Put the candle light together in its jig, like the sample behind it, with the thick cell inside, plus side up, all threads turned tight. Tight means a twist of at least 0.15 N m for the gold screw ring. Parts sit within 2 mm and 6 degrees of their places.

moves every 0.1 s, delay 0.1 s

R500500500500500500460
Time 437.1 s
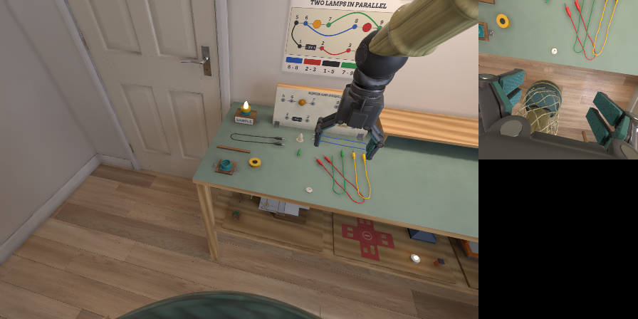C545 R563598362500600500592500460112e569461270

R499507503500500500460
R499518508500500500460
R498531514500500499460
R498541519500500499474
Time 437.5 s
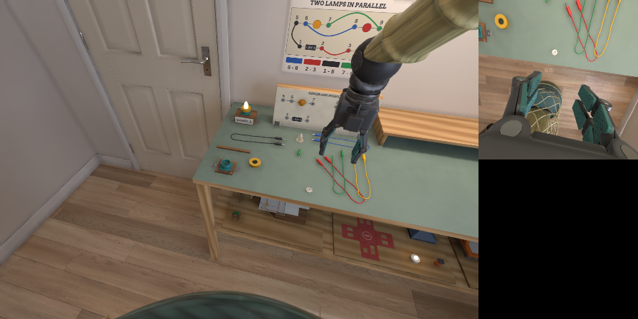C545 R563603364500600500592500460064e569463274

R497546520500500500500
R497547520
R497548519
R497549517
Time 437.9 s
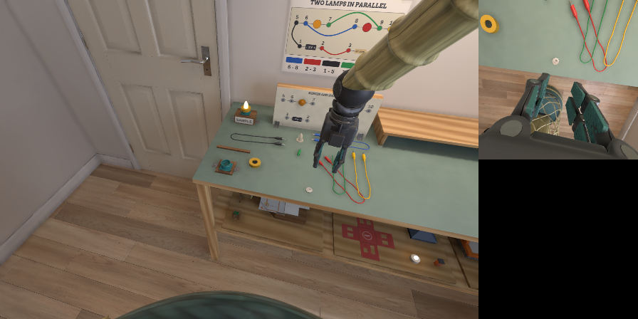C545 R562623372500600499592500460042e567473290

R497549516
R498549514
R499548511e501532531
R499546507
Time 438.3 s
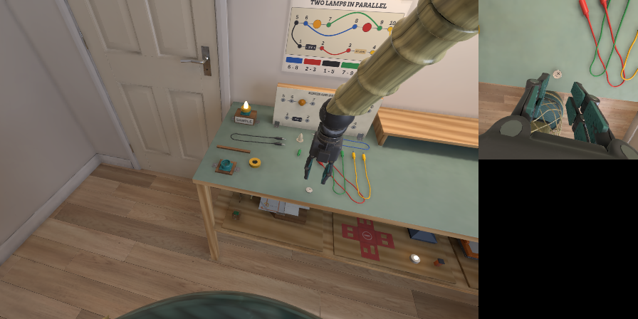C545 R561644379500600499592499460042e566487306

R499538504
R499527502
R499514501
R500505500
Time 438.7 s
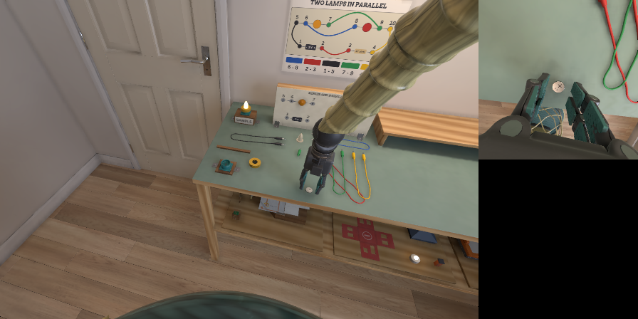C545 R561659380500600499592500460042e566498316

hold
hold
R499500500500500500492
R500501500
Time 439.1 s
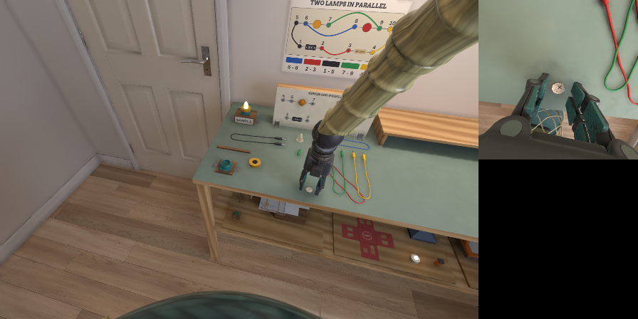C545 R561659381500600500592500460041e565499317

R500503499
R500504499
R500504500
R500504500
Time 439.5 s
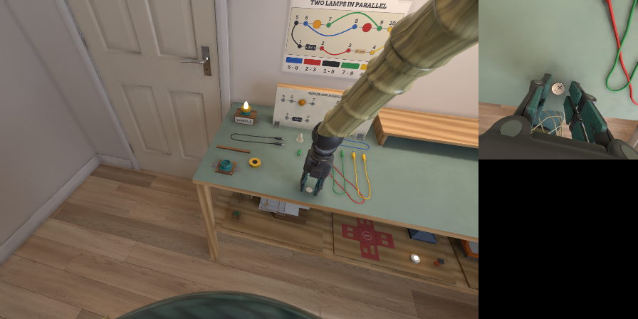C545 R561661380500600500592500460034e565500317

R500504500
R500504500
R500503500
R500503500
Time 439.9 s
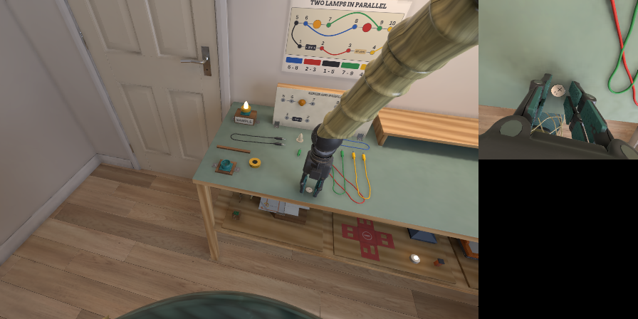C545 R561662380500600500592500460034e565501318

R500503500
R499504500
R500500500
hold
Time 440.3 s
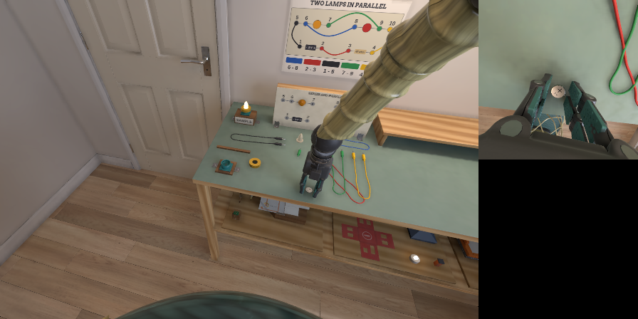C545 R561663381500600500592500460034e565502319

hold
hold
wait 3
R499499500500500500484
hold
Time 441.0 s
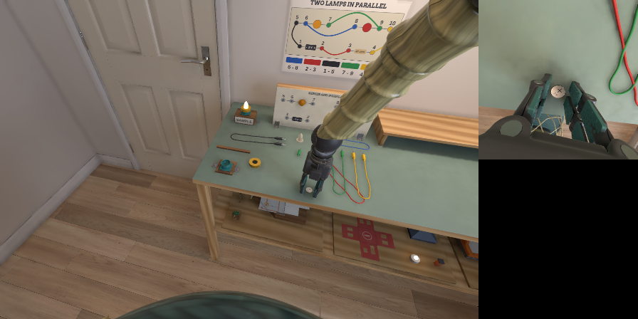C545 R561663380500600500592500460034e565502319

hold
hold
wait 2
R500489500
R500477500
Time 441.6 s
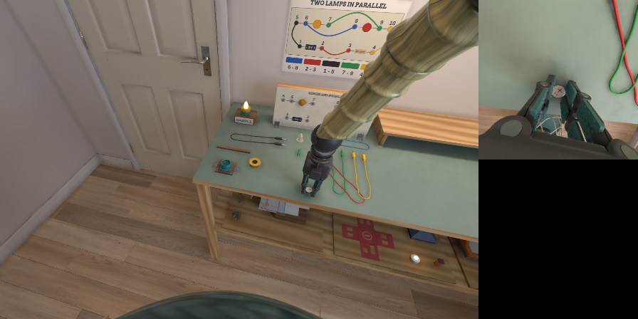C545 R561663380500600500592500460021e565502319

R500466499
R500464499
R500470500
R500480500
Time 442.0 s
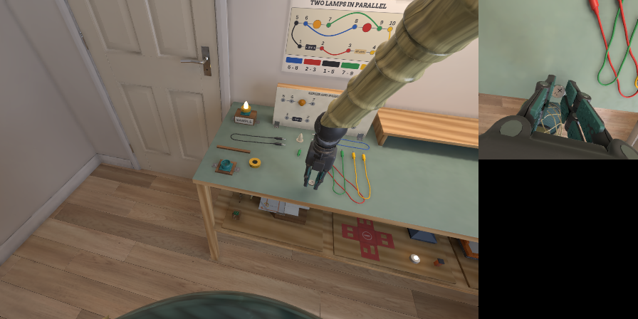C545 R561650380500600500592500460021e565493312

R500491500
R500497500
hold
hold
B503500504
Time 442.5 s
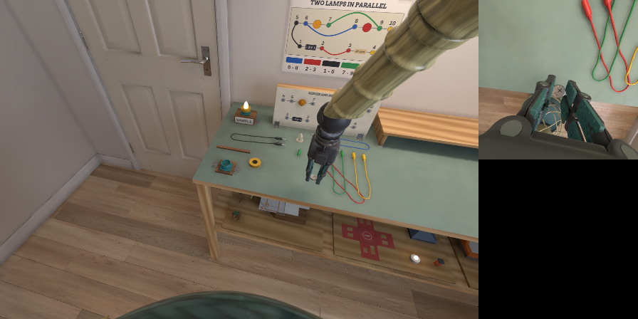C545 R561645380500600500592500460021e566490309

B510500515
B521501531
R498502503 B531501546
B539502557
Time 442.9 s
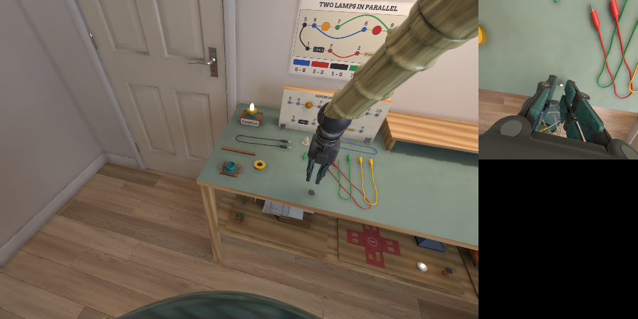C544 R561645381500600500592500460018e566490310

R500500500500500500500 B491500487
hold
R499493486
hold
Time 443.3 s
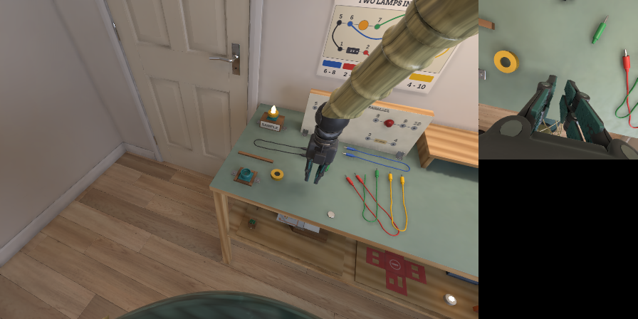C547 R559649373500600496592498460018e562489294

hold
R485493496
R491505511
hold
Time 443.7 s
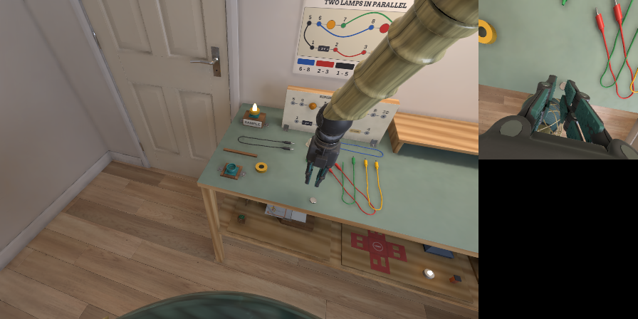C544 R557641376501600503592500460018e561485307

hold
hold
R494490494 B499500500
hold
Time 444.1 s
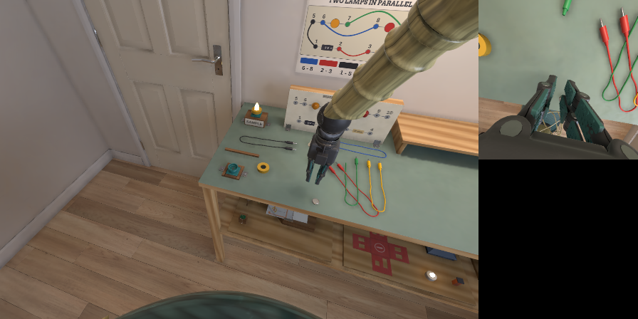C545 R559648378499600499592501460018e561490303

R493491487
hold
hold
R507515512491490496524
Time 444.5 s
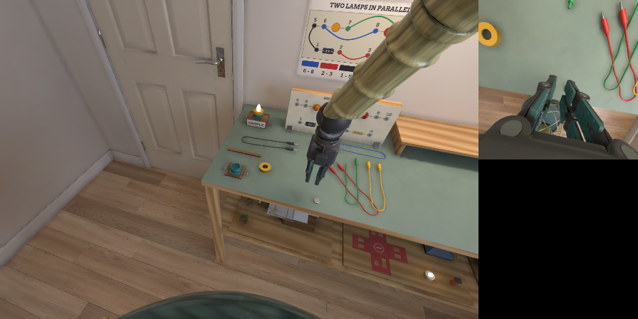C544 R560642380501600502592500460018e565488310

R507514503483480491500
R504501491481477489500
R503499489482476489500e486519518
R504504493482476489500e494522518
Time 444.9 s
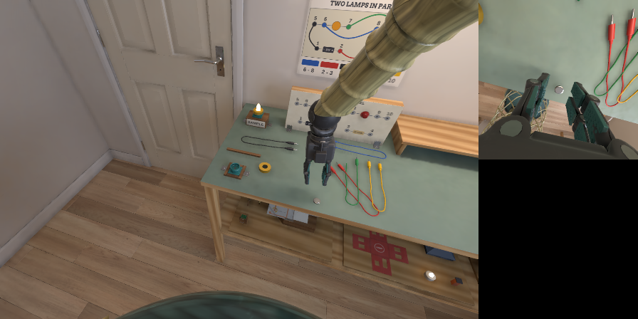C545 R562646378512598484598486483042e560494313

R505508497481476489500e503525518
R504505496481476488500e508527518
R503502494481476488500e507528518
R503504494481476488500e501528518
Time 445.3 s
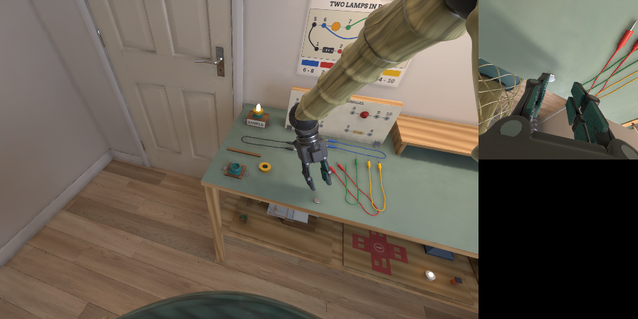C545 R563648376535587467593471524042e561504320

R503506496481476489500e503529517
R502506496481476489500e507530516
R502505495482476489500e506530515
R501505495482476488500e500529514
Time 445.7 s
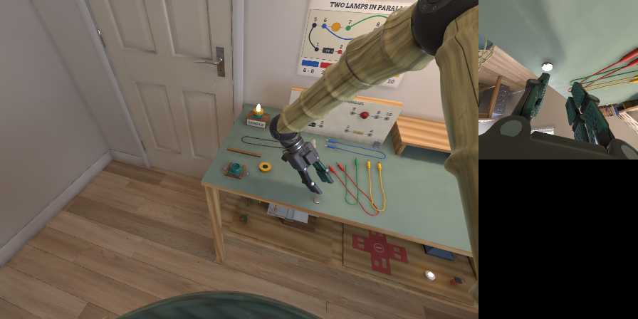C545 R565650374561569462573470562042e563516328

R501506495481476488500e500529513
R500507495481476488500e489524512
R500507495481476489500e480518510
R499506494481476489500e487519509
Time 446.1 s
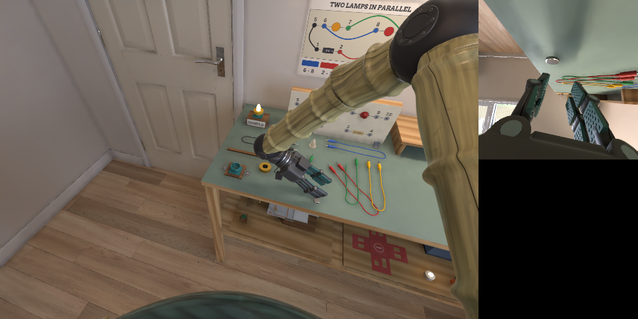C545 R565653372583548471542482589042e563527333

R499507495483477489500e491517507
R500512496489486493500
R499514498496495497500
R499511500
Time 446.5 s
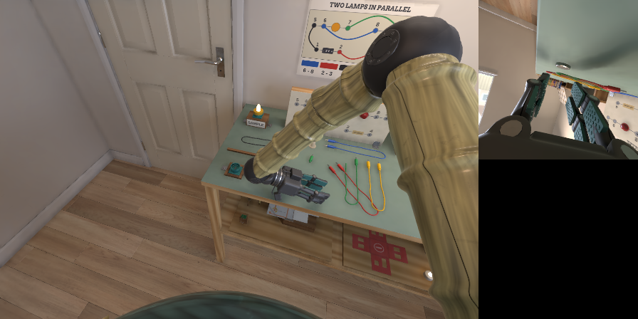C545 R565656370594531488512501599042e557535336

R500508500
hold
hold
hold
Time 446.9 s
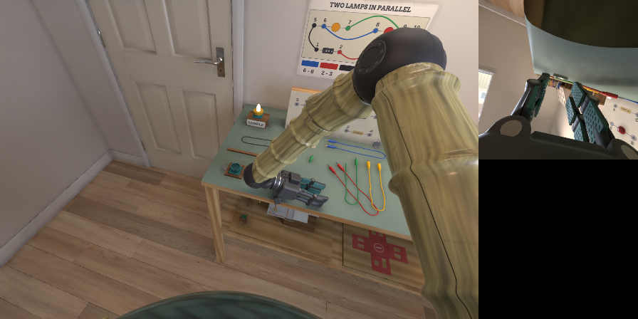C545 R565660370595531489512501599042e556538338

hold
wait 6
R498499499
R496497498
R495497497
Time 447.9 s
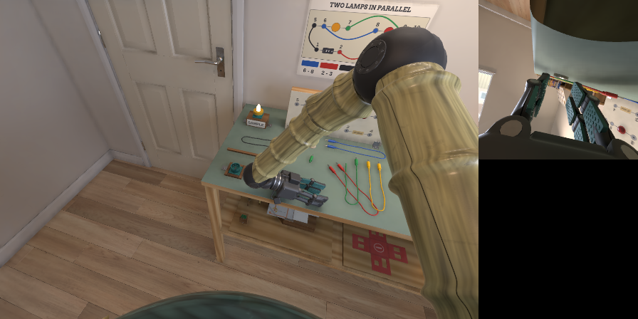C545 R565660370594531489512501599042e556537337

R497498497
R499501499
R500502500
R500503500
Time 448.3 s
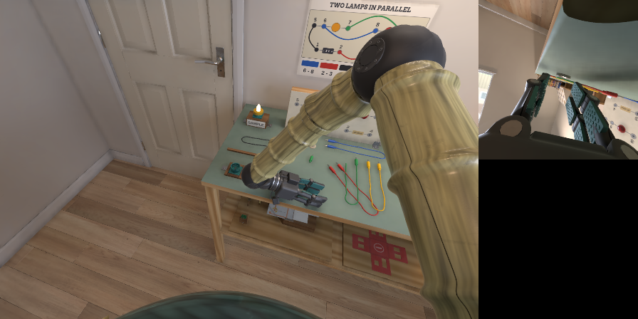C545 R564659369594531489512501599042e555537337

R500503500e503503501
R500503500e503503501
R500503500e502501500
R499503499e500501500
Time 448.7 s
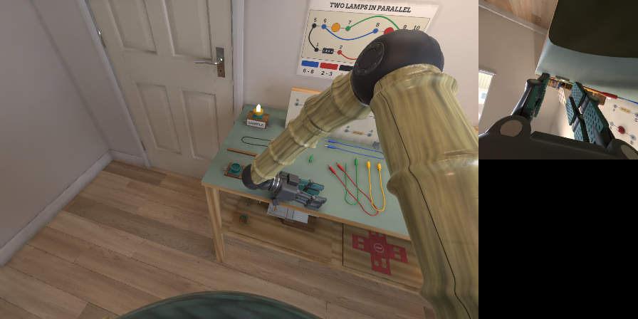C545 R564661369594531489512501599042e556538338

R500500500
hold
hold
R499500499
hold
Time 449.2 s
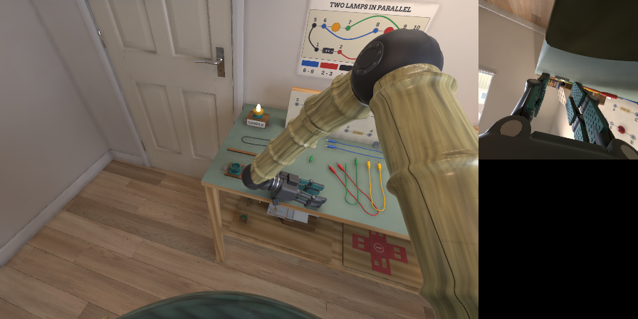C545 R564660369595530489512501599042e555538338

hold
R500500499
R500499499501500501478
hold
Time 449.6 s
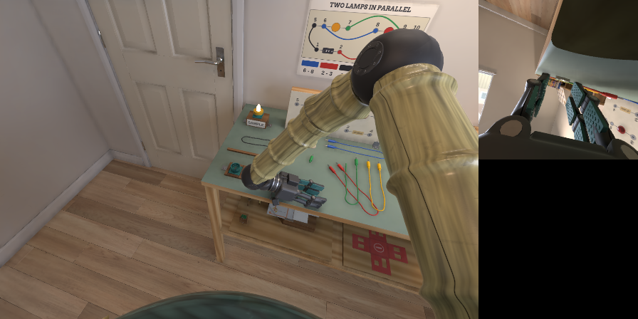C545 R564660369594531489512501599041e555538338

R500500500500500500500
hold
hold
R500500500
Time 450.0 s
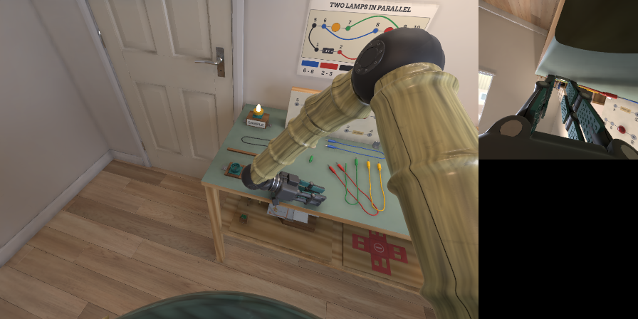C545 R563660369594531489512500599023e556538338

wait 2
R500493500
R500486500500500502500
R502487502501500511500
R504492505503500522500e549474485
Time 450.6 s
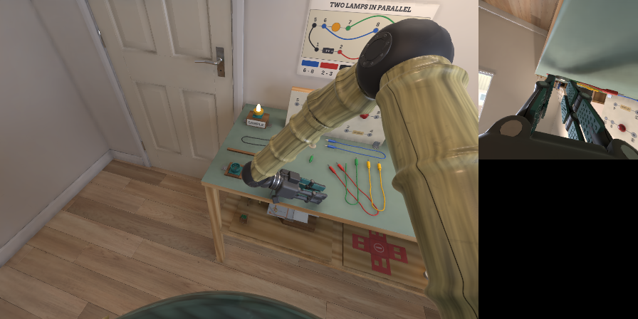C545 R564657369593534489511501599023e556535336

R505495507503500527500e564474480
R505496507503500529500e567479477
R504497507503500529500e569485474
R503497506503500529500e570491472
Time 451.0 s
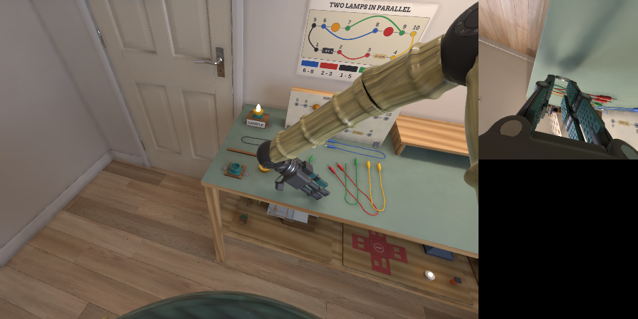C545 R565655372574567491511501599023e579525329

R504498506503500529500e571499470
R504499507504500529500e571506467
R504500507504500529500e569514466
R503500507503500529500e566520465
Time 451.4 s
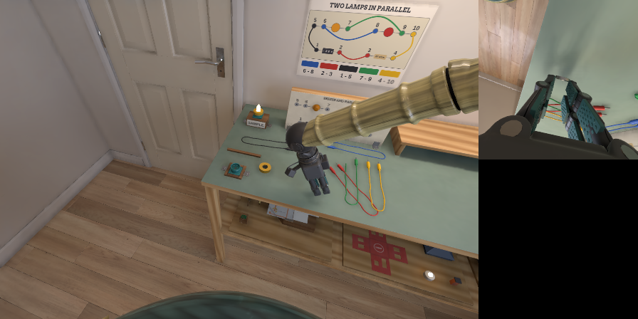C545 R567655374540591495511500599023e608523317

R502501507503500529500e563527465
R502502507503500529500e561535464
R502503507504500529500e557542464
R502503507504500529500e551546465
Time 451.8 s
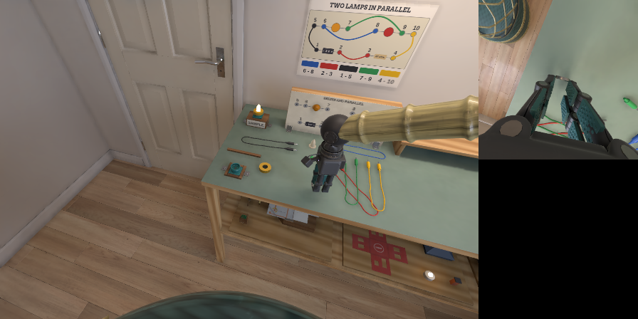C545 R567655377500600499511501599023e634534302

R500503507504500529500e545550466
R499504507503500529500e540555467
R499505507503500529500e534559469
R499504507503501527500e526559474
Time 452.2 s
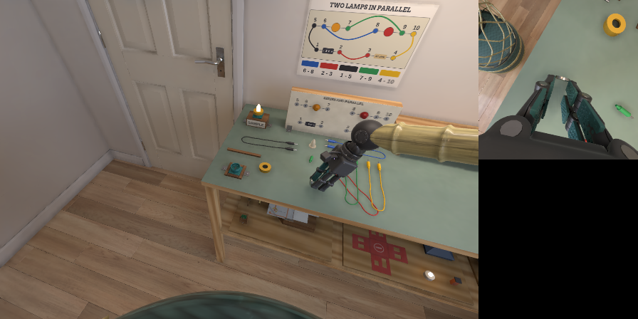C545 R567656380459591504511501599023e653554289

R500506505502501517500
R500508501501500507500
R499507500
R499505500
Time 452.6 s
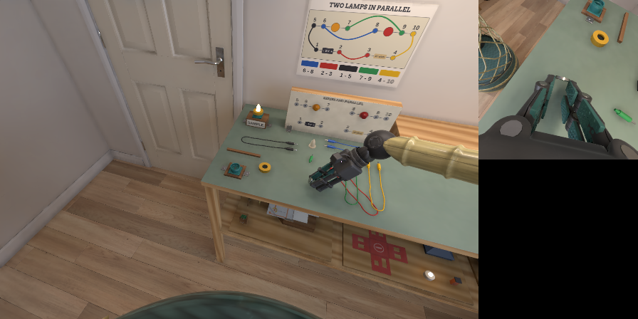C545 R567659382441581506511501599023e660571282

hold
hold
hold
hold
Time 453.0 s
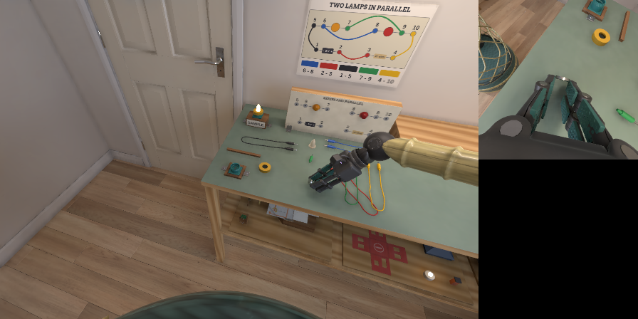C545 R567660382442581506511501599023e660571282

hold
R499500500500500500519
hold
hold
hold
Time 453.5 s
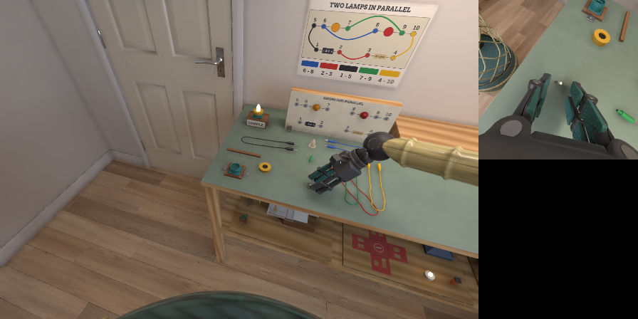C545 R567660382442581506511501599043e659571282

hold
hold
hold
R499500499499500491500
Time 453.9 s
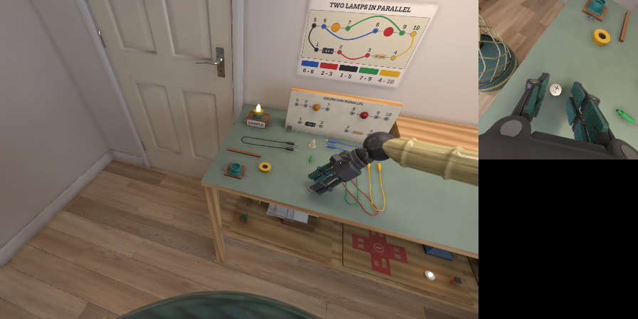C545 R567660382442581506511501599042e659571282

R498500499498500483500
R496499500498500479500
R496500499498500478500e473457527
R497500499498500478500e469459528
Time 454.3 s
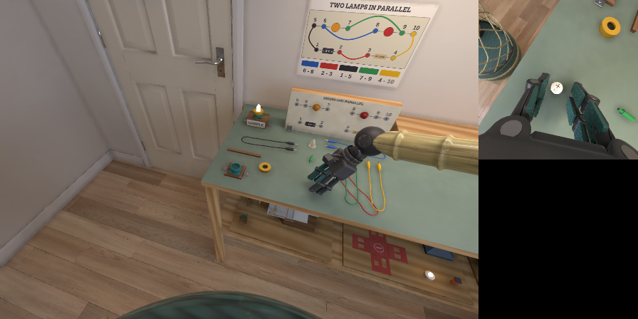C545 R567660382458591504511500599042e654559289

R497501499498500478500
R496501500497500478500
R495500500498500479500e460469529
R497500500499500487500
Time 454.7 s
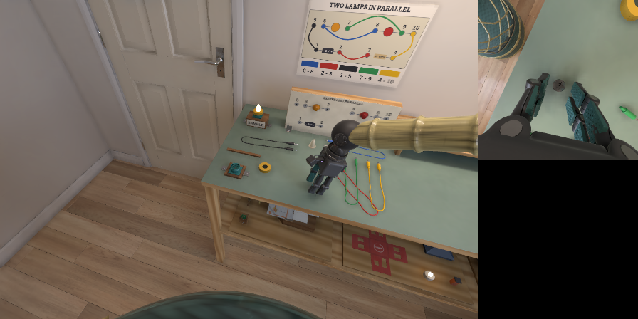C545 R565660381488599501511500599042e639543301

R499500499499500495500
hold
hold
hold
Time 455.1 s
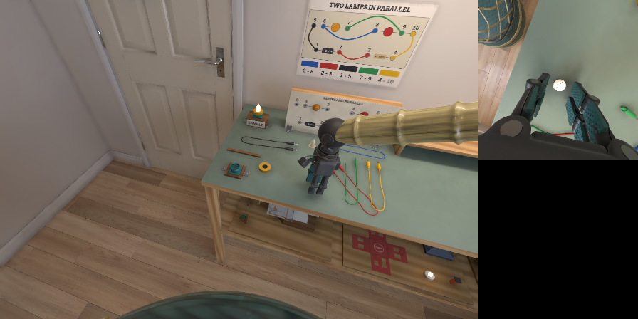C545 R565660381500600500511500599042e633539305

hold
R499500500
hold
hold
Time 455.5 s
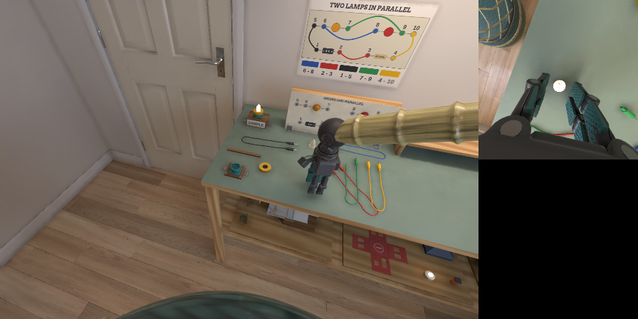C545 R564660381500600500511500599042e633539306

hold
hold
R499500500500500500492
R497501500
R496503500
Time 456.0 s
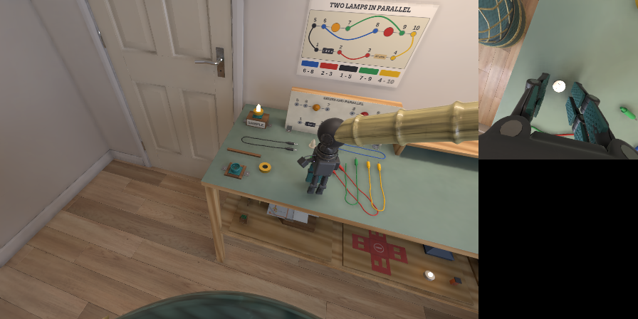C545 R564660381500600500511500599042e633538306

R497504500
R499505500
R500505500
R500505500
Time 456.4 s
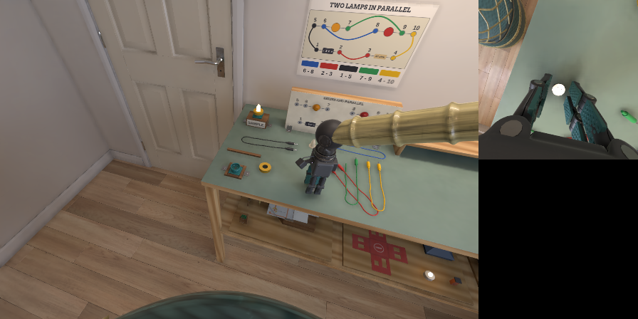C545 R563662381500600500511500599034e632539307

R500504500
R500503500
R499503500
R499503500
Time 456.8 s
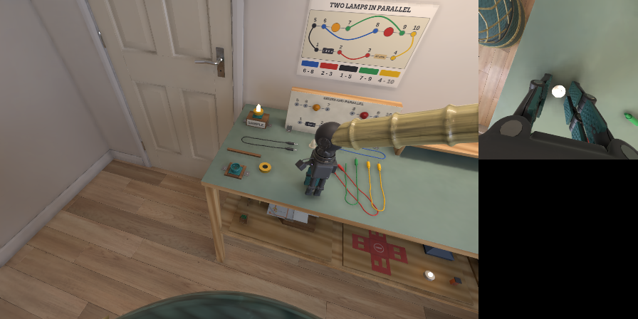C545 R563664381500600500511500599034e632540307

R500500500
hold
hold
hold
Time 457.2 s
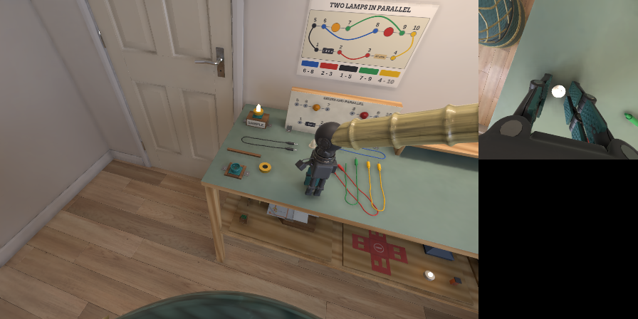C545 R563664381500600500511500599034e631540307

R499500500
hold
hold
R499499500
R498499500500500500484
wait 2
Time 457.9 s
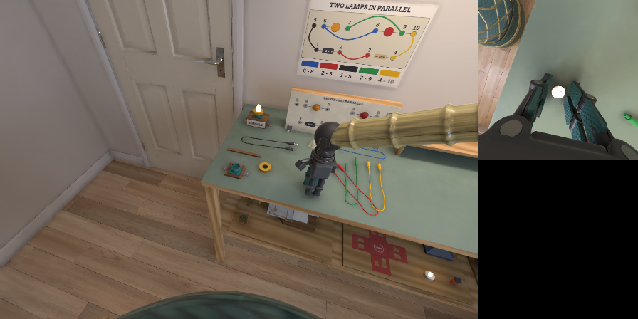C545 R563664381500600500511500599029e631540308

hold
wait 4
R501500500
hold
hold
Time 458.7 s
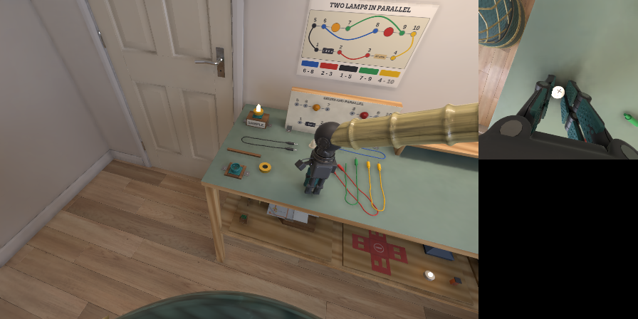C545 R563664381500600500511500599022e631540308

hold
R500488500
R500476500
R500465499e503482489
R499462499e504482488
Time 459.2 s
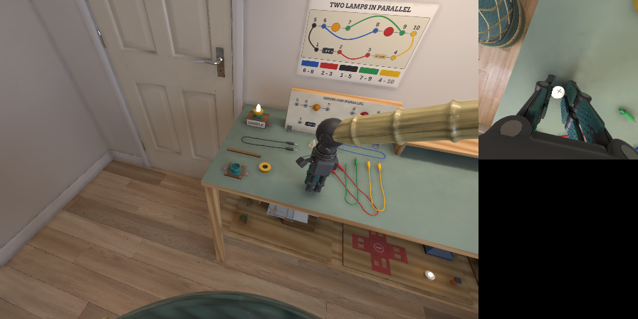C545 R563659381500600500511500599022e631536306

R500469500e502485491
R500479501e501490494
R500490500
hold
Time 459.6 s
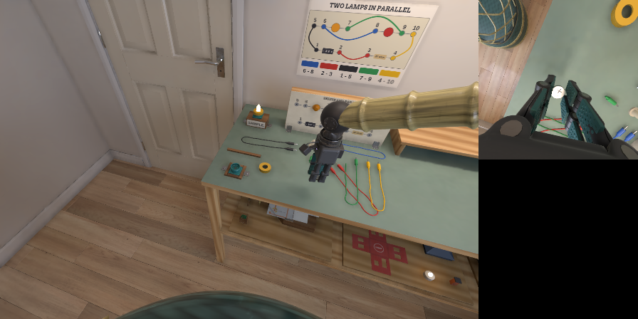C545 R563646381500600500511500599022e633530302

hold
hold
B500500501
B504500508
B512500523
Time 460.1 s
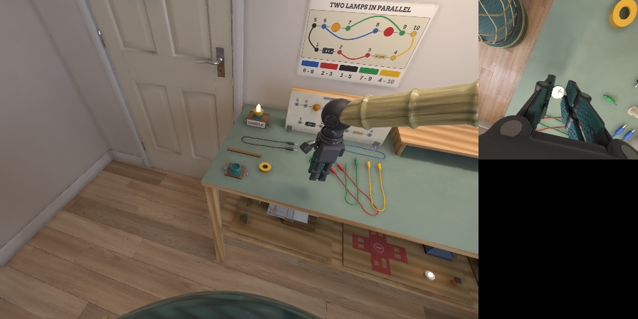C545 R563645381500600500511500599022e633530301

R498501503 B519501539
B525501552
B531502560
R499499500 B534502567
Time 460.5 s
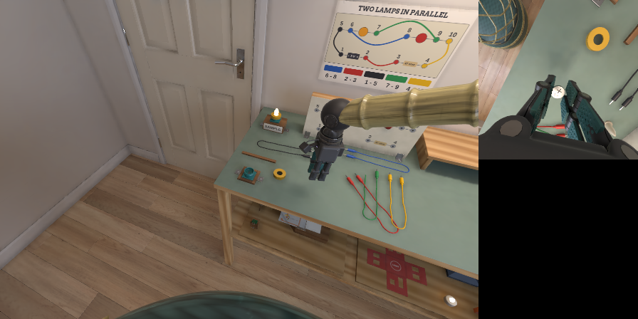C545 R563645381500600500511500599022e632530302

B535502570
B534502568
B531502562
B526501551
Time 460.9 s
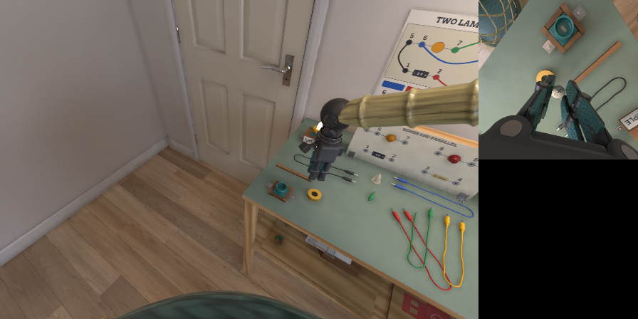C545 R563645381500600499511501599022e632530302

R500499499501500500500 B520501537
R501499498 B511500522
hold
R501498497
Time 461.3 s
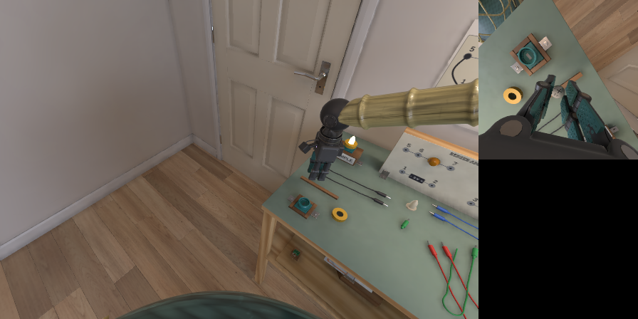C545 R563645381500600500511500599022e632529301

hold
hold
hold
hold
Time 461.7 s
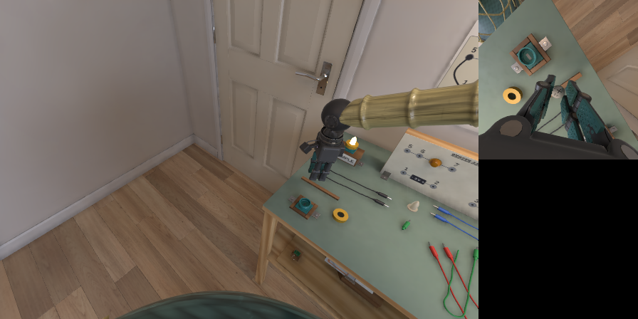C545 R563645381500600500511500599022e633530301

R494500493
R487501485
R479501477e496493500
R474501472e494492501
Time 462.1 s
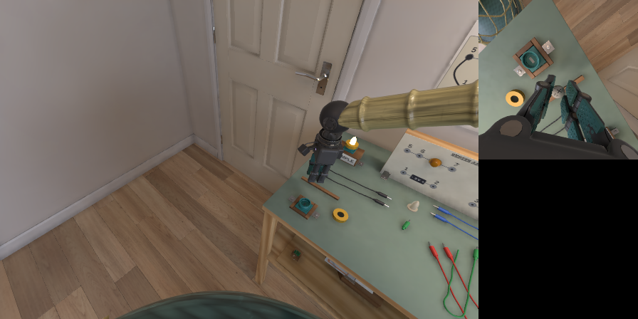C545 R561645378500600500511500599022e632528301

R474503472e493492502
R478504475e493494503
R484506483e495498503
R491507490e497502503
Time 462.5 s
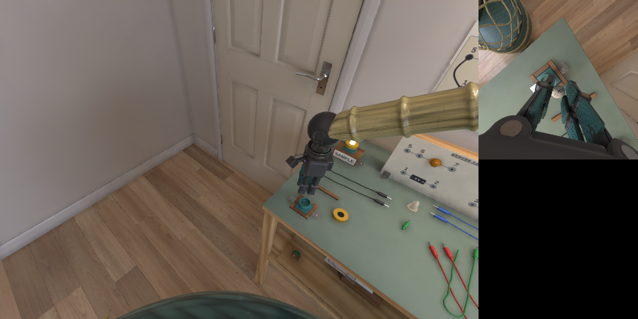C545 R550647367500600501511499599022e629525302

R496505495
hold
hold
hold
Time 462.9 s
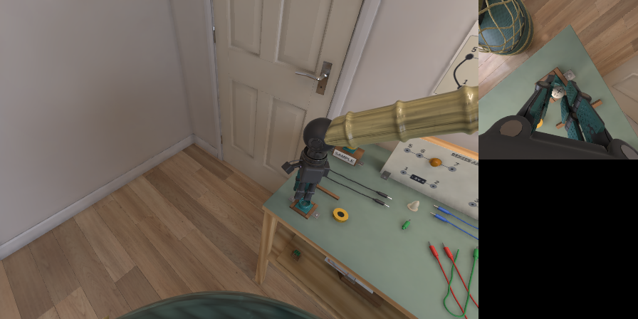C545 R548648364500600500511500599022e628525303

hold
hold
R499500501
hold
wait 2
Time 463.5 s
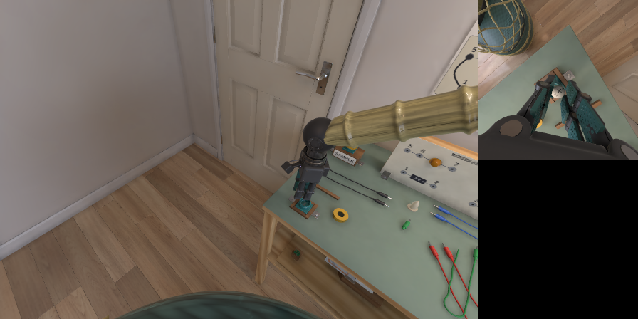C545 R548648364500600500511500599022e628525303

R505505497
R510510495
R511513495
R508512497
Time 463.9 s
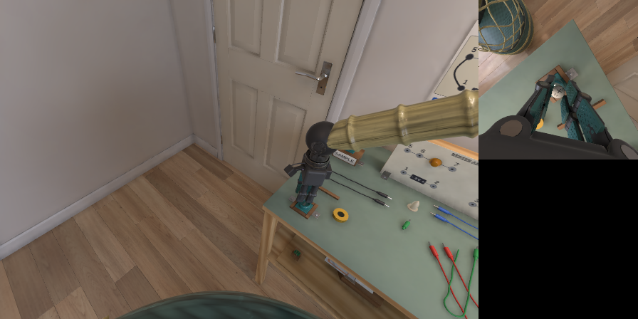C545 R550651363500600500511500599022e629526302

R503510499
R500508500
R500506500e501506503
R500504500
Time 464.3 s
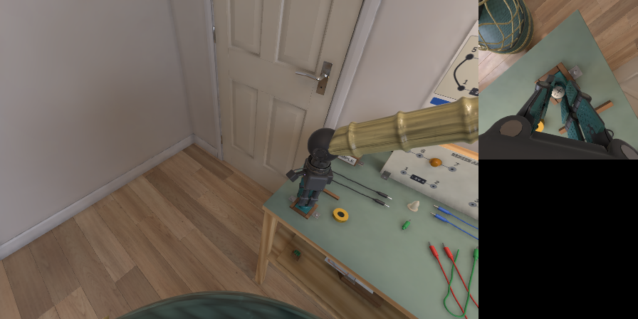C545 R552656363500600500511500599022e630528303

hold
hold
hold
hold
R500500500500500500510
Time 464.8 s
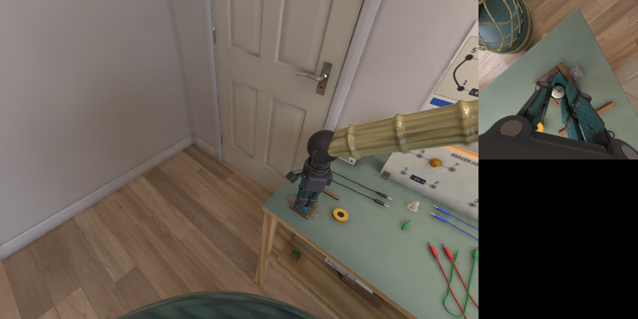C545 R552657363500600500511500599022e631529303

R500500500500500500508
hold
hold
hold
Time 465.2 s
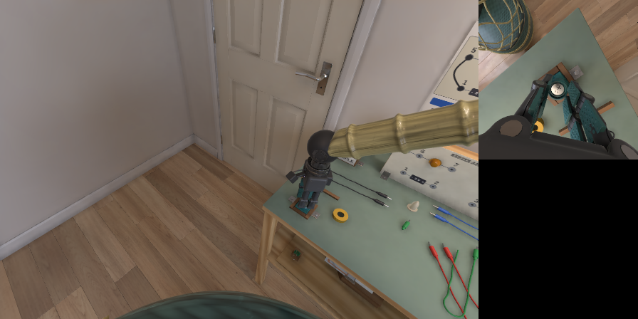C545 R552657363500600500511500599030e631529303

hold
R503494500500500500512
R508488501500501500500
R521480504500504500500
R535475506500506500500e520492474
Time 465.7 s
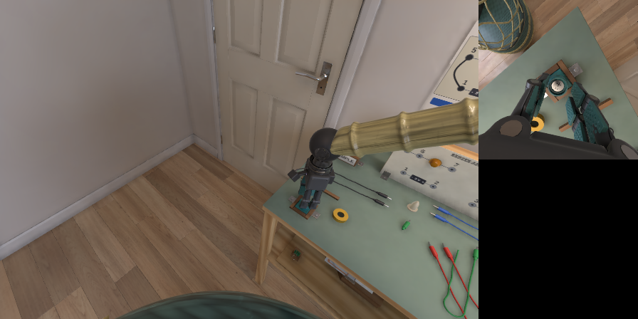C545 R554654363500600500512500599042e632528301

R544472508500507500500e525493469
R547472508499508500500e523493469
R548472509499508499500e520492470
R547473509500507499500e519494471
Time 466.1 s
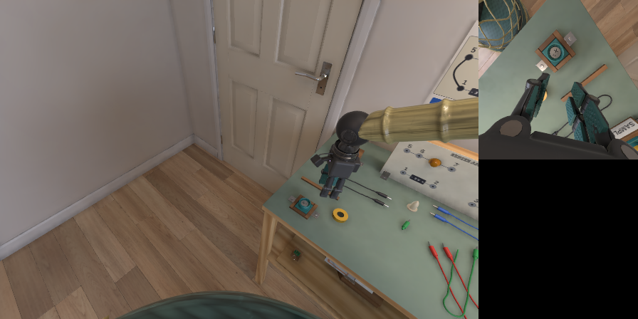C545 R571643366500600500522500598042e641524289

R547472509500507500500e517495472
R548473509500508500500e515495474
R548473509500508499500e513496476
R548472510500507499500e511497479
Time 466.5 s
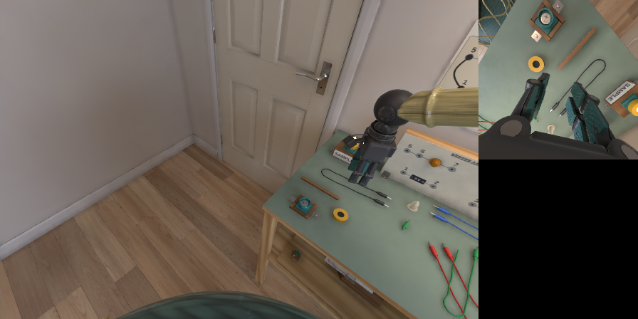C545 R592631370499600500533500594042e649522277

R547473510500507499500e509498481
R548473510500508499500e507497484
R548473510500508500500e506498486
R547473511500507500500e505498489
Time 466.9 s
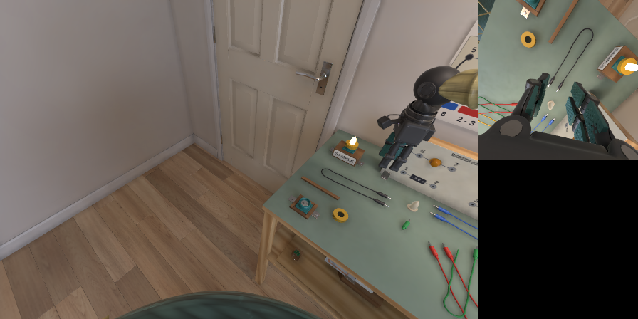C545 R613619374500600500543500590042e653521268

R548475511500507499500e503499492
R548476512500508499500e502500496
R549478513500508499500e501501499
R550479513500507499500e501502500
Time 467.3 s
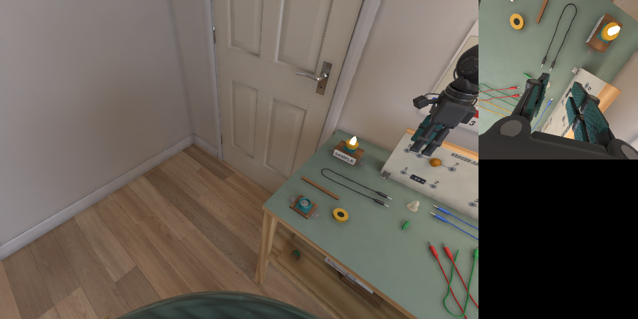C545 R634608379499600500553500585042e655521264

R551482512500507499500e500504504
R552485512500508499500e499505507
R553491512500508499500e499507509
R553497511500507499500e500511511
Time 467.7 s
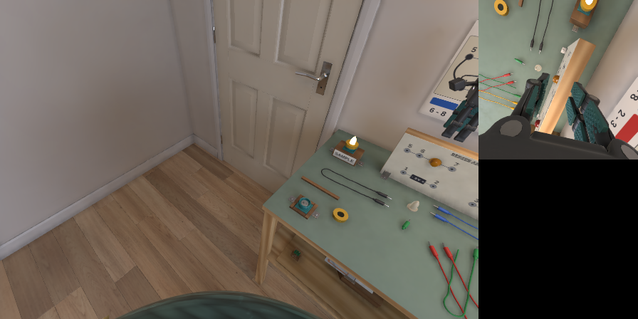C545 R656600384500600500562500578042e656523265

R551508508500505499500
R548518504500503499500
R541531499
R533541496
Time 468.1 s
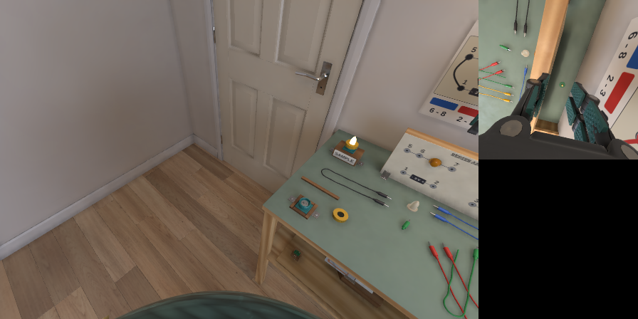C545 R678603387499600499568501573042e656529270

R523547495e510526500
R516548495
R510547495
R506545496
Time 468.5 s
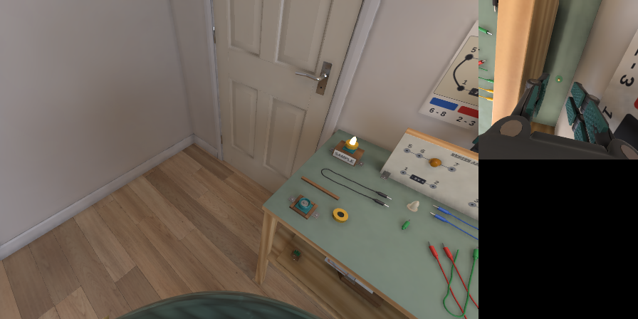C545 R690622385500600499568501573042e659539271

R504544497
R503545497e505523503
R502544498
R501542498
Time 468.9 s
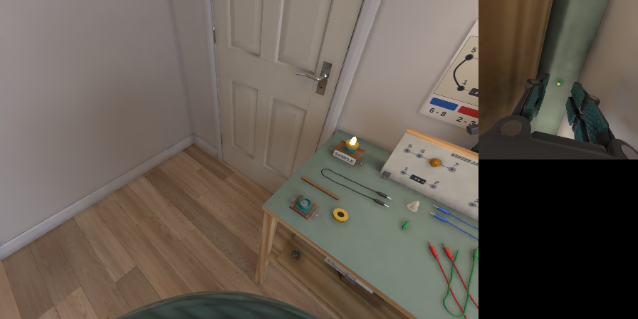C545 R692641383500600499568500573042e661548273

R500533500
R499524500
R499511500
hold
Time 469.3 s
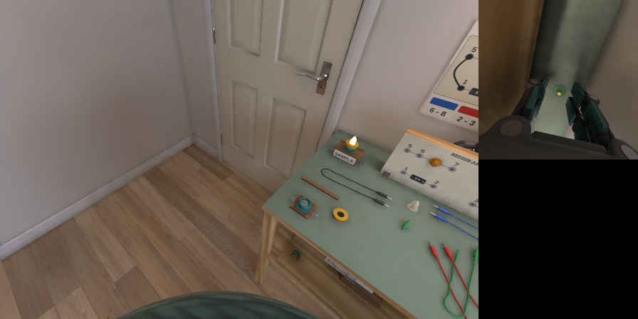C545 R693656383500600499568500573042e661554275

hold
hold
hold
hold
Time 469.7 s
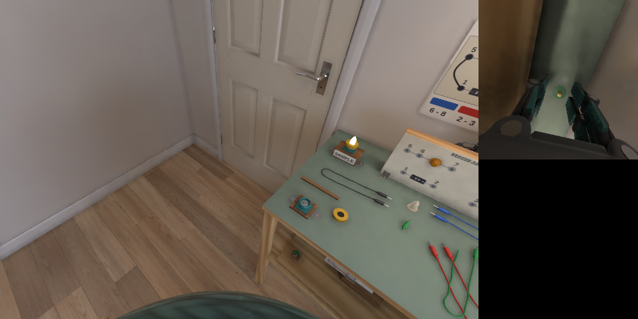C545 R693657383500600500568500573042e661555275

R499499500
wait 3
R502500502
R505502504500501500482
R504505504
R500508502
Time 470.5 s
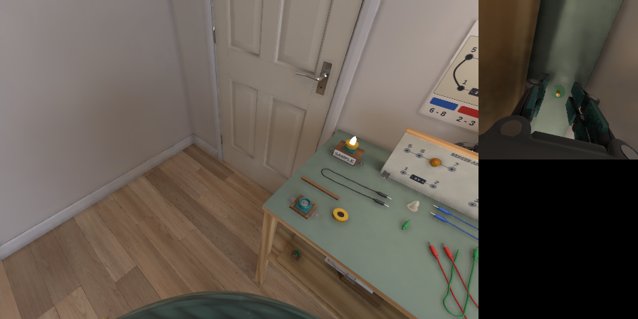C545 R694657384500600500569500573042e661556277

R499509500
R499509500
R499507500
hold
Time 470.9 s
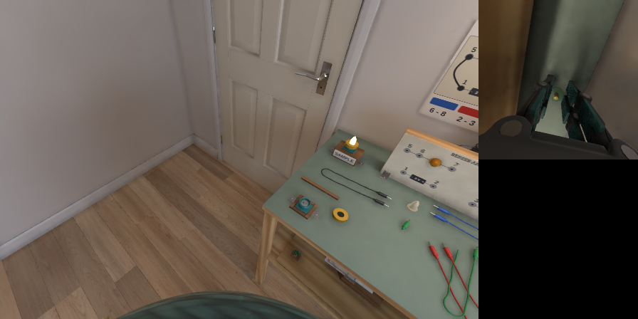C545 R694661384500600500569500572024e660558278

R500500500
R500499500501500500483e503504496
Re503504497
hold
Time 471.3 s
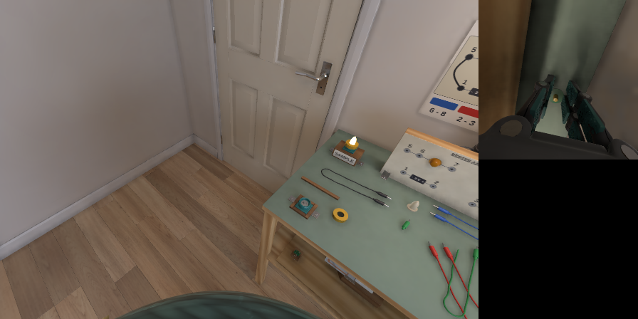C545 R694662384500600500569500572019e661559278

hold
hold
hold
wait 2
R498489499
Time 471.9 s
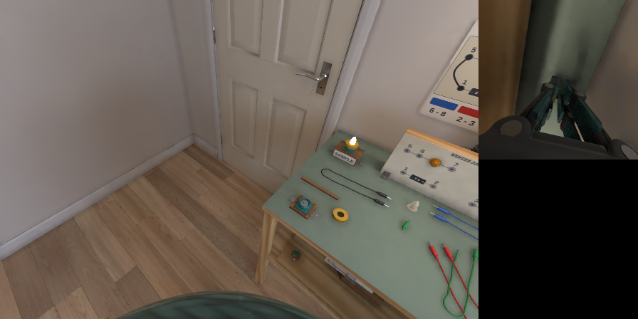C545 R694662384500600500569500572009e661559277

R497477498
R496467498
R494464497
R493461499
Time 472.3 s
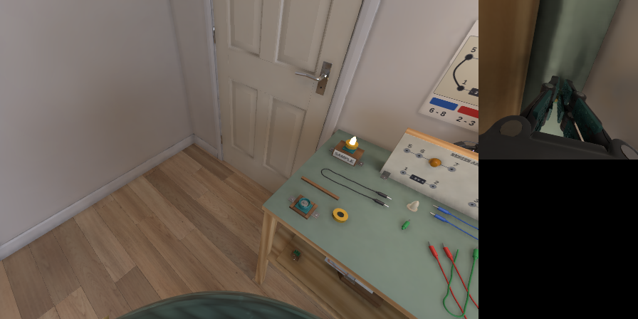C545 R693654384500600500569499573009e661554275

R491459500e500482493
R490457502
R489457503
R486453507
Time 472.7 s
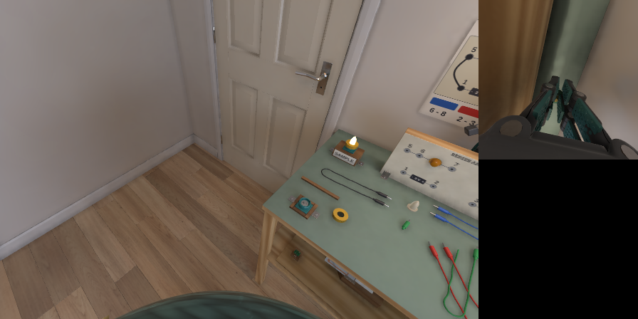C545 R690637384500600501569499572009e661545271

R482450510e492479504
R477450512e491480506
R472454512e489479507
R464460512e488478506
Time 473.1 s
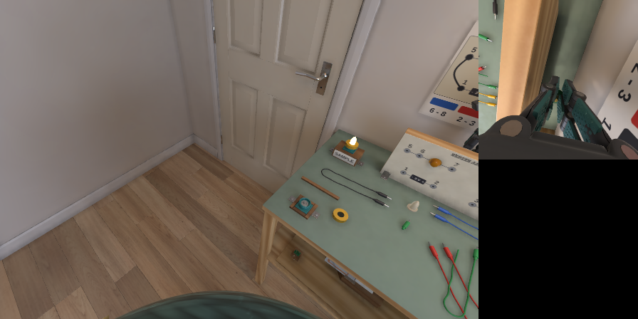C545 R683617387500600501569499572009e658536272

R456468510499499500500e488480505
R450478505e490481502
R446488501e492483500
R445497498e494486498
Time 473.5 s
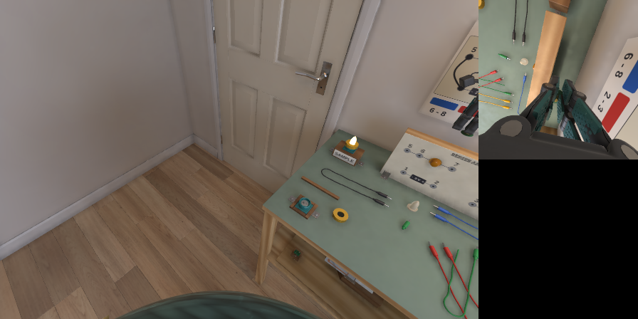C545 R665603392501600500568500573009e653526273

R445503496e494488499
R445508494e495490500
R445511493e495492501
R446515491e494493503
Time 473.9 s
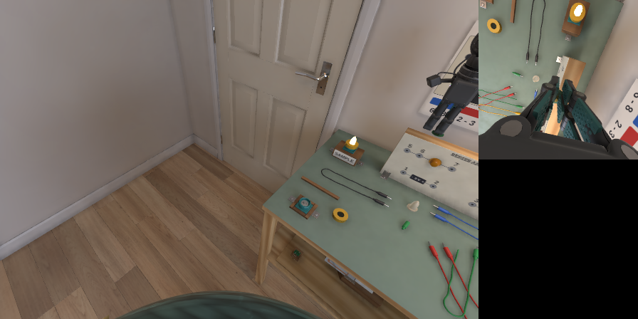C545 R642603390501600500568500573009e650521273

R448518490e494495505
R449520490e494496506
R449521489e493496508
R449523488e492497510
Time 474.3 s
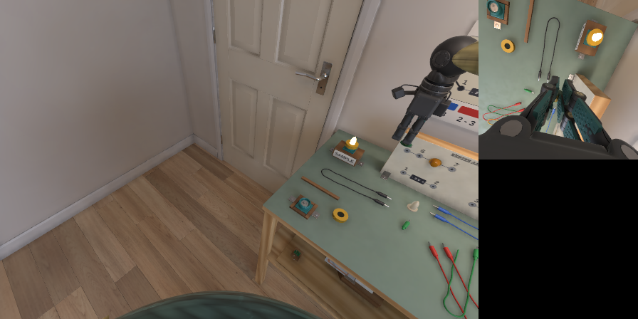C545 R619610386501600500568499573009e648518275

R451523488e491498511
R452525488e490499513
R452526487e489499515
R452527486e487500518
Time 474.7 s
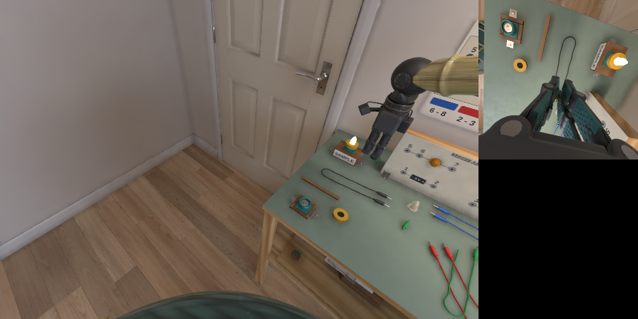C545 R598620381501600500568500573009e643516280

R453527486e486501519
R453528486e484501520
R454528486e482502522
R454528486e481503524
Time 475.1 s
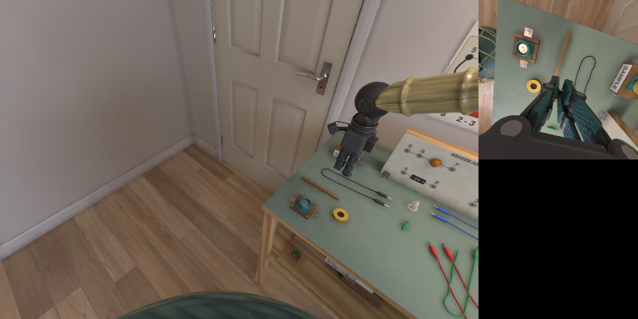C545 R578632375501600500568500573009e636516289

R455528486e479504525
R457529487e478505525
R461527488500500501500
R471521491
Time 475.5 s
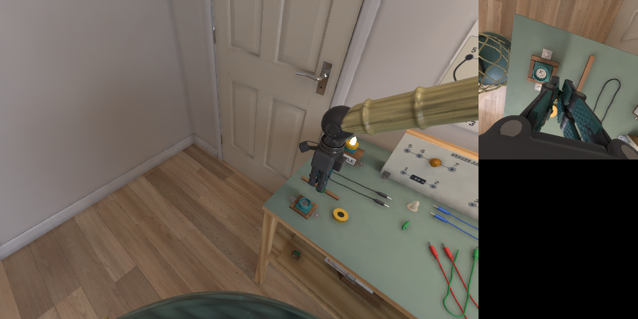C545 R558645369501600500568500573009e627518300

R481515493
R491508496
hold
hold
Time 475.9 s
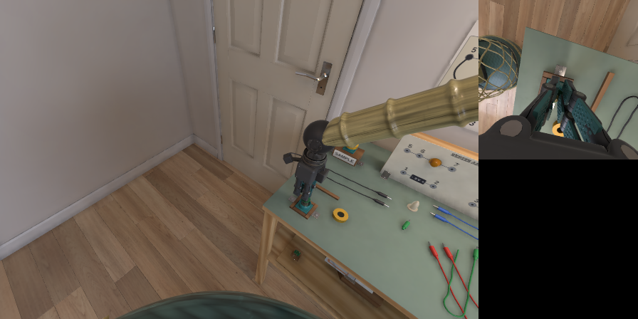C545 R549652366500600500568500573009e621519306

R500499500
hold
R500502498
R501506496
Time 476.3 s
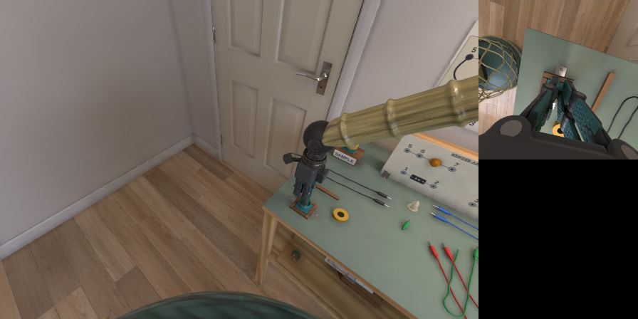C545 R549652366500600500568500573009e621519305

R501507497
R500506499
R499505500
R499504500e501505502
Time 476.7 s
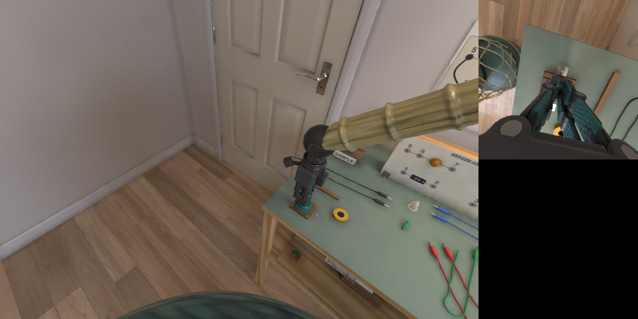C545 R550655365500600500569500573009e621520306

R500503500
R500503500
hold
hold
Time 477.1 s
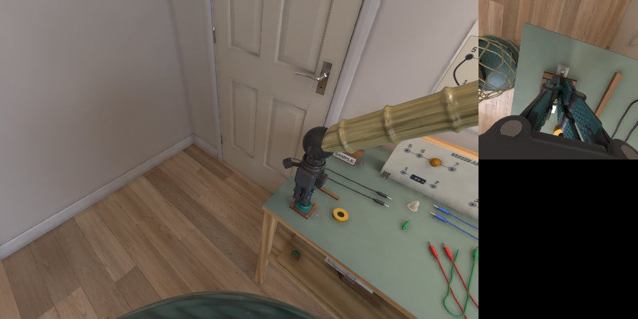C545 R549656365500600500569500573009e621521307

hold
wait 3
R500501499
hold
hold
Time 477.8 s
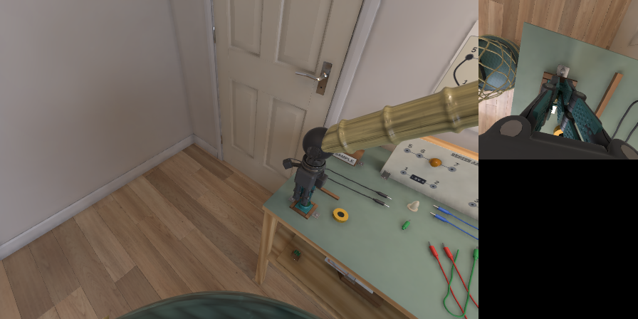C545 R550656365500600500568500573009e621521307

hold
R500500500500500500511
hold
hold
hold
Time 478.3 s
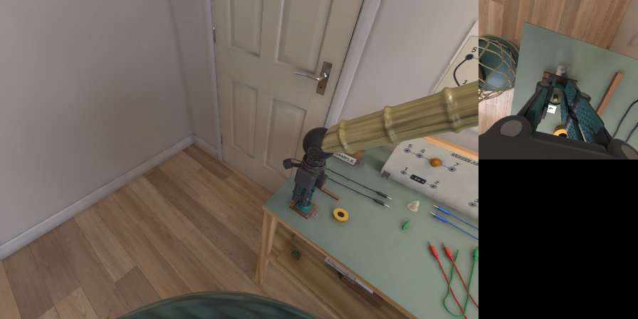C545 R550656365500600500568500573020e621521307

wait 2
R500494500
R501488500500500500524
R508486499
R519487498e515496485
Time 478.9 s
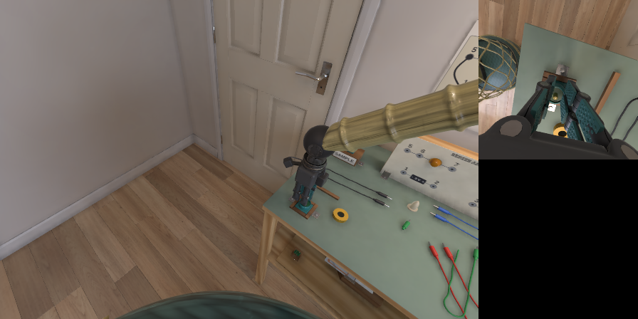C545 R550654365500600500568500573023e621520306

R536488498e526498476
R549489498e532500470
R555491498e534502467
R556492498e532503467
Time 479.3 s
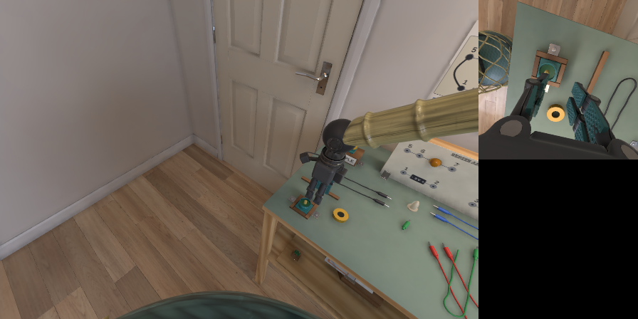C545 R564649364500600500568500573044e631518296

R556495498e530505468
R555498499e527507470
R556501500e525509472
R556502500e523510474
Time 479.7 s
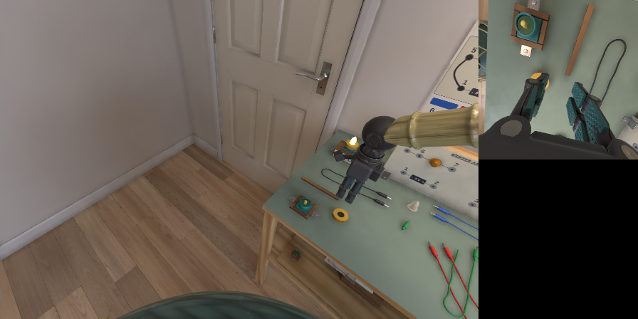C545 R588647364499600500568501573044e645521282

R556502500e521511475
R556503500e519511476
R556503501e517511478
R555503501e516512480
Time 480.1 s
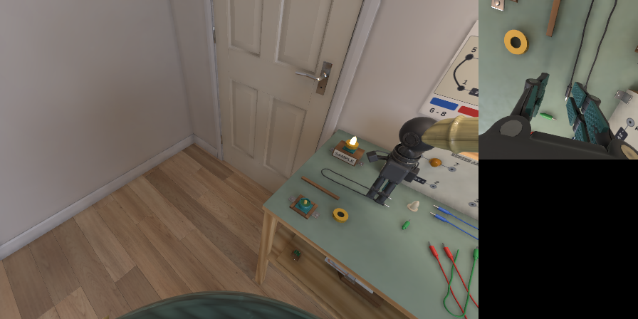C545 R612648363499600500568501573044e654526271

R553504500e515513481
R549504500e512511484
R537504500e508509490
R524504500
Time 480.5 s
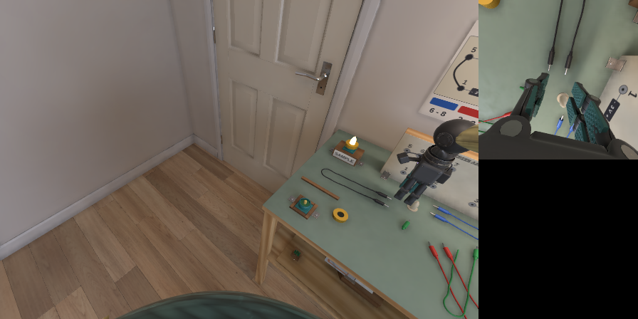C545 R635650363499600500568501573044e661532262

R511502500
hold
hold
hold
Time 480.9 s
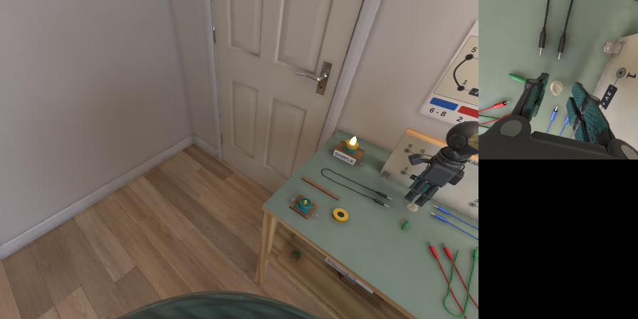C545 R642651363499600500568501573044e662533261

R499506500
R499512500500500500490
R499517500
R500518501
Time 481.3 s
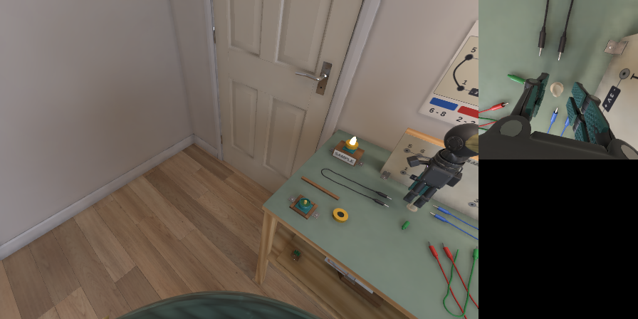C545 R642654363500600500568501573043e662534262

R500516500
R499512500e501507503
R499507500e502506501
R499503500
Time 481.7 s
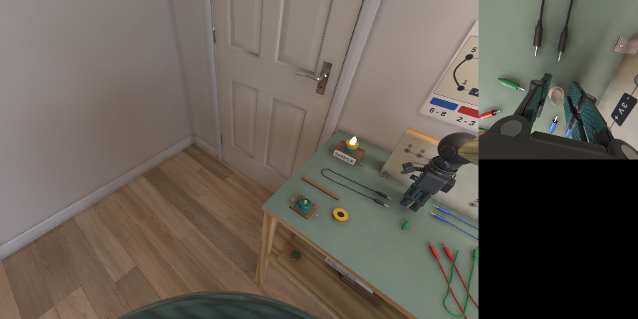C545 R642660363500600499568501573034e662537264

R499501500
hold
R500500500500500500481
hold
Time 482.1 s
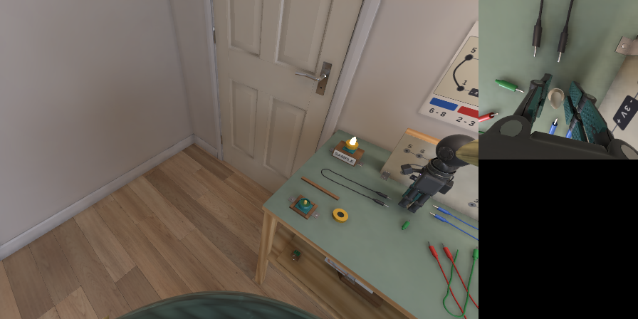C545 R642662363500600500568500573034e662538264

hold
hold
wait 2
R498494500
R495489500
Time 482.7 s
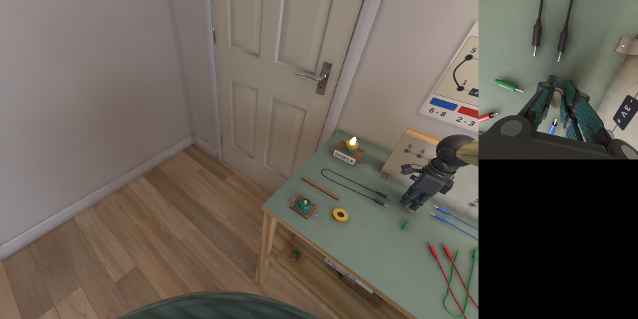C545 R642662363500600500568501573018e662538264

R482483499
R468480499e493485503
R456479500e490483507
R451480500e487482511
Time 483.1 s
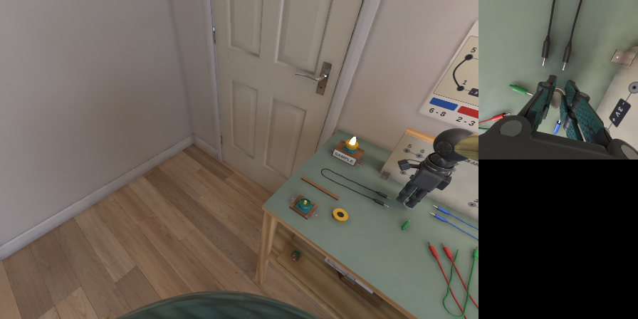C545 R635655363500600500568500573018e661534264

R448481500e485481513
R447483500500500500500e484483516
R446486501e482484519
R445490501e480486522
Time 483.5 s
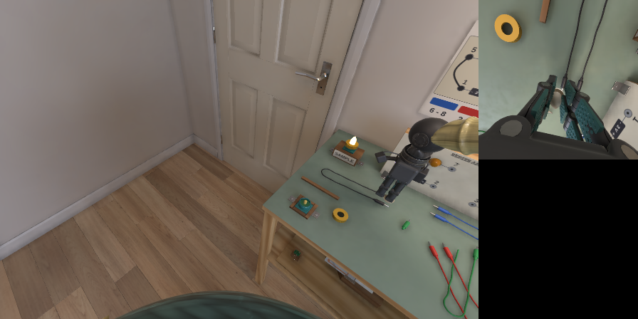C545 R613647363500600500568500573018e654525270

R445494501e479489524
R445498502e477491527
R445501502e475492529
R444502503e473494530
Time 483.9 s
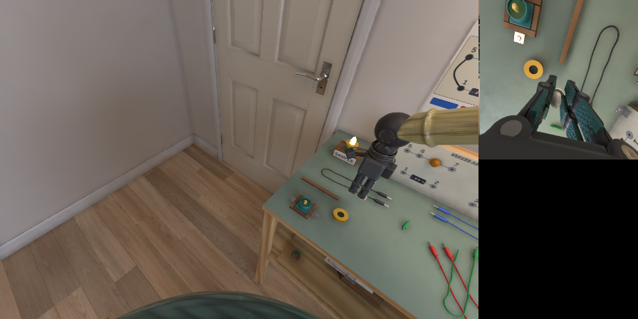C545 R590644364500600500569500573018e645520281

R445504503e471496531
R446506503e470498532
R448508502e470499531
R452509502e471501528
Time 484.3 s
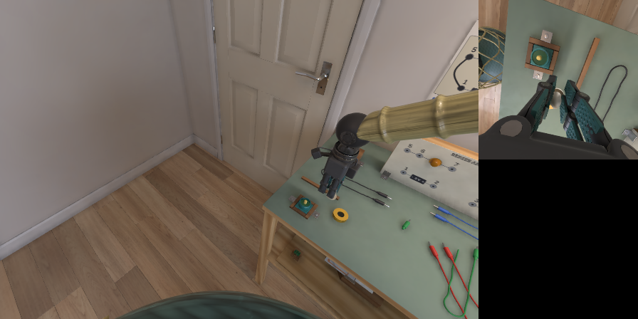C545 R566646365501600500569500573018e632517294

R464508502e477502521
R477507501e485503514
R489504500
hold
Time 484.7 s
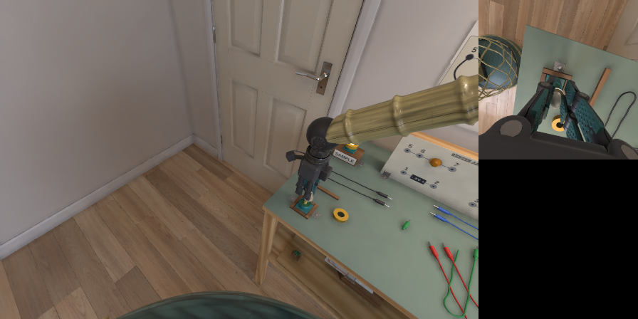C545 R550649366501600500569500573018e622518304

hold
R500503498
R500507497
R501509498
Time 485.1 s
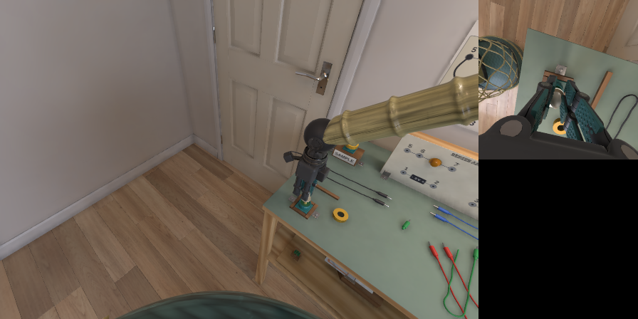C545 R549650366500600500569500573018e621518305

R501508499
R500507499
R499505500
R499504500
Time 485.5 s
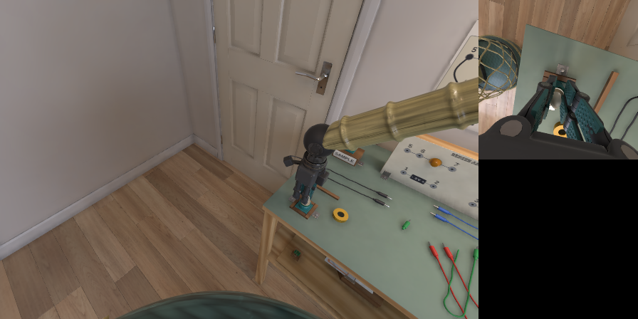C545 R550654365500600500569500573018e621519306

R500503500
hold
hold
hold
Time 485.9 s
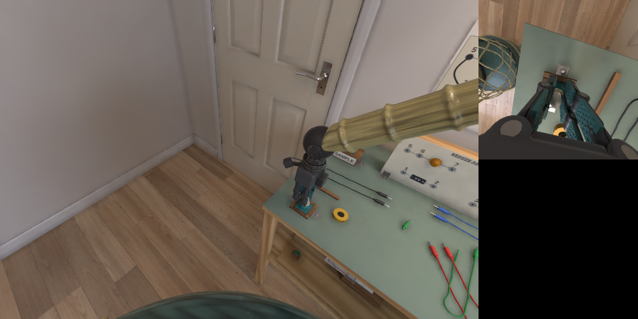C545 R550655365500600500569500573018e620520306

R500500500500500500516
hold
hold
R499500500
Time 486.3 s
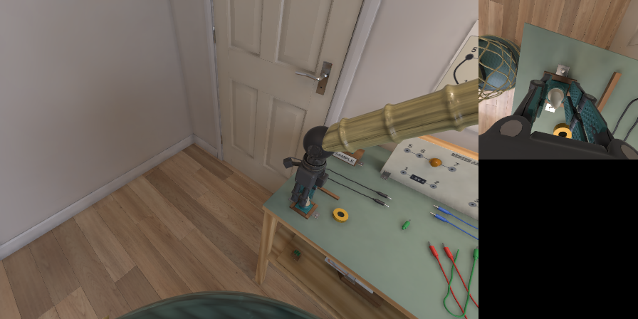C545 R550655365500600500569500573034e620520306

hold
hold
hold
R500485500e504495494
R503473499500497500536e509489486
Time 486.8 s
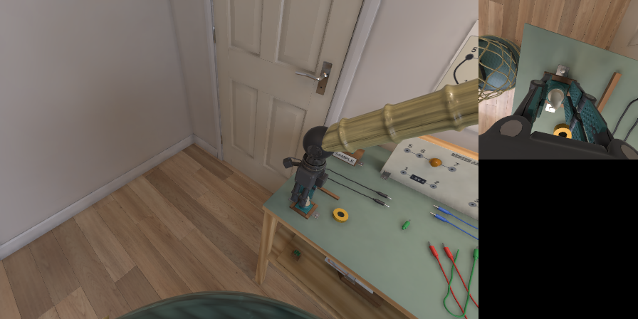C545 R549655365500600500569500573034e620520306

R517475493500484500500e521493478
R533487486500470500500e535504471
R545501483500462500500e542513468
R549512481500461500500e542519468
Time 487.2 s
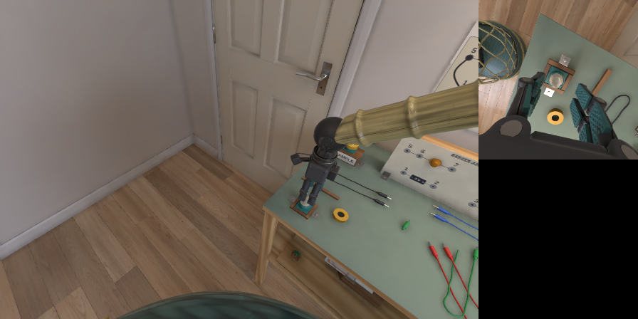C545 R557647362500600500550500587069e630518297

R547519481500461499500e538522471
R541521483500461499500e532522474
R528520489500461499500e522520484
R515518495500463499500e511516495
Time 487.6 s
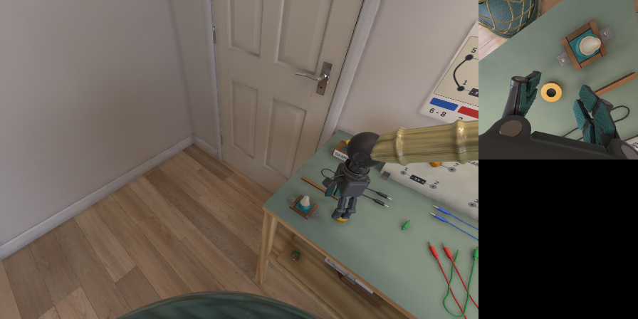C545 R576653354500600500494500600070e646527284

R505511498500477499500e504510500
hold
hold
R500499500500500500500
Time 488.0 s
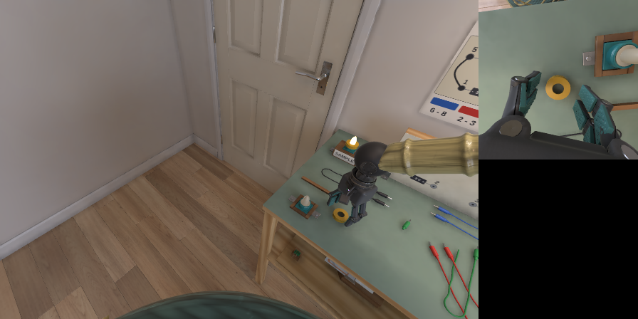C545 R580658353500600500459500591070e650531282

hold
R499500501
R499500500
hold
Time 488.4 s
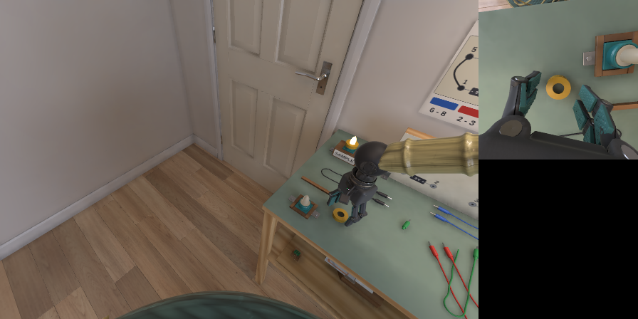C545 R580658353500600500459500591070e649531283

R500502500500500500490
R500506500
R500509500
R500510500
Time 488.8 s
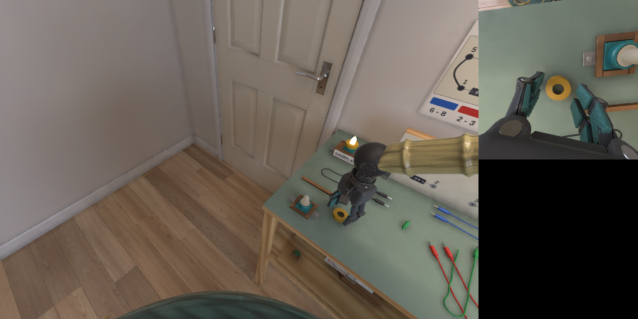C545 R580659353500600500459500591060e649532283

R500507500
R499504500
hold
hold
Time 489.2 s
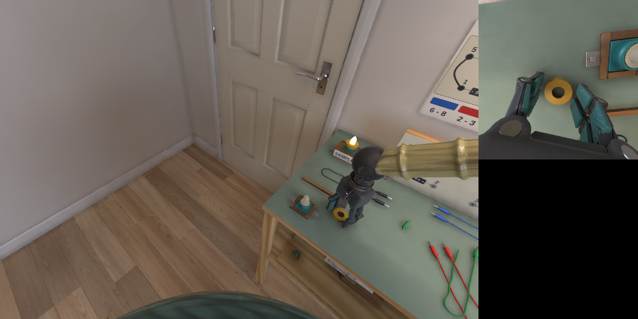C545 R580663353500600500459500591060e649533285

R500500500500500500479
hold
hold
hold
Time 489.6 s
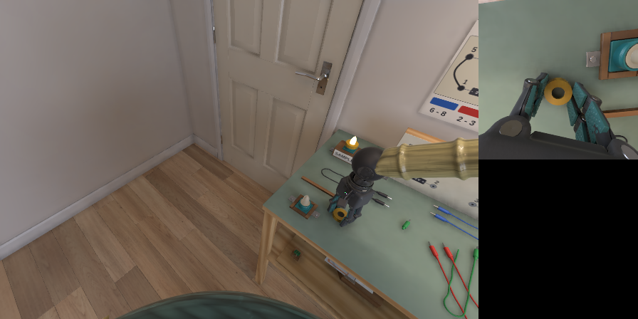C545 R580663353500600500459500591045e649533285

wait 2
R498489500500484500500e502498496
R495477501500468500500e503493492
R485469505500462499500e496489499
R472469510500461499500e489491509
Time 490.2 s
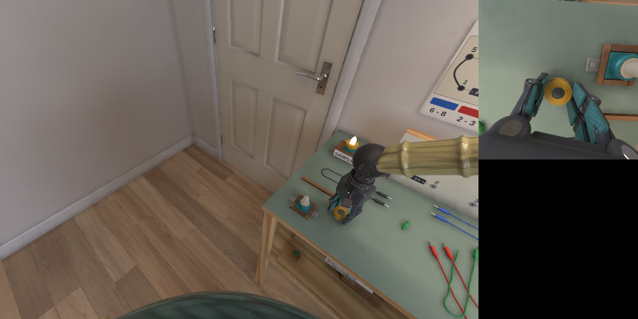C545 R579658353500600500439500580045e649532283

R462475513499461499500e483494519
R458482514499462500500e480497524
R459486514500462500500e480500525
R463489513500461500500e483503522
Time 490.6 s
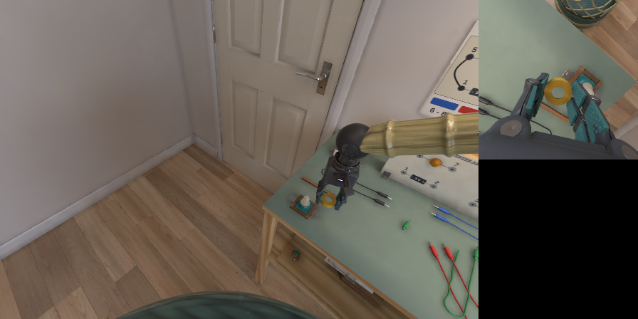C545 R565647358501600500406501533045e643529290

R473495509500461500500e488507517
R483501506500464501500e494509511
R492503503500478501500e499507506
R497501501
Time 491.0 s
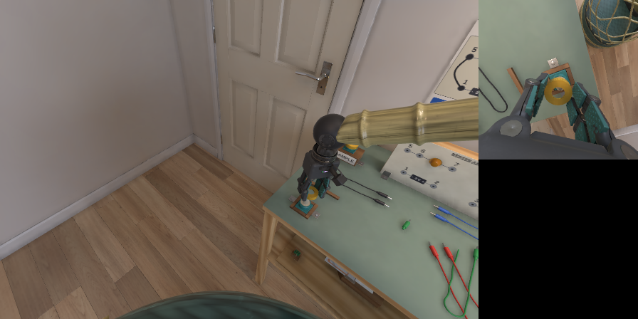C545 R553645362500600500403500477045e637531298

hold
hold
R500504499
R500509499
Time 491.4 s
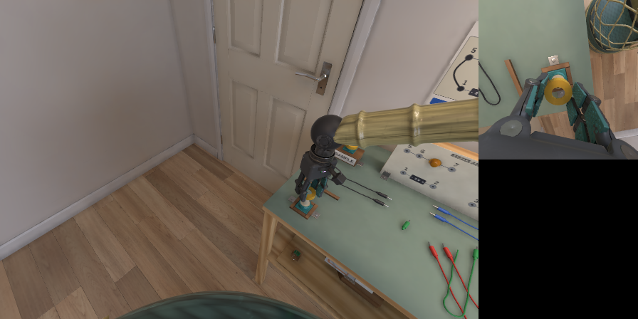C545 R552645363500600500404500471045e637532299

R500513499
R500515500
R500515500
R500514500e500509504
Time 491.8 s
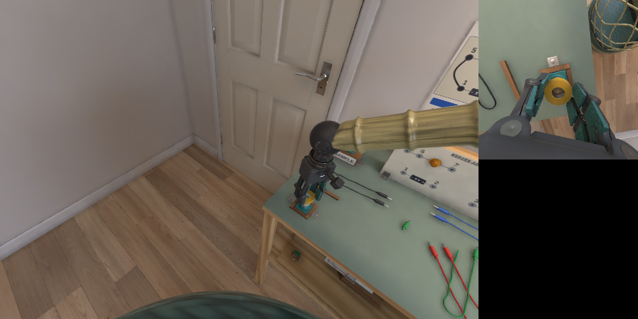C545 R552651362500600499404500471045e636534300

R500512500e501509503
R500510500e501507502
R500507500
R499505500
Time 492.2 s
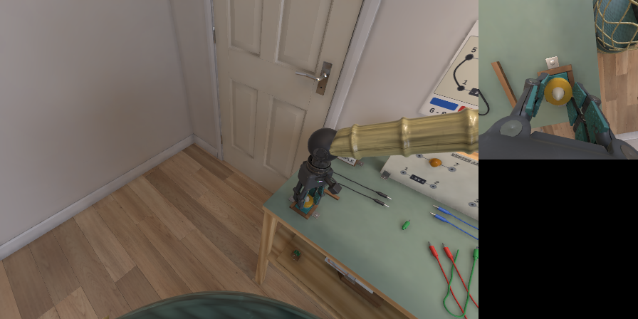C545 R552656362500600500404500471045e636537302

R499504500
R500503500
R500502500
hold
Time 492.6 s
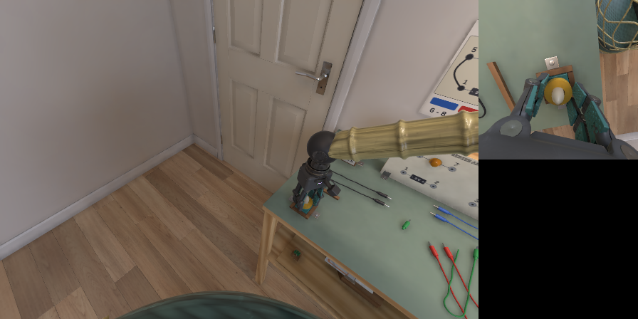C545 R552658362500600500404500471045e636538302

hold
R500501500500520500500e498498501
R500501500500542500500
R500501500500550500500e494492502
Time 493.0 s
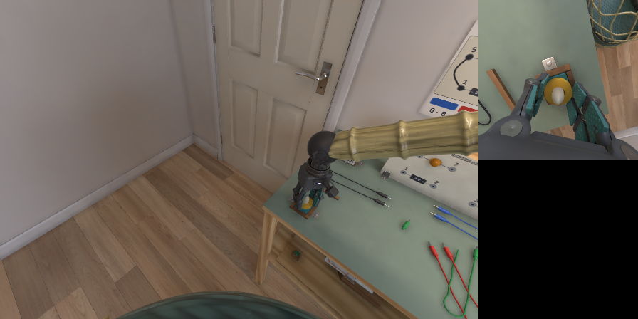C545 R552658363500600500400500491045e636538302

R499501500500551500500e494493502
R499501500500552500500e494492502
R499501500500553500500
R498502499500553500500e473466507
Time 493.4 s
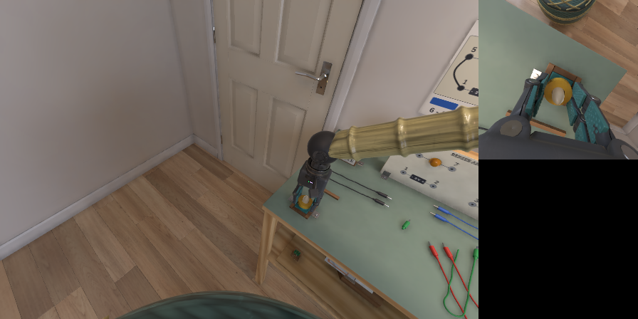C545 R552658363500600500422500563045e633534303

R499502499500553500500e459452509
R499502499499553500500
R499502499499554500500
R500502499500554500500e477481505
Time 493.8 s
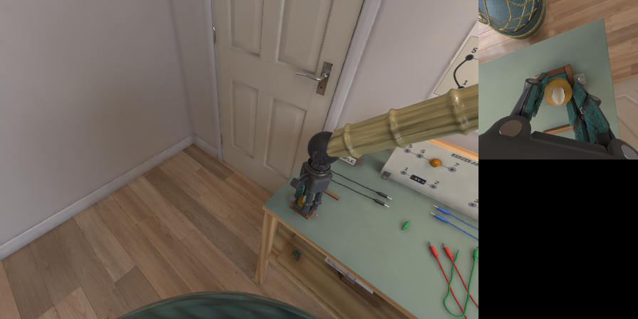C545 R553658363500600500490500599045e622519305

R499502499499555500500
R499502499499555500500e474481505
R499502499499556500500
R499502499499556500500e469481505
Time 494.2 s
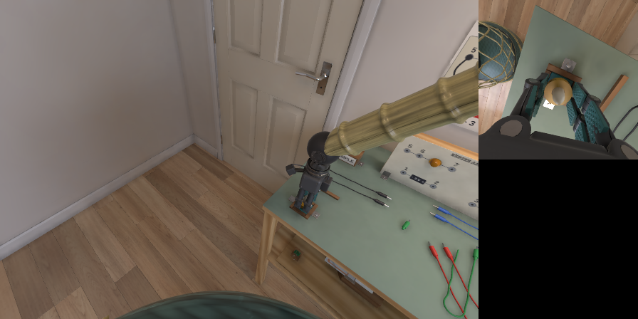C545 R552658363500600500566500575045e611510307

R499502499499556500500
R499503499500556500500e465482505
R499503498500556500500
R499503498499556501500
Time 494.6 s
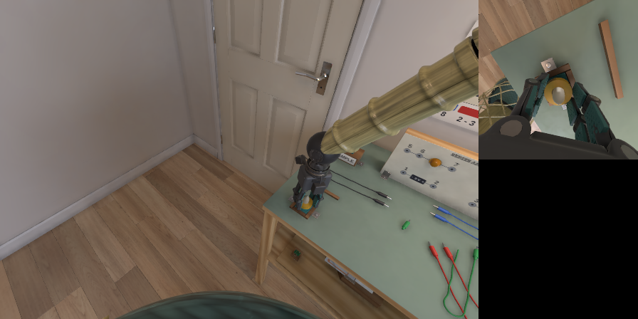C545 R552658363501600501600499502045e596502309

R499503498499556501500
R499503498500556500500e459488505
R499503498500556500500
R499503498500555500500e466493503
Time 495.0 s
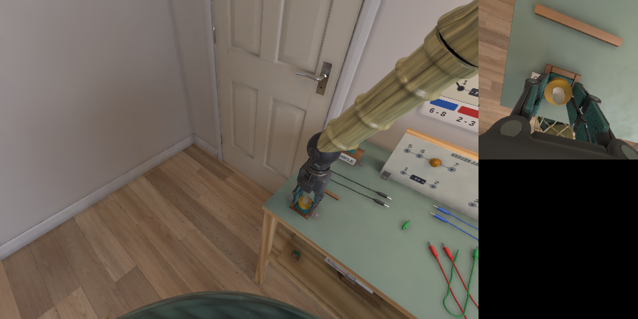C545 R552658363500600500569500427045e580495310

R499503498500552500500
R500503498500547500500
R500503498500529500500
hold
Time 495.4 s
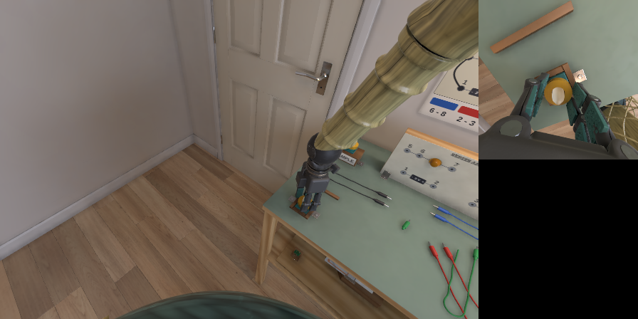C545 R552657363500600500503500400045e566492311

hold
R501500500500500500500
R500500500
hold
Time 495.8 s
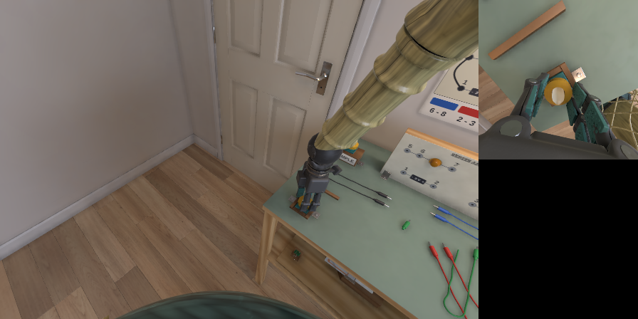C545 R553657363500600501500501400045e565491310

hold
R500500500500500500512
hold
hold
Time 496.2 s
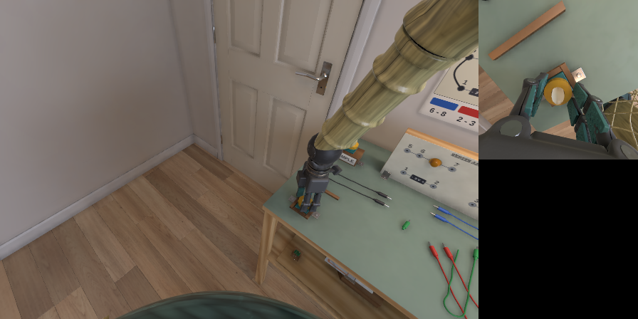C545 R553657363500600501500501400056e564491311

hold
R499500500500498500500
R499501499499480500500
R499503499499457500500
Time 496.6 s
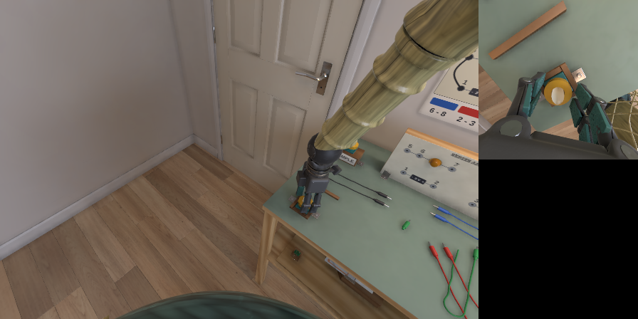C545 R553657363500600500504500400057e564491311

R499503500500444500500e538510500
R500501500500441500500
R500499500500440500500
R499499500500441500500e545515497
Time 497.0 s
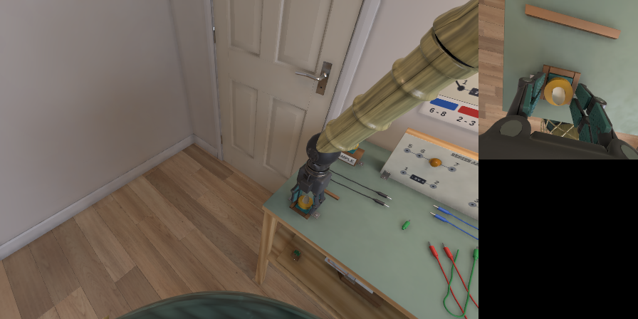C545 R552658363500600500576500435057e578495310

R499500500500441500500
R500500500500441500500
R500500500500441500500e542523495
R499499501500441500500
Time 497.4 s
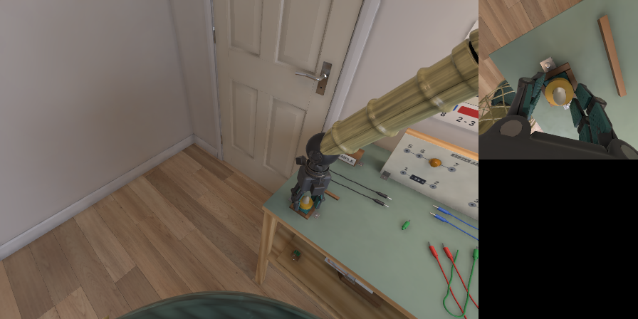C545 R552658363501600500598500519057e596502309

R500500501500442501500
R500500500500443500500e532522496
R500500500500444500500
R500500500500445500500e524520496
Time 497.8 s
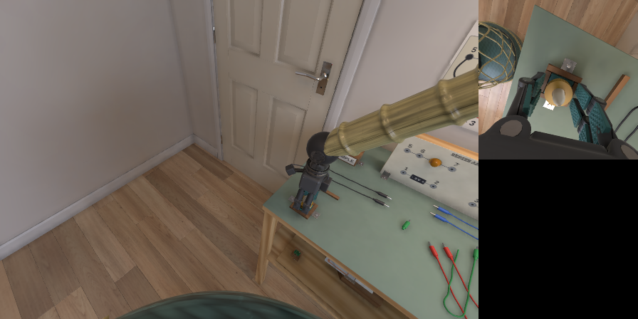C545 R552658363500600500549500587057e612512307

R499500500500446500500
R499500500500446500500e519518497
R499499500500447500500
R500500500500447500500e516516497
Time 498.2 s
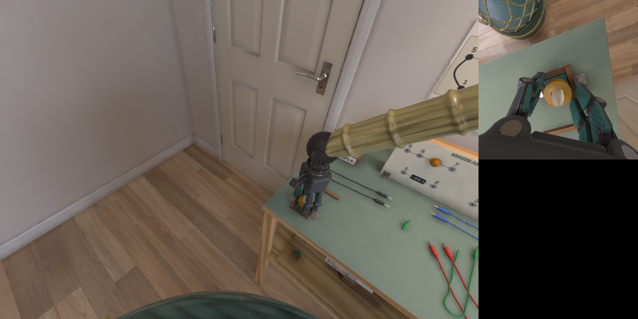C545 R552658363500600500471500596057e622520306

R500500500500448500500
R500500500500449500500e513515497
R500500500500449500500
R500500500500448500500e511514498
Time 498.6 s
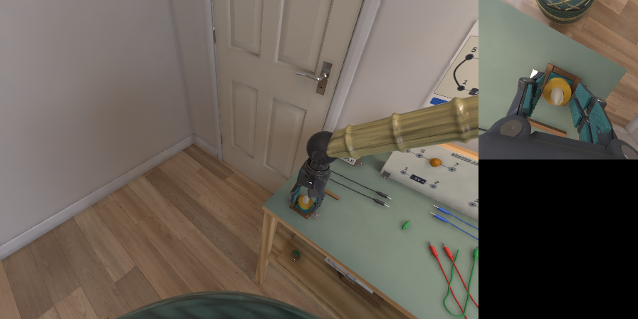C545 R552658363500600499412500548057e627526305

R499499500501448500500
R500500500501458500482e508510498
R500500500500478500500
hold
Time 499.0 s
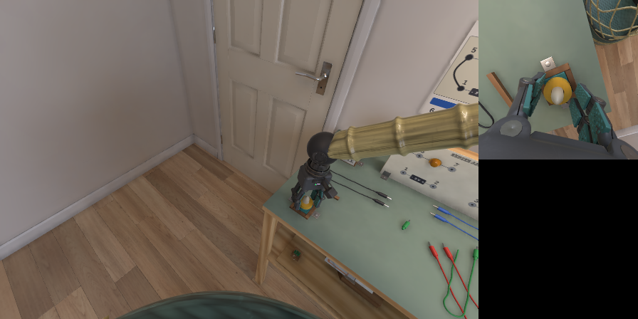C545 R552658363500600500401500483049e631531304

hold
R499500500500510500500
R499500500500530500500e495494501
R499500500500546500500
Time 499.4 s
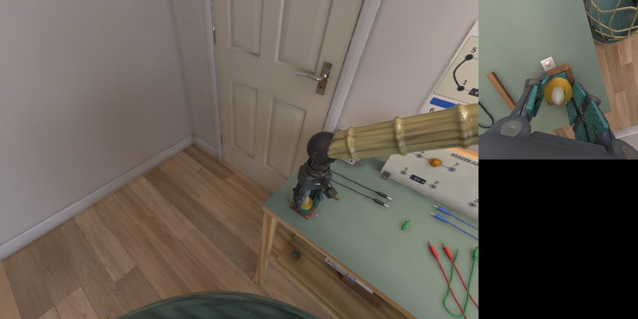C545 R552658363500600500400500493044e631532304

R499500500500551500500e491489502
R500500500500552500500
R500500500500552501500e490488502
R499500500500552501500
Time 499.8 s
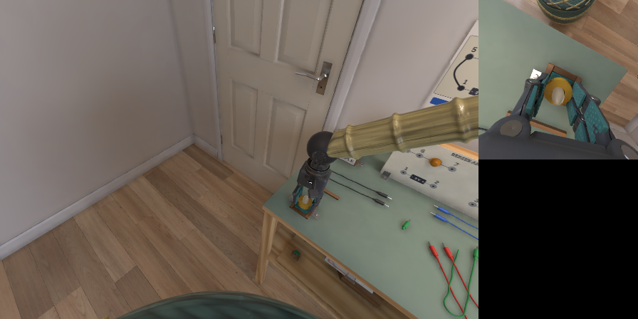C545 R552658363500600500423500564044e627526305

R499500500500552500500e487486503
R499500500500553500500
R499500500500554500500e484484503
R499500500500554500500
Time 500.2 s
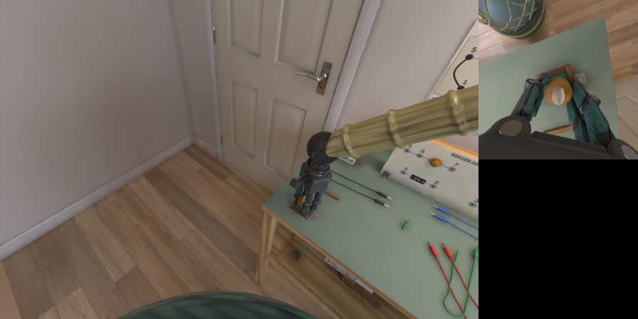C545 R552658363500600500491500600044e622520306

R499500500500554500500e480482503
R499500500500555500500
R499500500500556500500e474479503
R499500500500557500500
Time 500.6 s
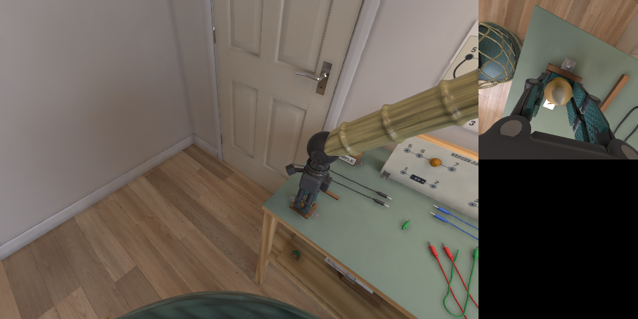C545 R552658363500600500566500575044e613512307

R499500500500557500500e468479504
R499500500500558500500
R499500500500559500500e461479504
R499500500500559500500
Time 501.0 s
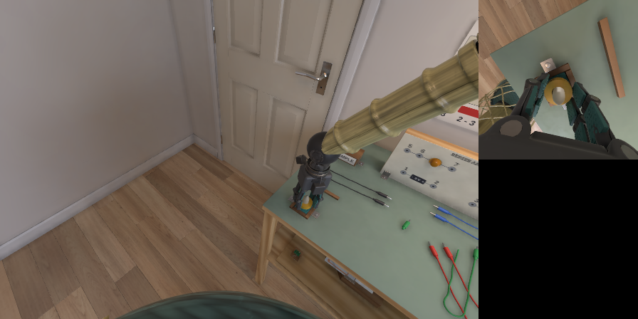C545 R552658363500600500600500498044e599503309

R500500500500559500500
R500500500500560500500e458485504
R500500500500560500500
R500500500500559500500
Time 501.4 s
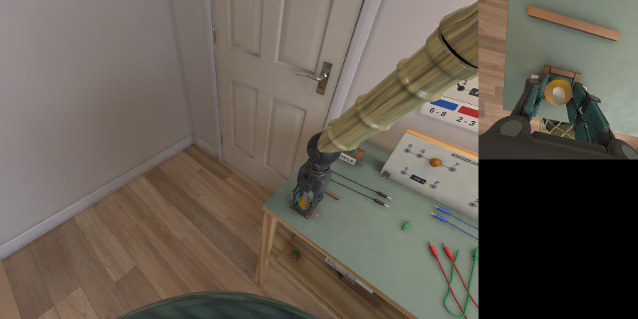C545 R552658363500600500561500421044e581496310

R500500499500556500500
R500500500500537500500e478496501
R500500500
R500500500499502500500
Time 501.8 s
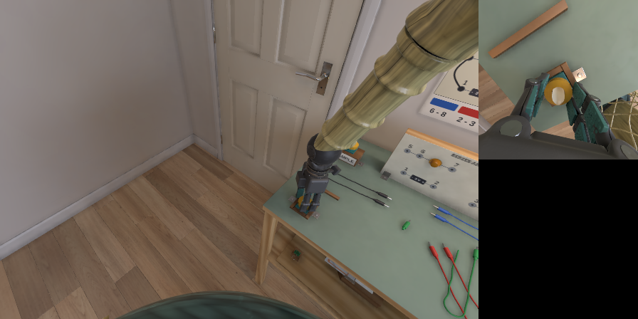C545 R553658363500600500500500400044e566492311

hold
hold
R500500499
hold
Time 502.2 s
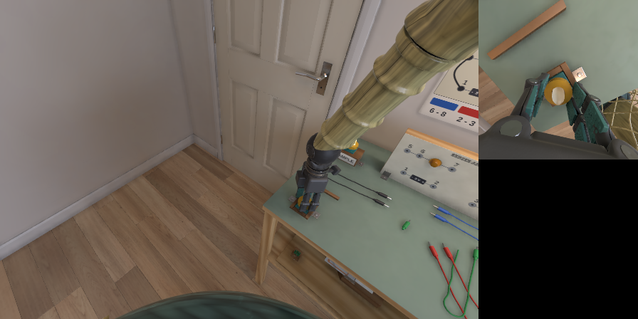C545 R552658363500600500500500400044e566492311

hold
R500500498
R501500498500500500500
hold
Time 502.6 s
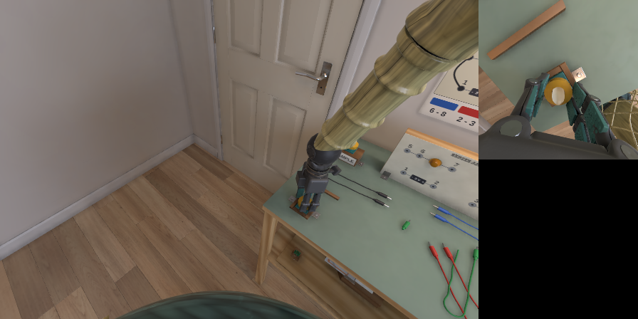C545 R552658363500600500500500400044e566492311

hold
R500500500500500500500
hold
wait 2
R500500500500500500513
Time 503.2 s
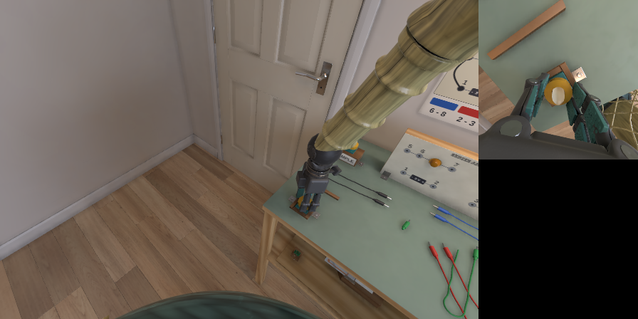C545 R552658363500600500500500400044e566492311

hold
hold
hold
R500499499500493500500
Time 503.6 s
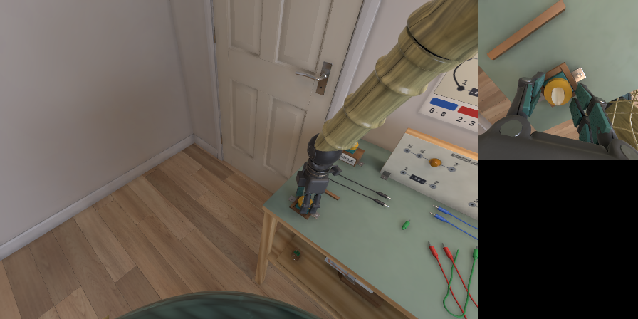C545 R552658363500600500500500400057e566492311

R500500499500470500500
R500500499500450500500e533507499
R501501499500442500500
R500500500500441500500e542513497
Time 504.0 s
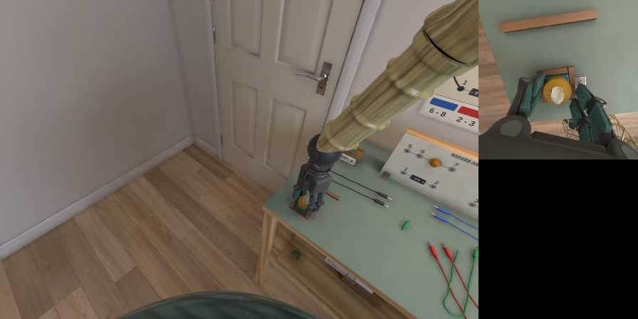C545 R552658362500600500549500413057e574493310

R499500500500441499500e544516497
R500499501500441499500
R500500500500440500500
R499500500500441501500e542522496
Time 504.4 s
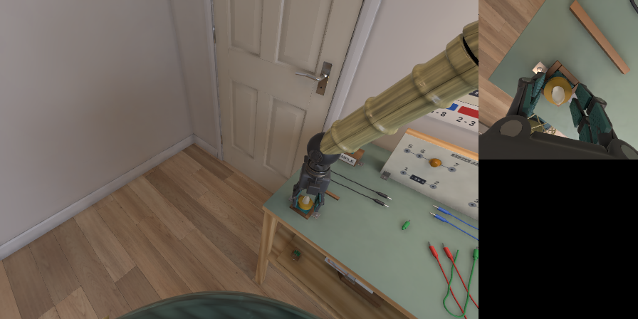C545 R552658362500600500599500483057e592500309

R499500500500442500500e540523495
R500500500500443500500
R500500500500444500500e531522496
R499500500500444500500
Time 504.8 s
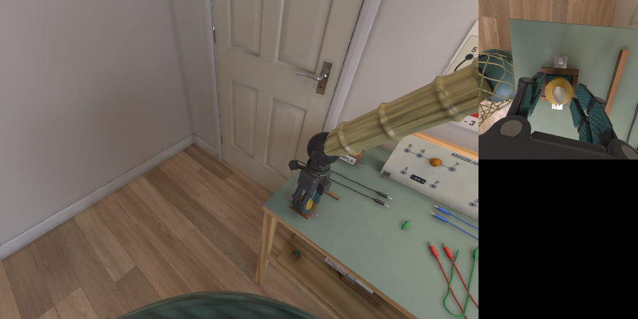C545 R552658362500600500577500564057e608509307

R499501500500445500500e525521497
R500500500500446500500
R500500500500446500500e520518496
R499500500500446500500
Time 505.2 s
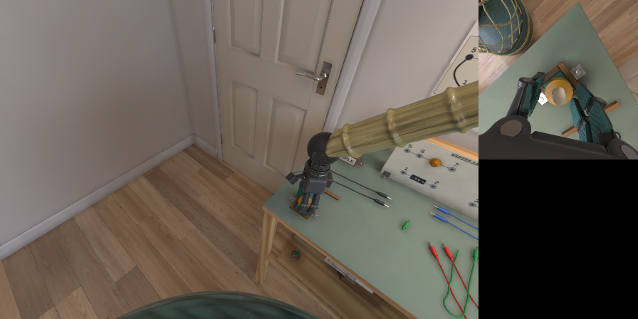C545 R552658362500600500505500600057e619518306

R500500500500447500500e516517497
R500500500500448500500
R500500500501448500500e514515497
R500500500500448500500
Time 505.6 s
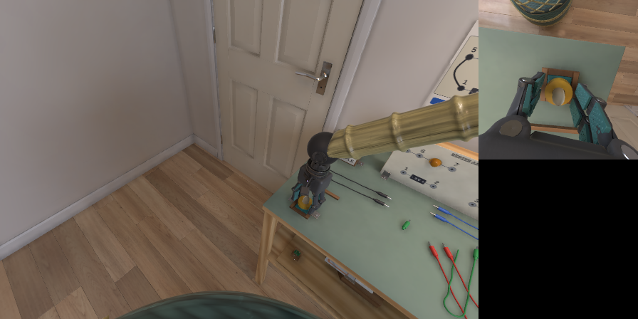C545 R552658362500600500432500573057e626525305

R499500500500448500500e511514498
R499501500500449500500
R500501500500449500482e509512498
R500500500500464500500
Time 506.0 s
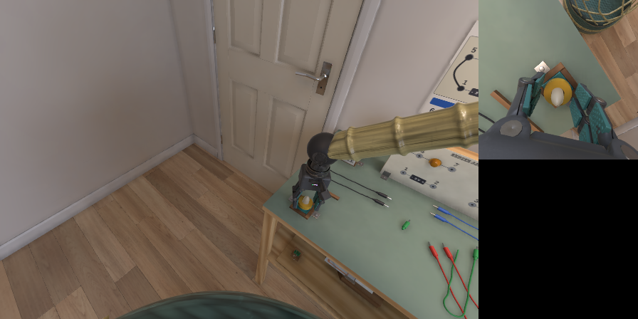C545 R552659362500600500400500505057e630530304

R500500500500485500500
hold
hold
R500500500500515500500e499498500
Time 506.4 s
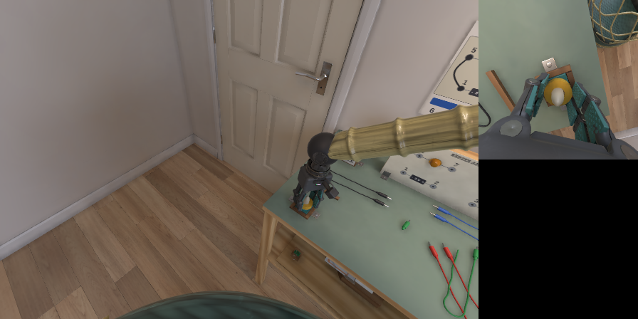C545 R553659362500600500402500482044e632532303

R500500500500536500500
R499500500500549500500e492490502
R499500500500552500500
R500500499500551500500e491488502
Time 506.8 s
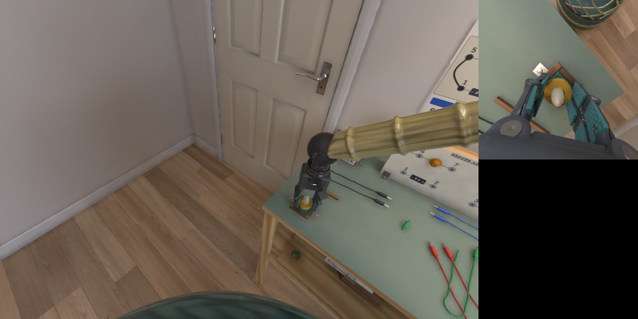C545 R552658362500600500407500536044e630530304

R500500499500551500500
R500500500500552500500e489487502
R500500500500553500500
R500500500500554500500e485485503
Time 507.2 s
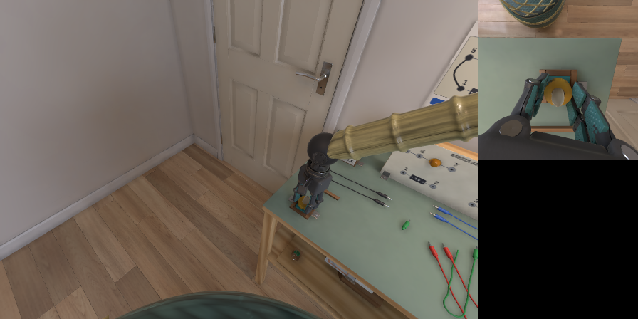C545 R552658362500600500458500591044e626524305

R500500500500554500500
R500500499499554500500e482483503
R500500499499554500500
R500500499499554500500e478482504
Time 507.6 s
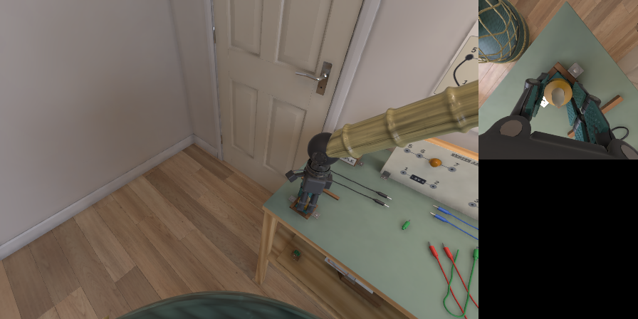C545 R552658362499600500537500593044e619517306

R500500499499554499500e476481504
R500500499499555499500
R500500499499557500500e467479505
R500500498500558500500e465478504
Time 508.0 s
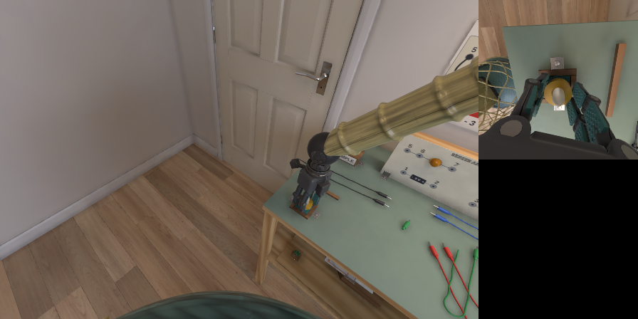C545 R552658363500600500593500537044e608509308

R500500498500559499500
R500501498499559499500e458480505
R500501498499559500500
R500501498499560500500
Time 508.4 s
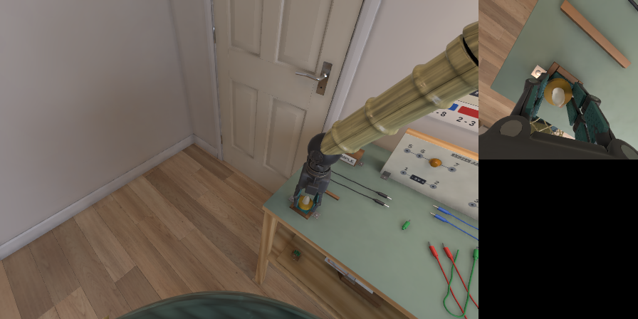C545 R553658363500600500588500452044e592500309

R500500498499560500500e455486504
R500500498499559499500
R500500498499554499500e461492503
R500500499499533499500
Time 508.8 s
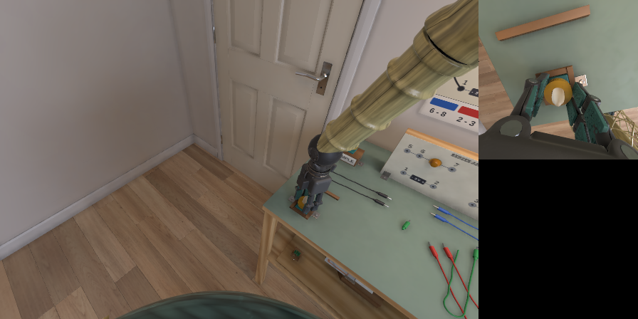C545 R553658363499600501519501402044e574494310

hold
hold
R500500498500500500512
hold
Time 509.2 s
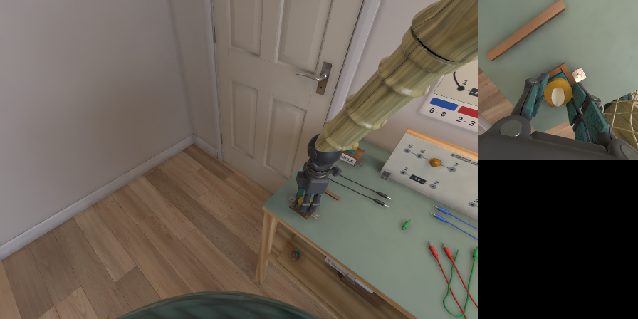C545 R553658363500600500500500400044e569493311

hold
hold
hold
R499500500500484500500
R499500500500460500500
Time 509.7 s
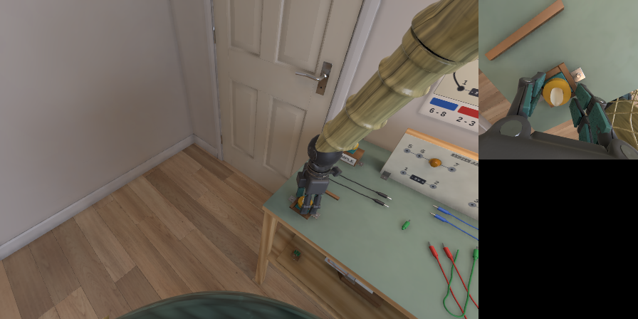C545 R553658362500600500500500400056e568492311

R500500500500445500500e538510498
R501500501500441500500
R500500500500441500500e544515497
R499499500500441500500e544518497
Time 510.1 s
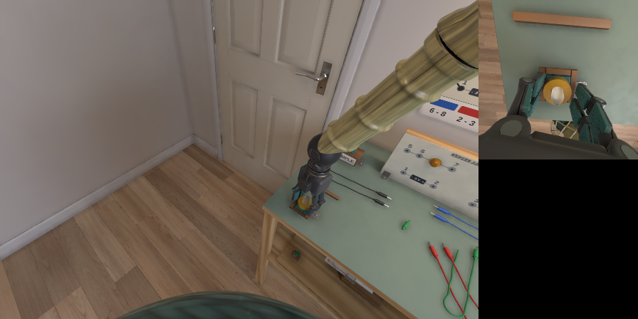C545 R552658362500600500566500424056e582496310

R499500500500441500500e544520496
R500500500500441500500e542522496
R500500500501441500500
R500500500501442500500e534522496
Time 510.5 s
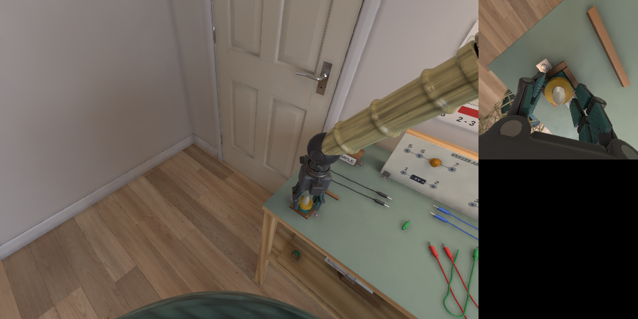C545 R552658362500600499600500503056e601504309

R499500500500444500500
R500500500500446500500e528522496
R500500500500446500500
R500500500500446500500e522520497
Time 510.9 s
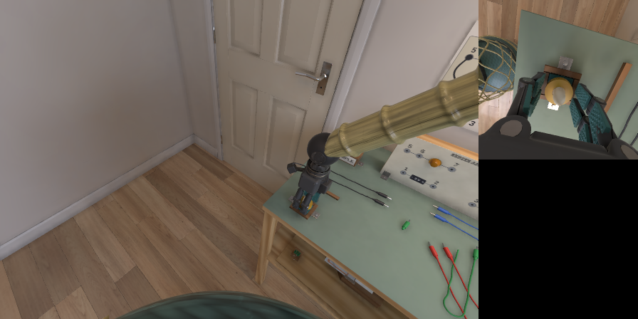C545 R552659362500600500564500577056e614513307

R499500500500446500500e520519497
R499501500500446500500e518518497
R500500500501446500500
R500500500501447500500e514515497
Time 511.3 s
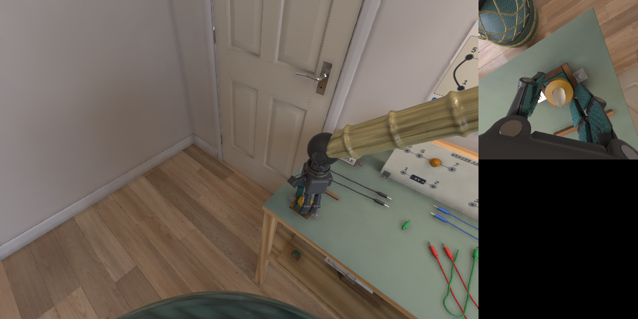C545 R552659362500600499488501599056e623521305

R499500500500448500500e513516498
R500500500500449499500e512515498
R500500500500449500500
R499500500500448500500e510512498
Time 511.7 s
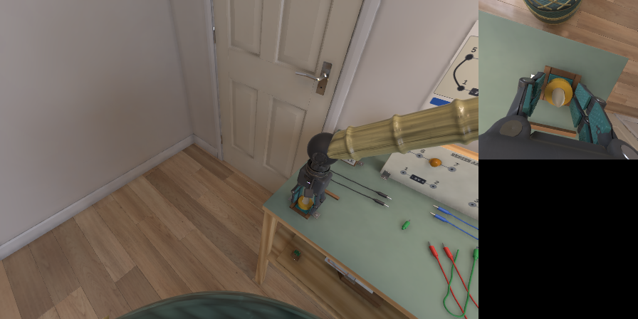C545 R552659362500600500422500562056e628528304

R499500500500448500500
R500500500500452500483e508510498
R500500500500470500500
hold
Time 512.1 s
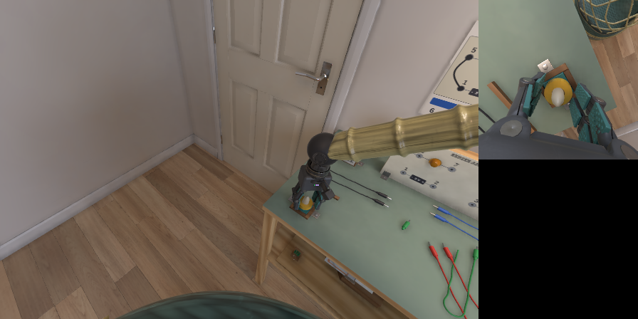C545 R552659362500600500400500491050e632533303

hold
R500500500500503500500
R500500500500521500500e497497501
R500501500500541500500
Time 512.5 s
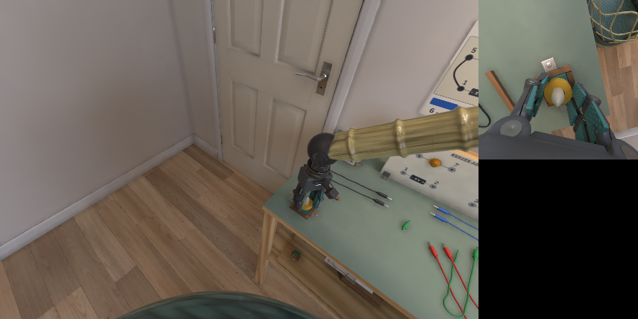C545 R552659362500600500401500484045e633533303

R500501500500550500500e492490502
R500501500500552500500e491490502
R500501500500552500500e491489502
R500501500500552500500
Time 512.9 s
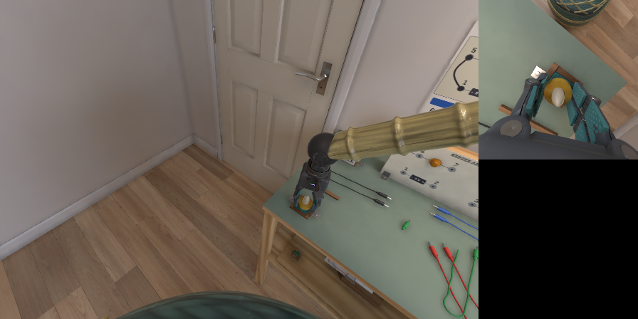C545 R552659362500600500413500549045e630529304

R500501499500552500500e488486503
R500501499500553500500
R501501499499554500500e486486503
R501501500499554500500e485486503
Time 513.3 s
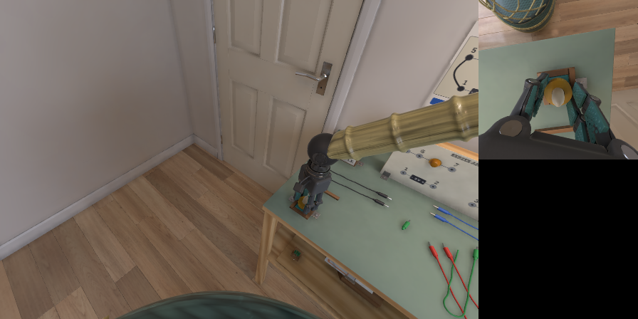C545 R552659362500600500473500596045e624523305

R501501499499554500500e482484504
R501501499500554499500e480482504
R500501499499554499500
R501501499499555500500
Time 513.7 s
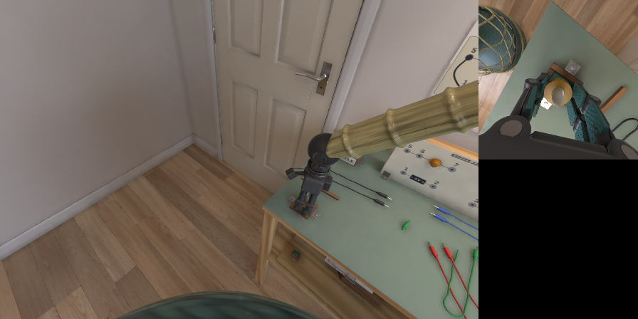C545 R552659363500600501551500586045e618516306

R501501499499556500500e471479505
R500501499499557500500e469480505
R500501499499558499500e465479505
R500501498499559499500
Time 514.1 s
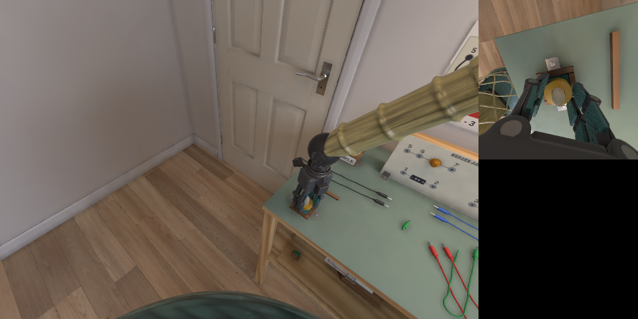C545 R553659363499600500598501520045e606507308

R500501498499560500500e458479505
R501501498500560500500e457481505
R501502498500559499500
R500502498499559499500e455486504
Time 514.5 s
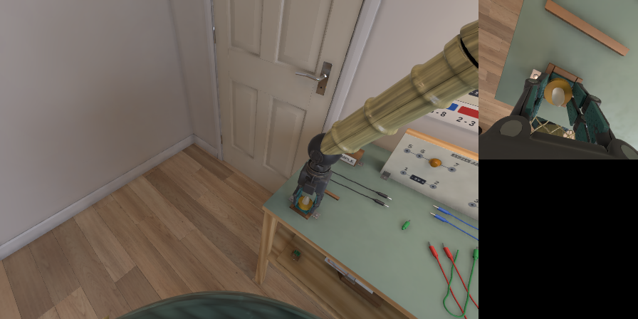C545 R553659363499600500578501437045e589499310

R500502498499560499500
R501502498499549500500
R501502498499526499500
hold
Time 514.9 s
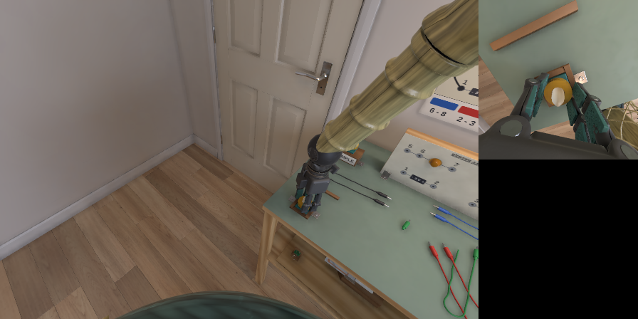C545 R553658363499600501507501400045e573493311

hold
R500500500500500500500
hold
hold
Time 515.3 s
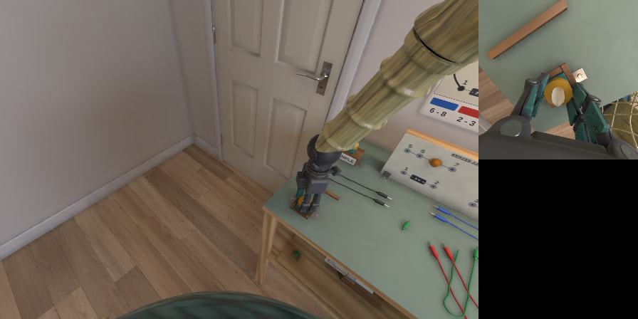C545 R553658363500600501501501400045e570493311

hold
R500500500
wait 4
R500500500500500500519
hold
hold
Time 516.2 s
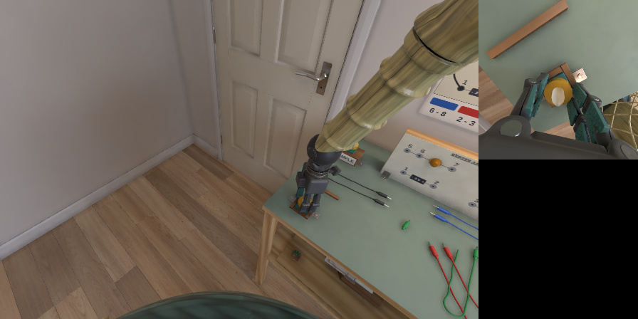C545 R552658363500600501502501400053e570493311

hold
R500493499500501500500
R501481498499502500500
R501468498
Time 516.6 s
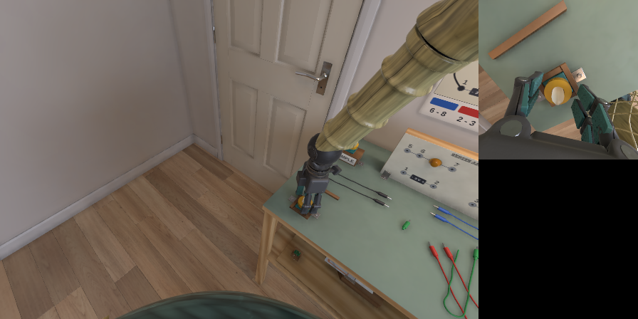C545 R553656363500600500501500400064e570492310

R500459499e509476474
R500461500e509478475
R500471500e508484481
R499483500e505491489
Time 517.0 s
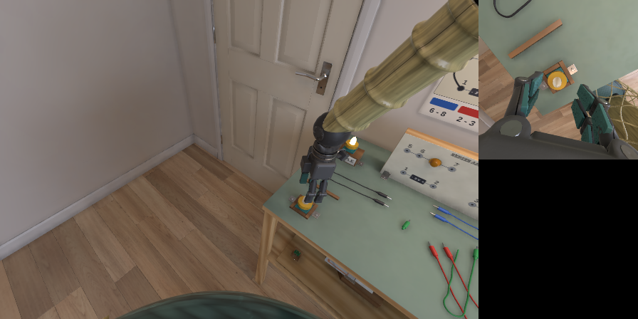C545 R553640363500600500500500400064e573483301

hold
R500499500
R500500500
hold
hold
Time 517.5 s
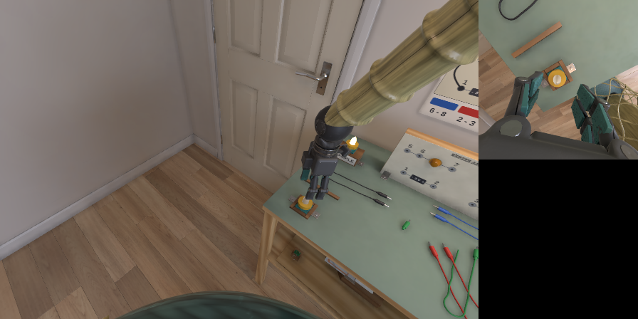C545 R553638362500600500500500400064e574481298

hold
R499500501
hold
hold
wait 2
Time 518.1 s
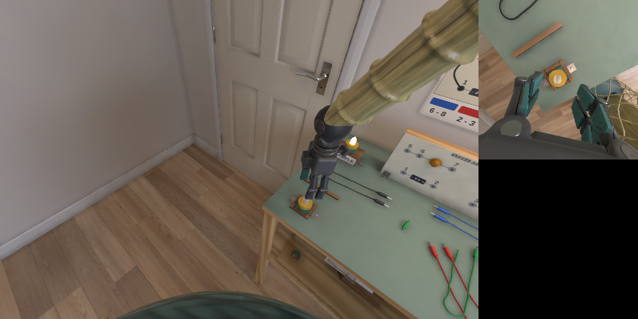C545 R552638363500600500500500400064e574481298

hold
hold
hold
hold
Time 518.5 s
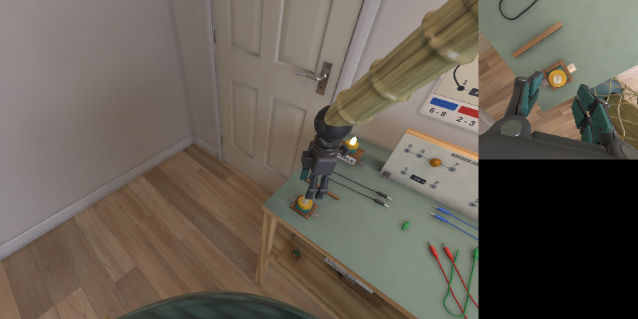C545 R552638363500600500500500400064e574481298

hold
hold
hold
hold
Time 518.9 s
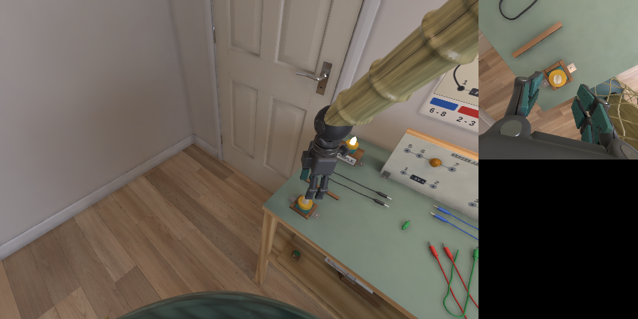C545 R552638363500600500500500400064e574481298

done
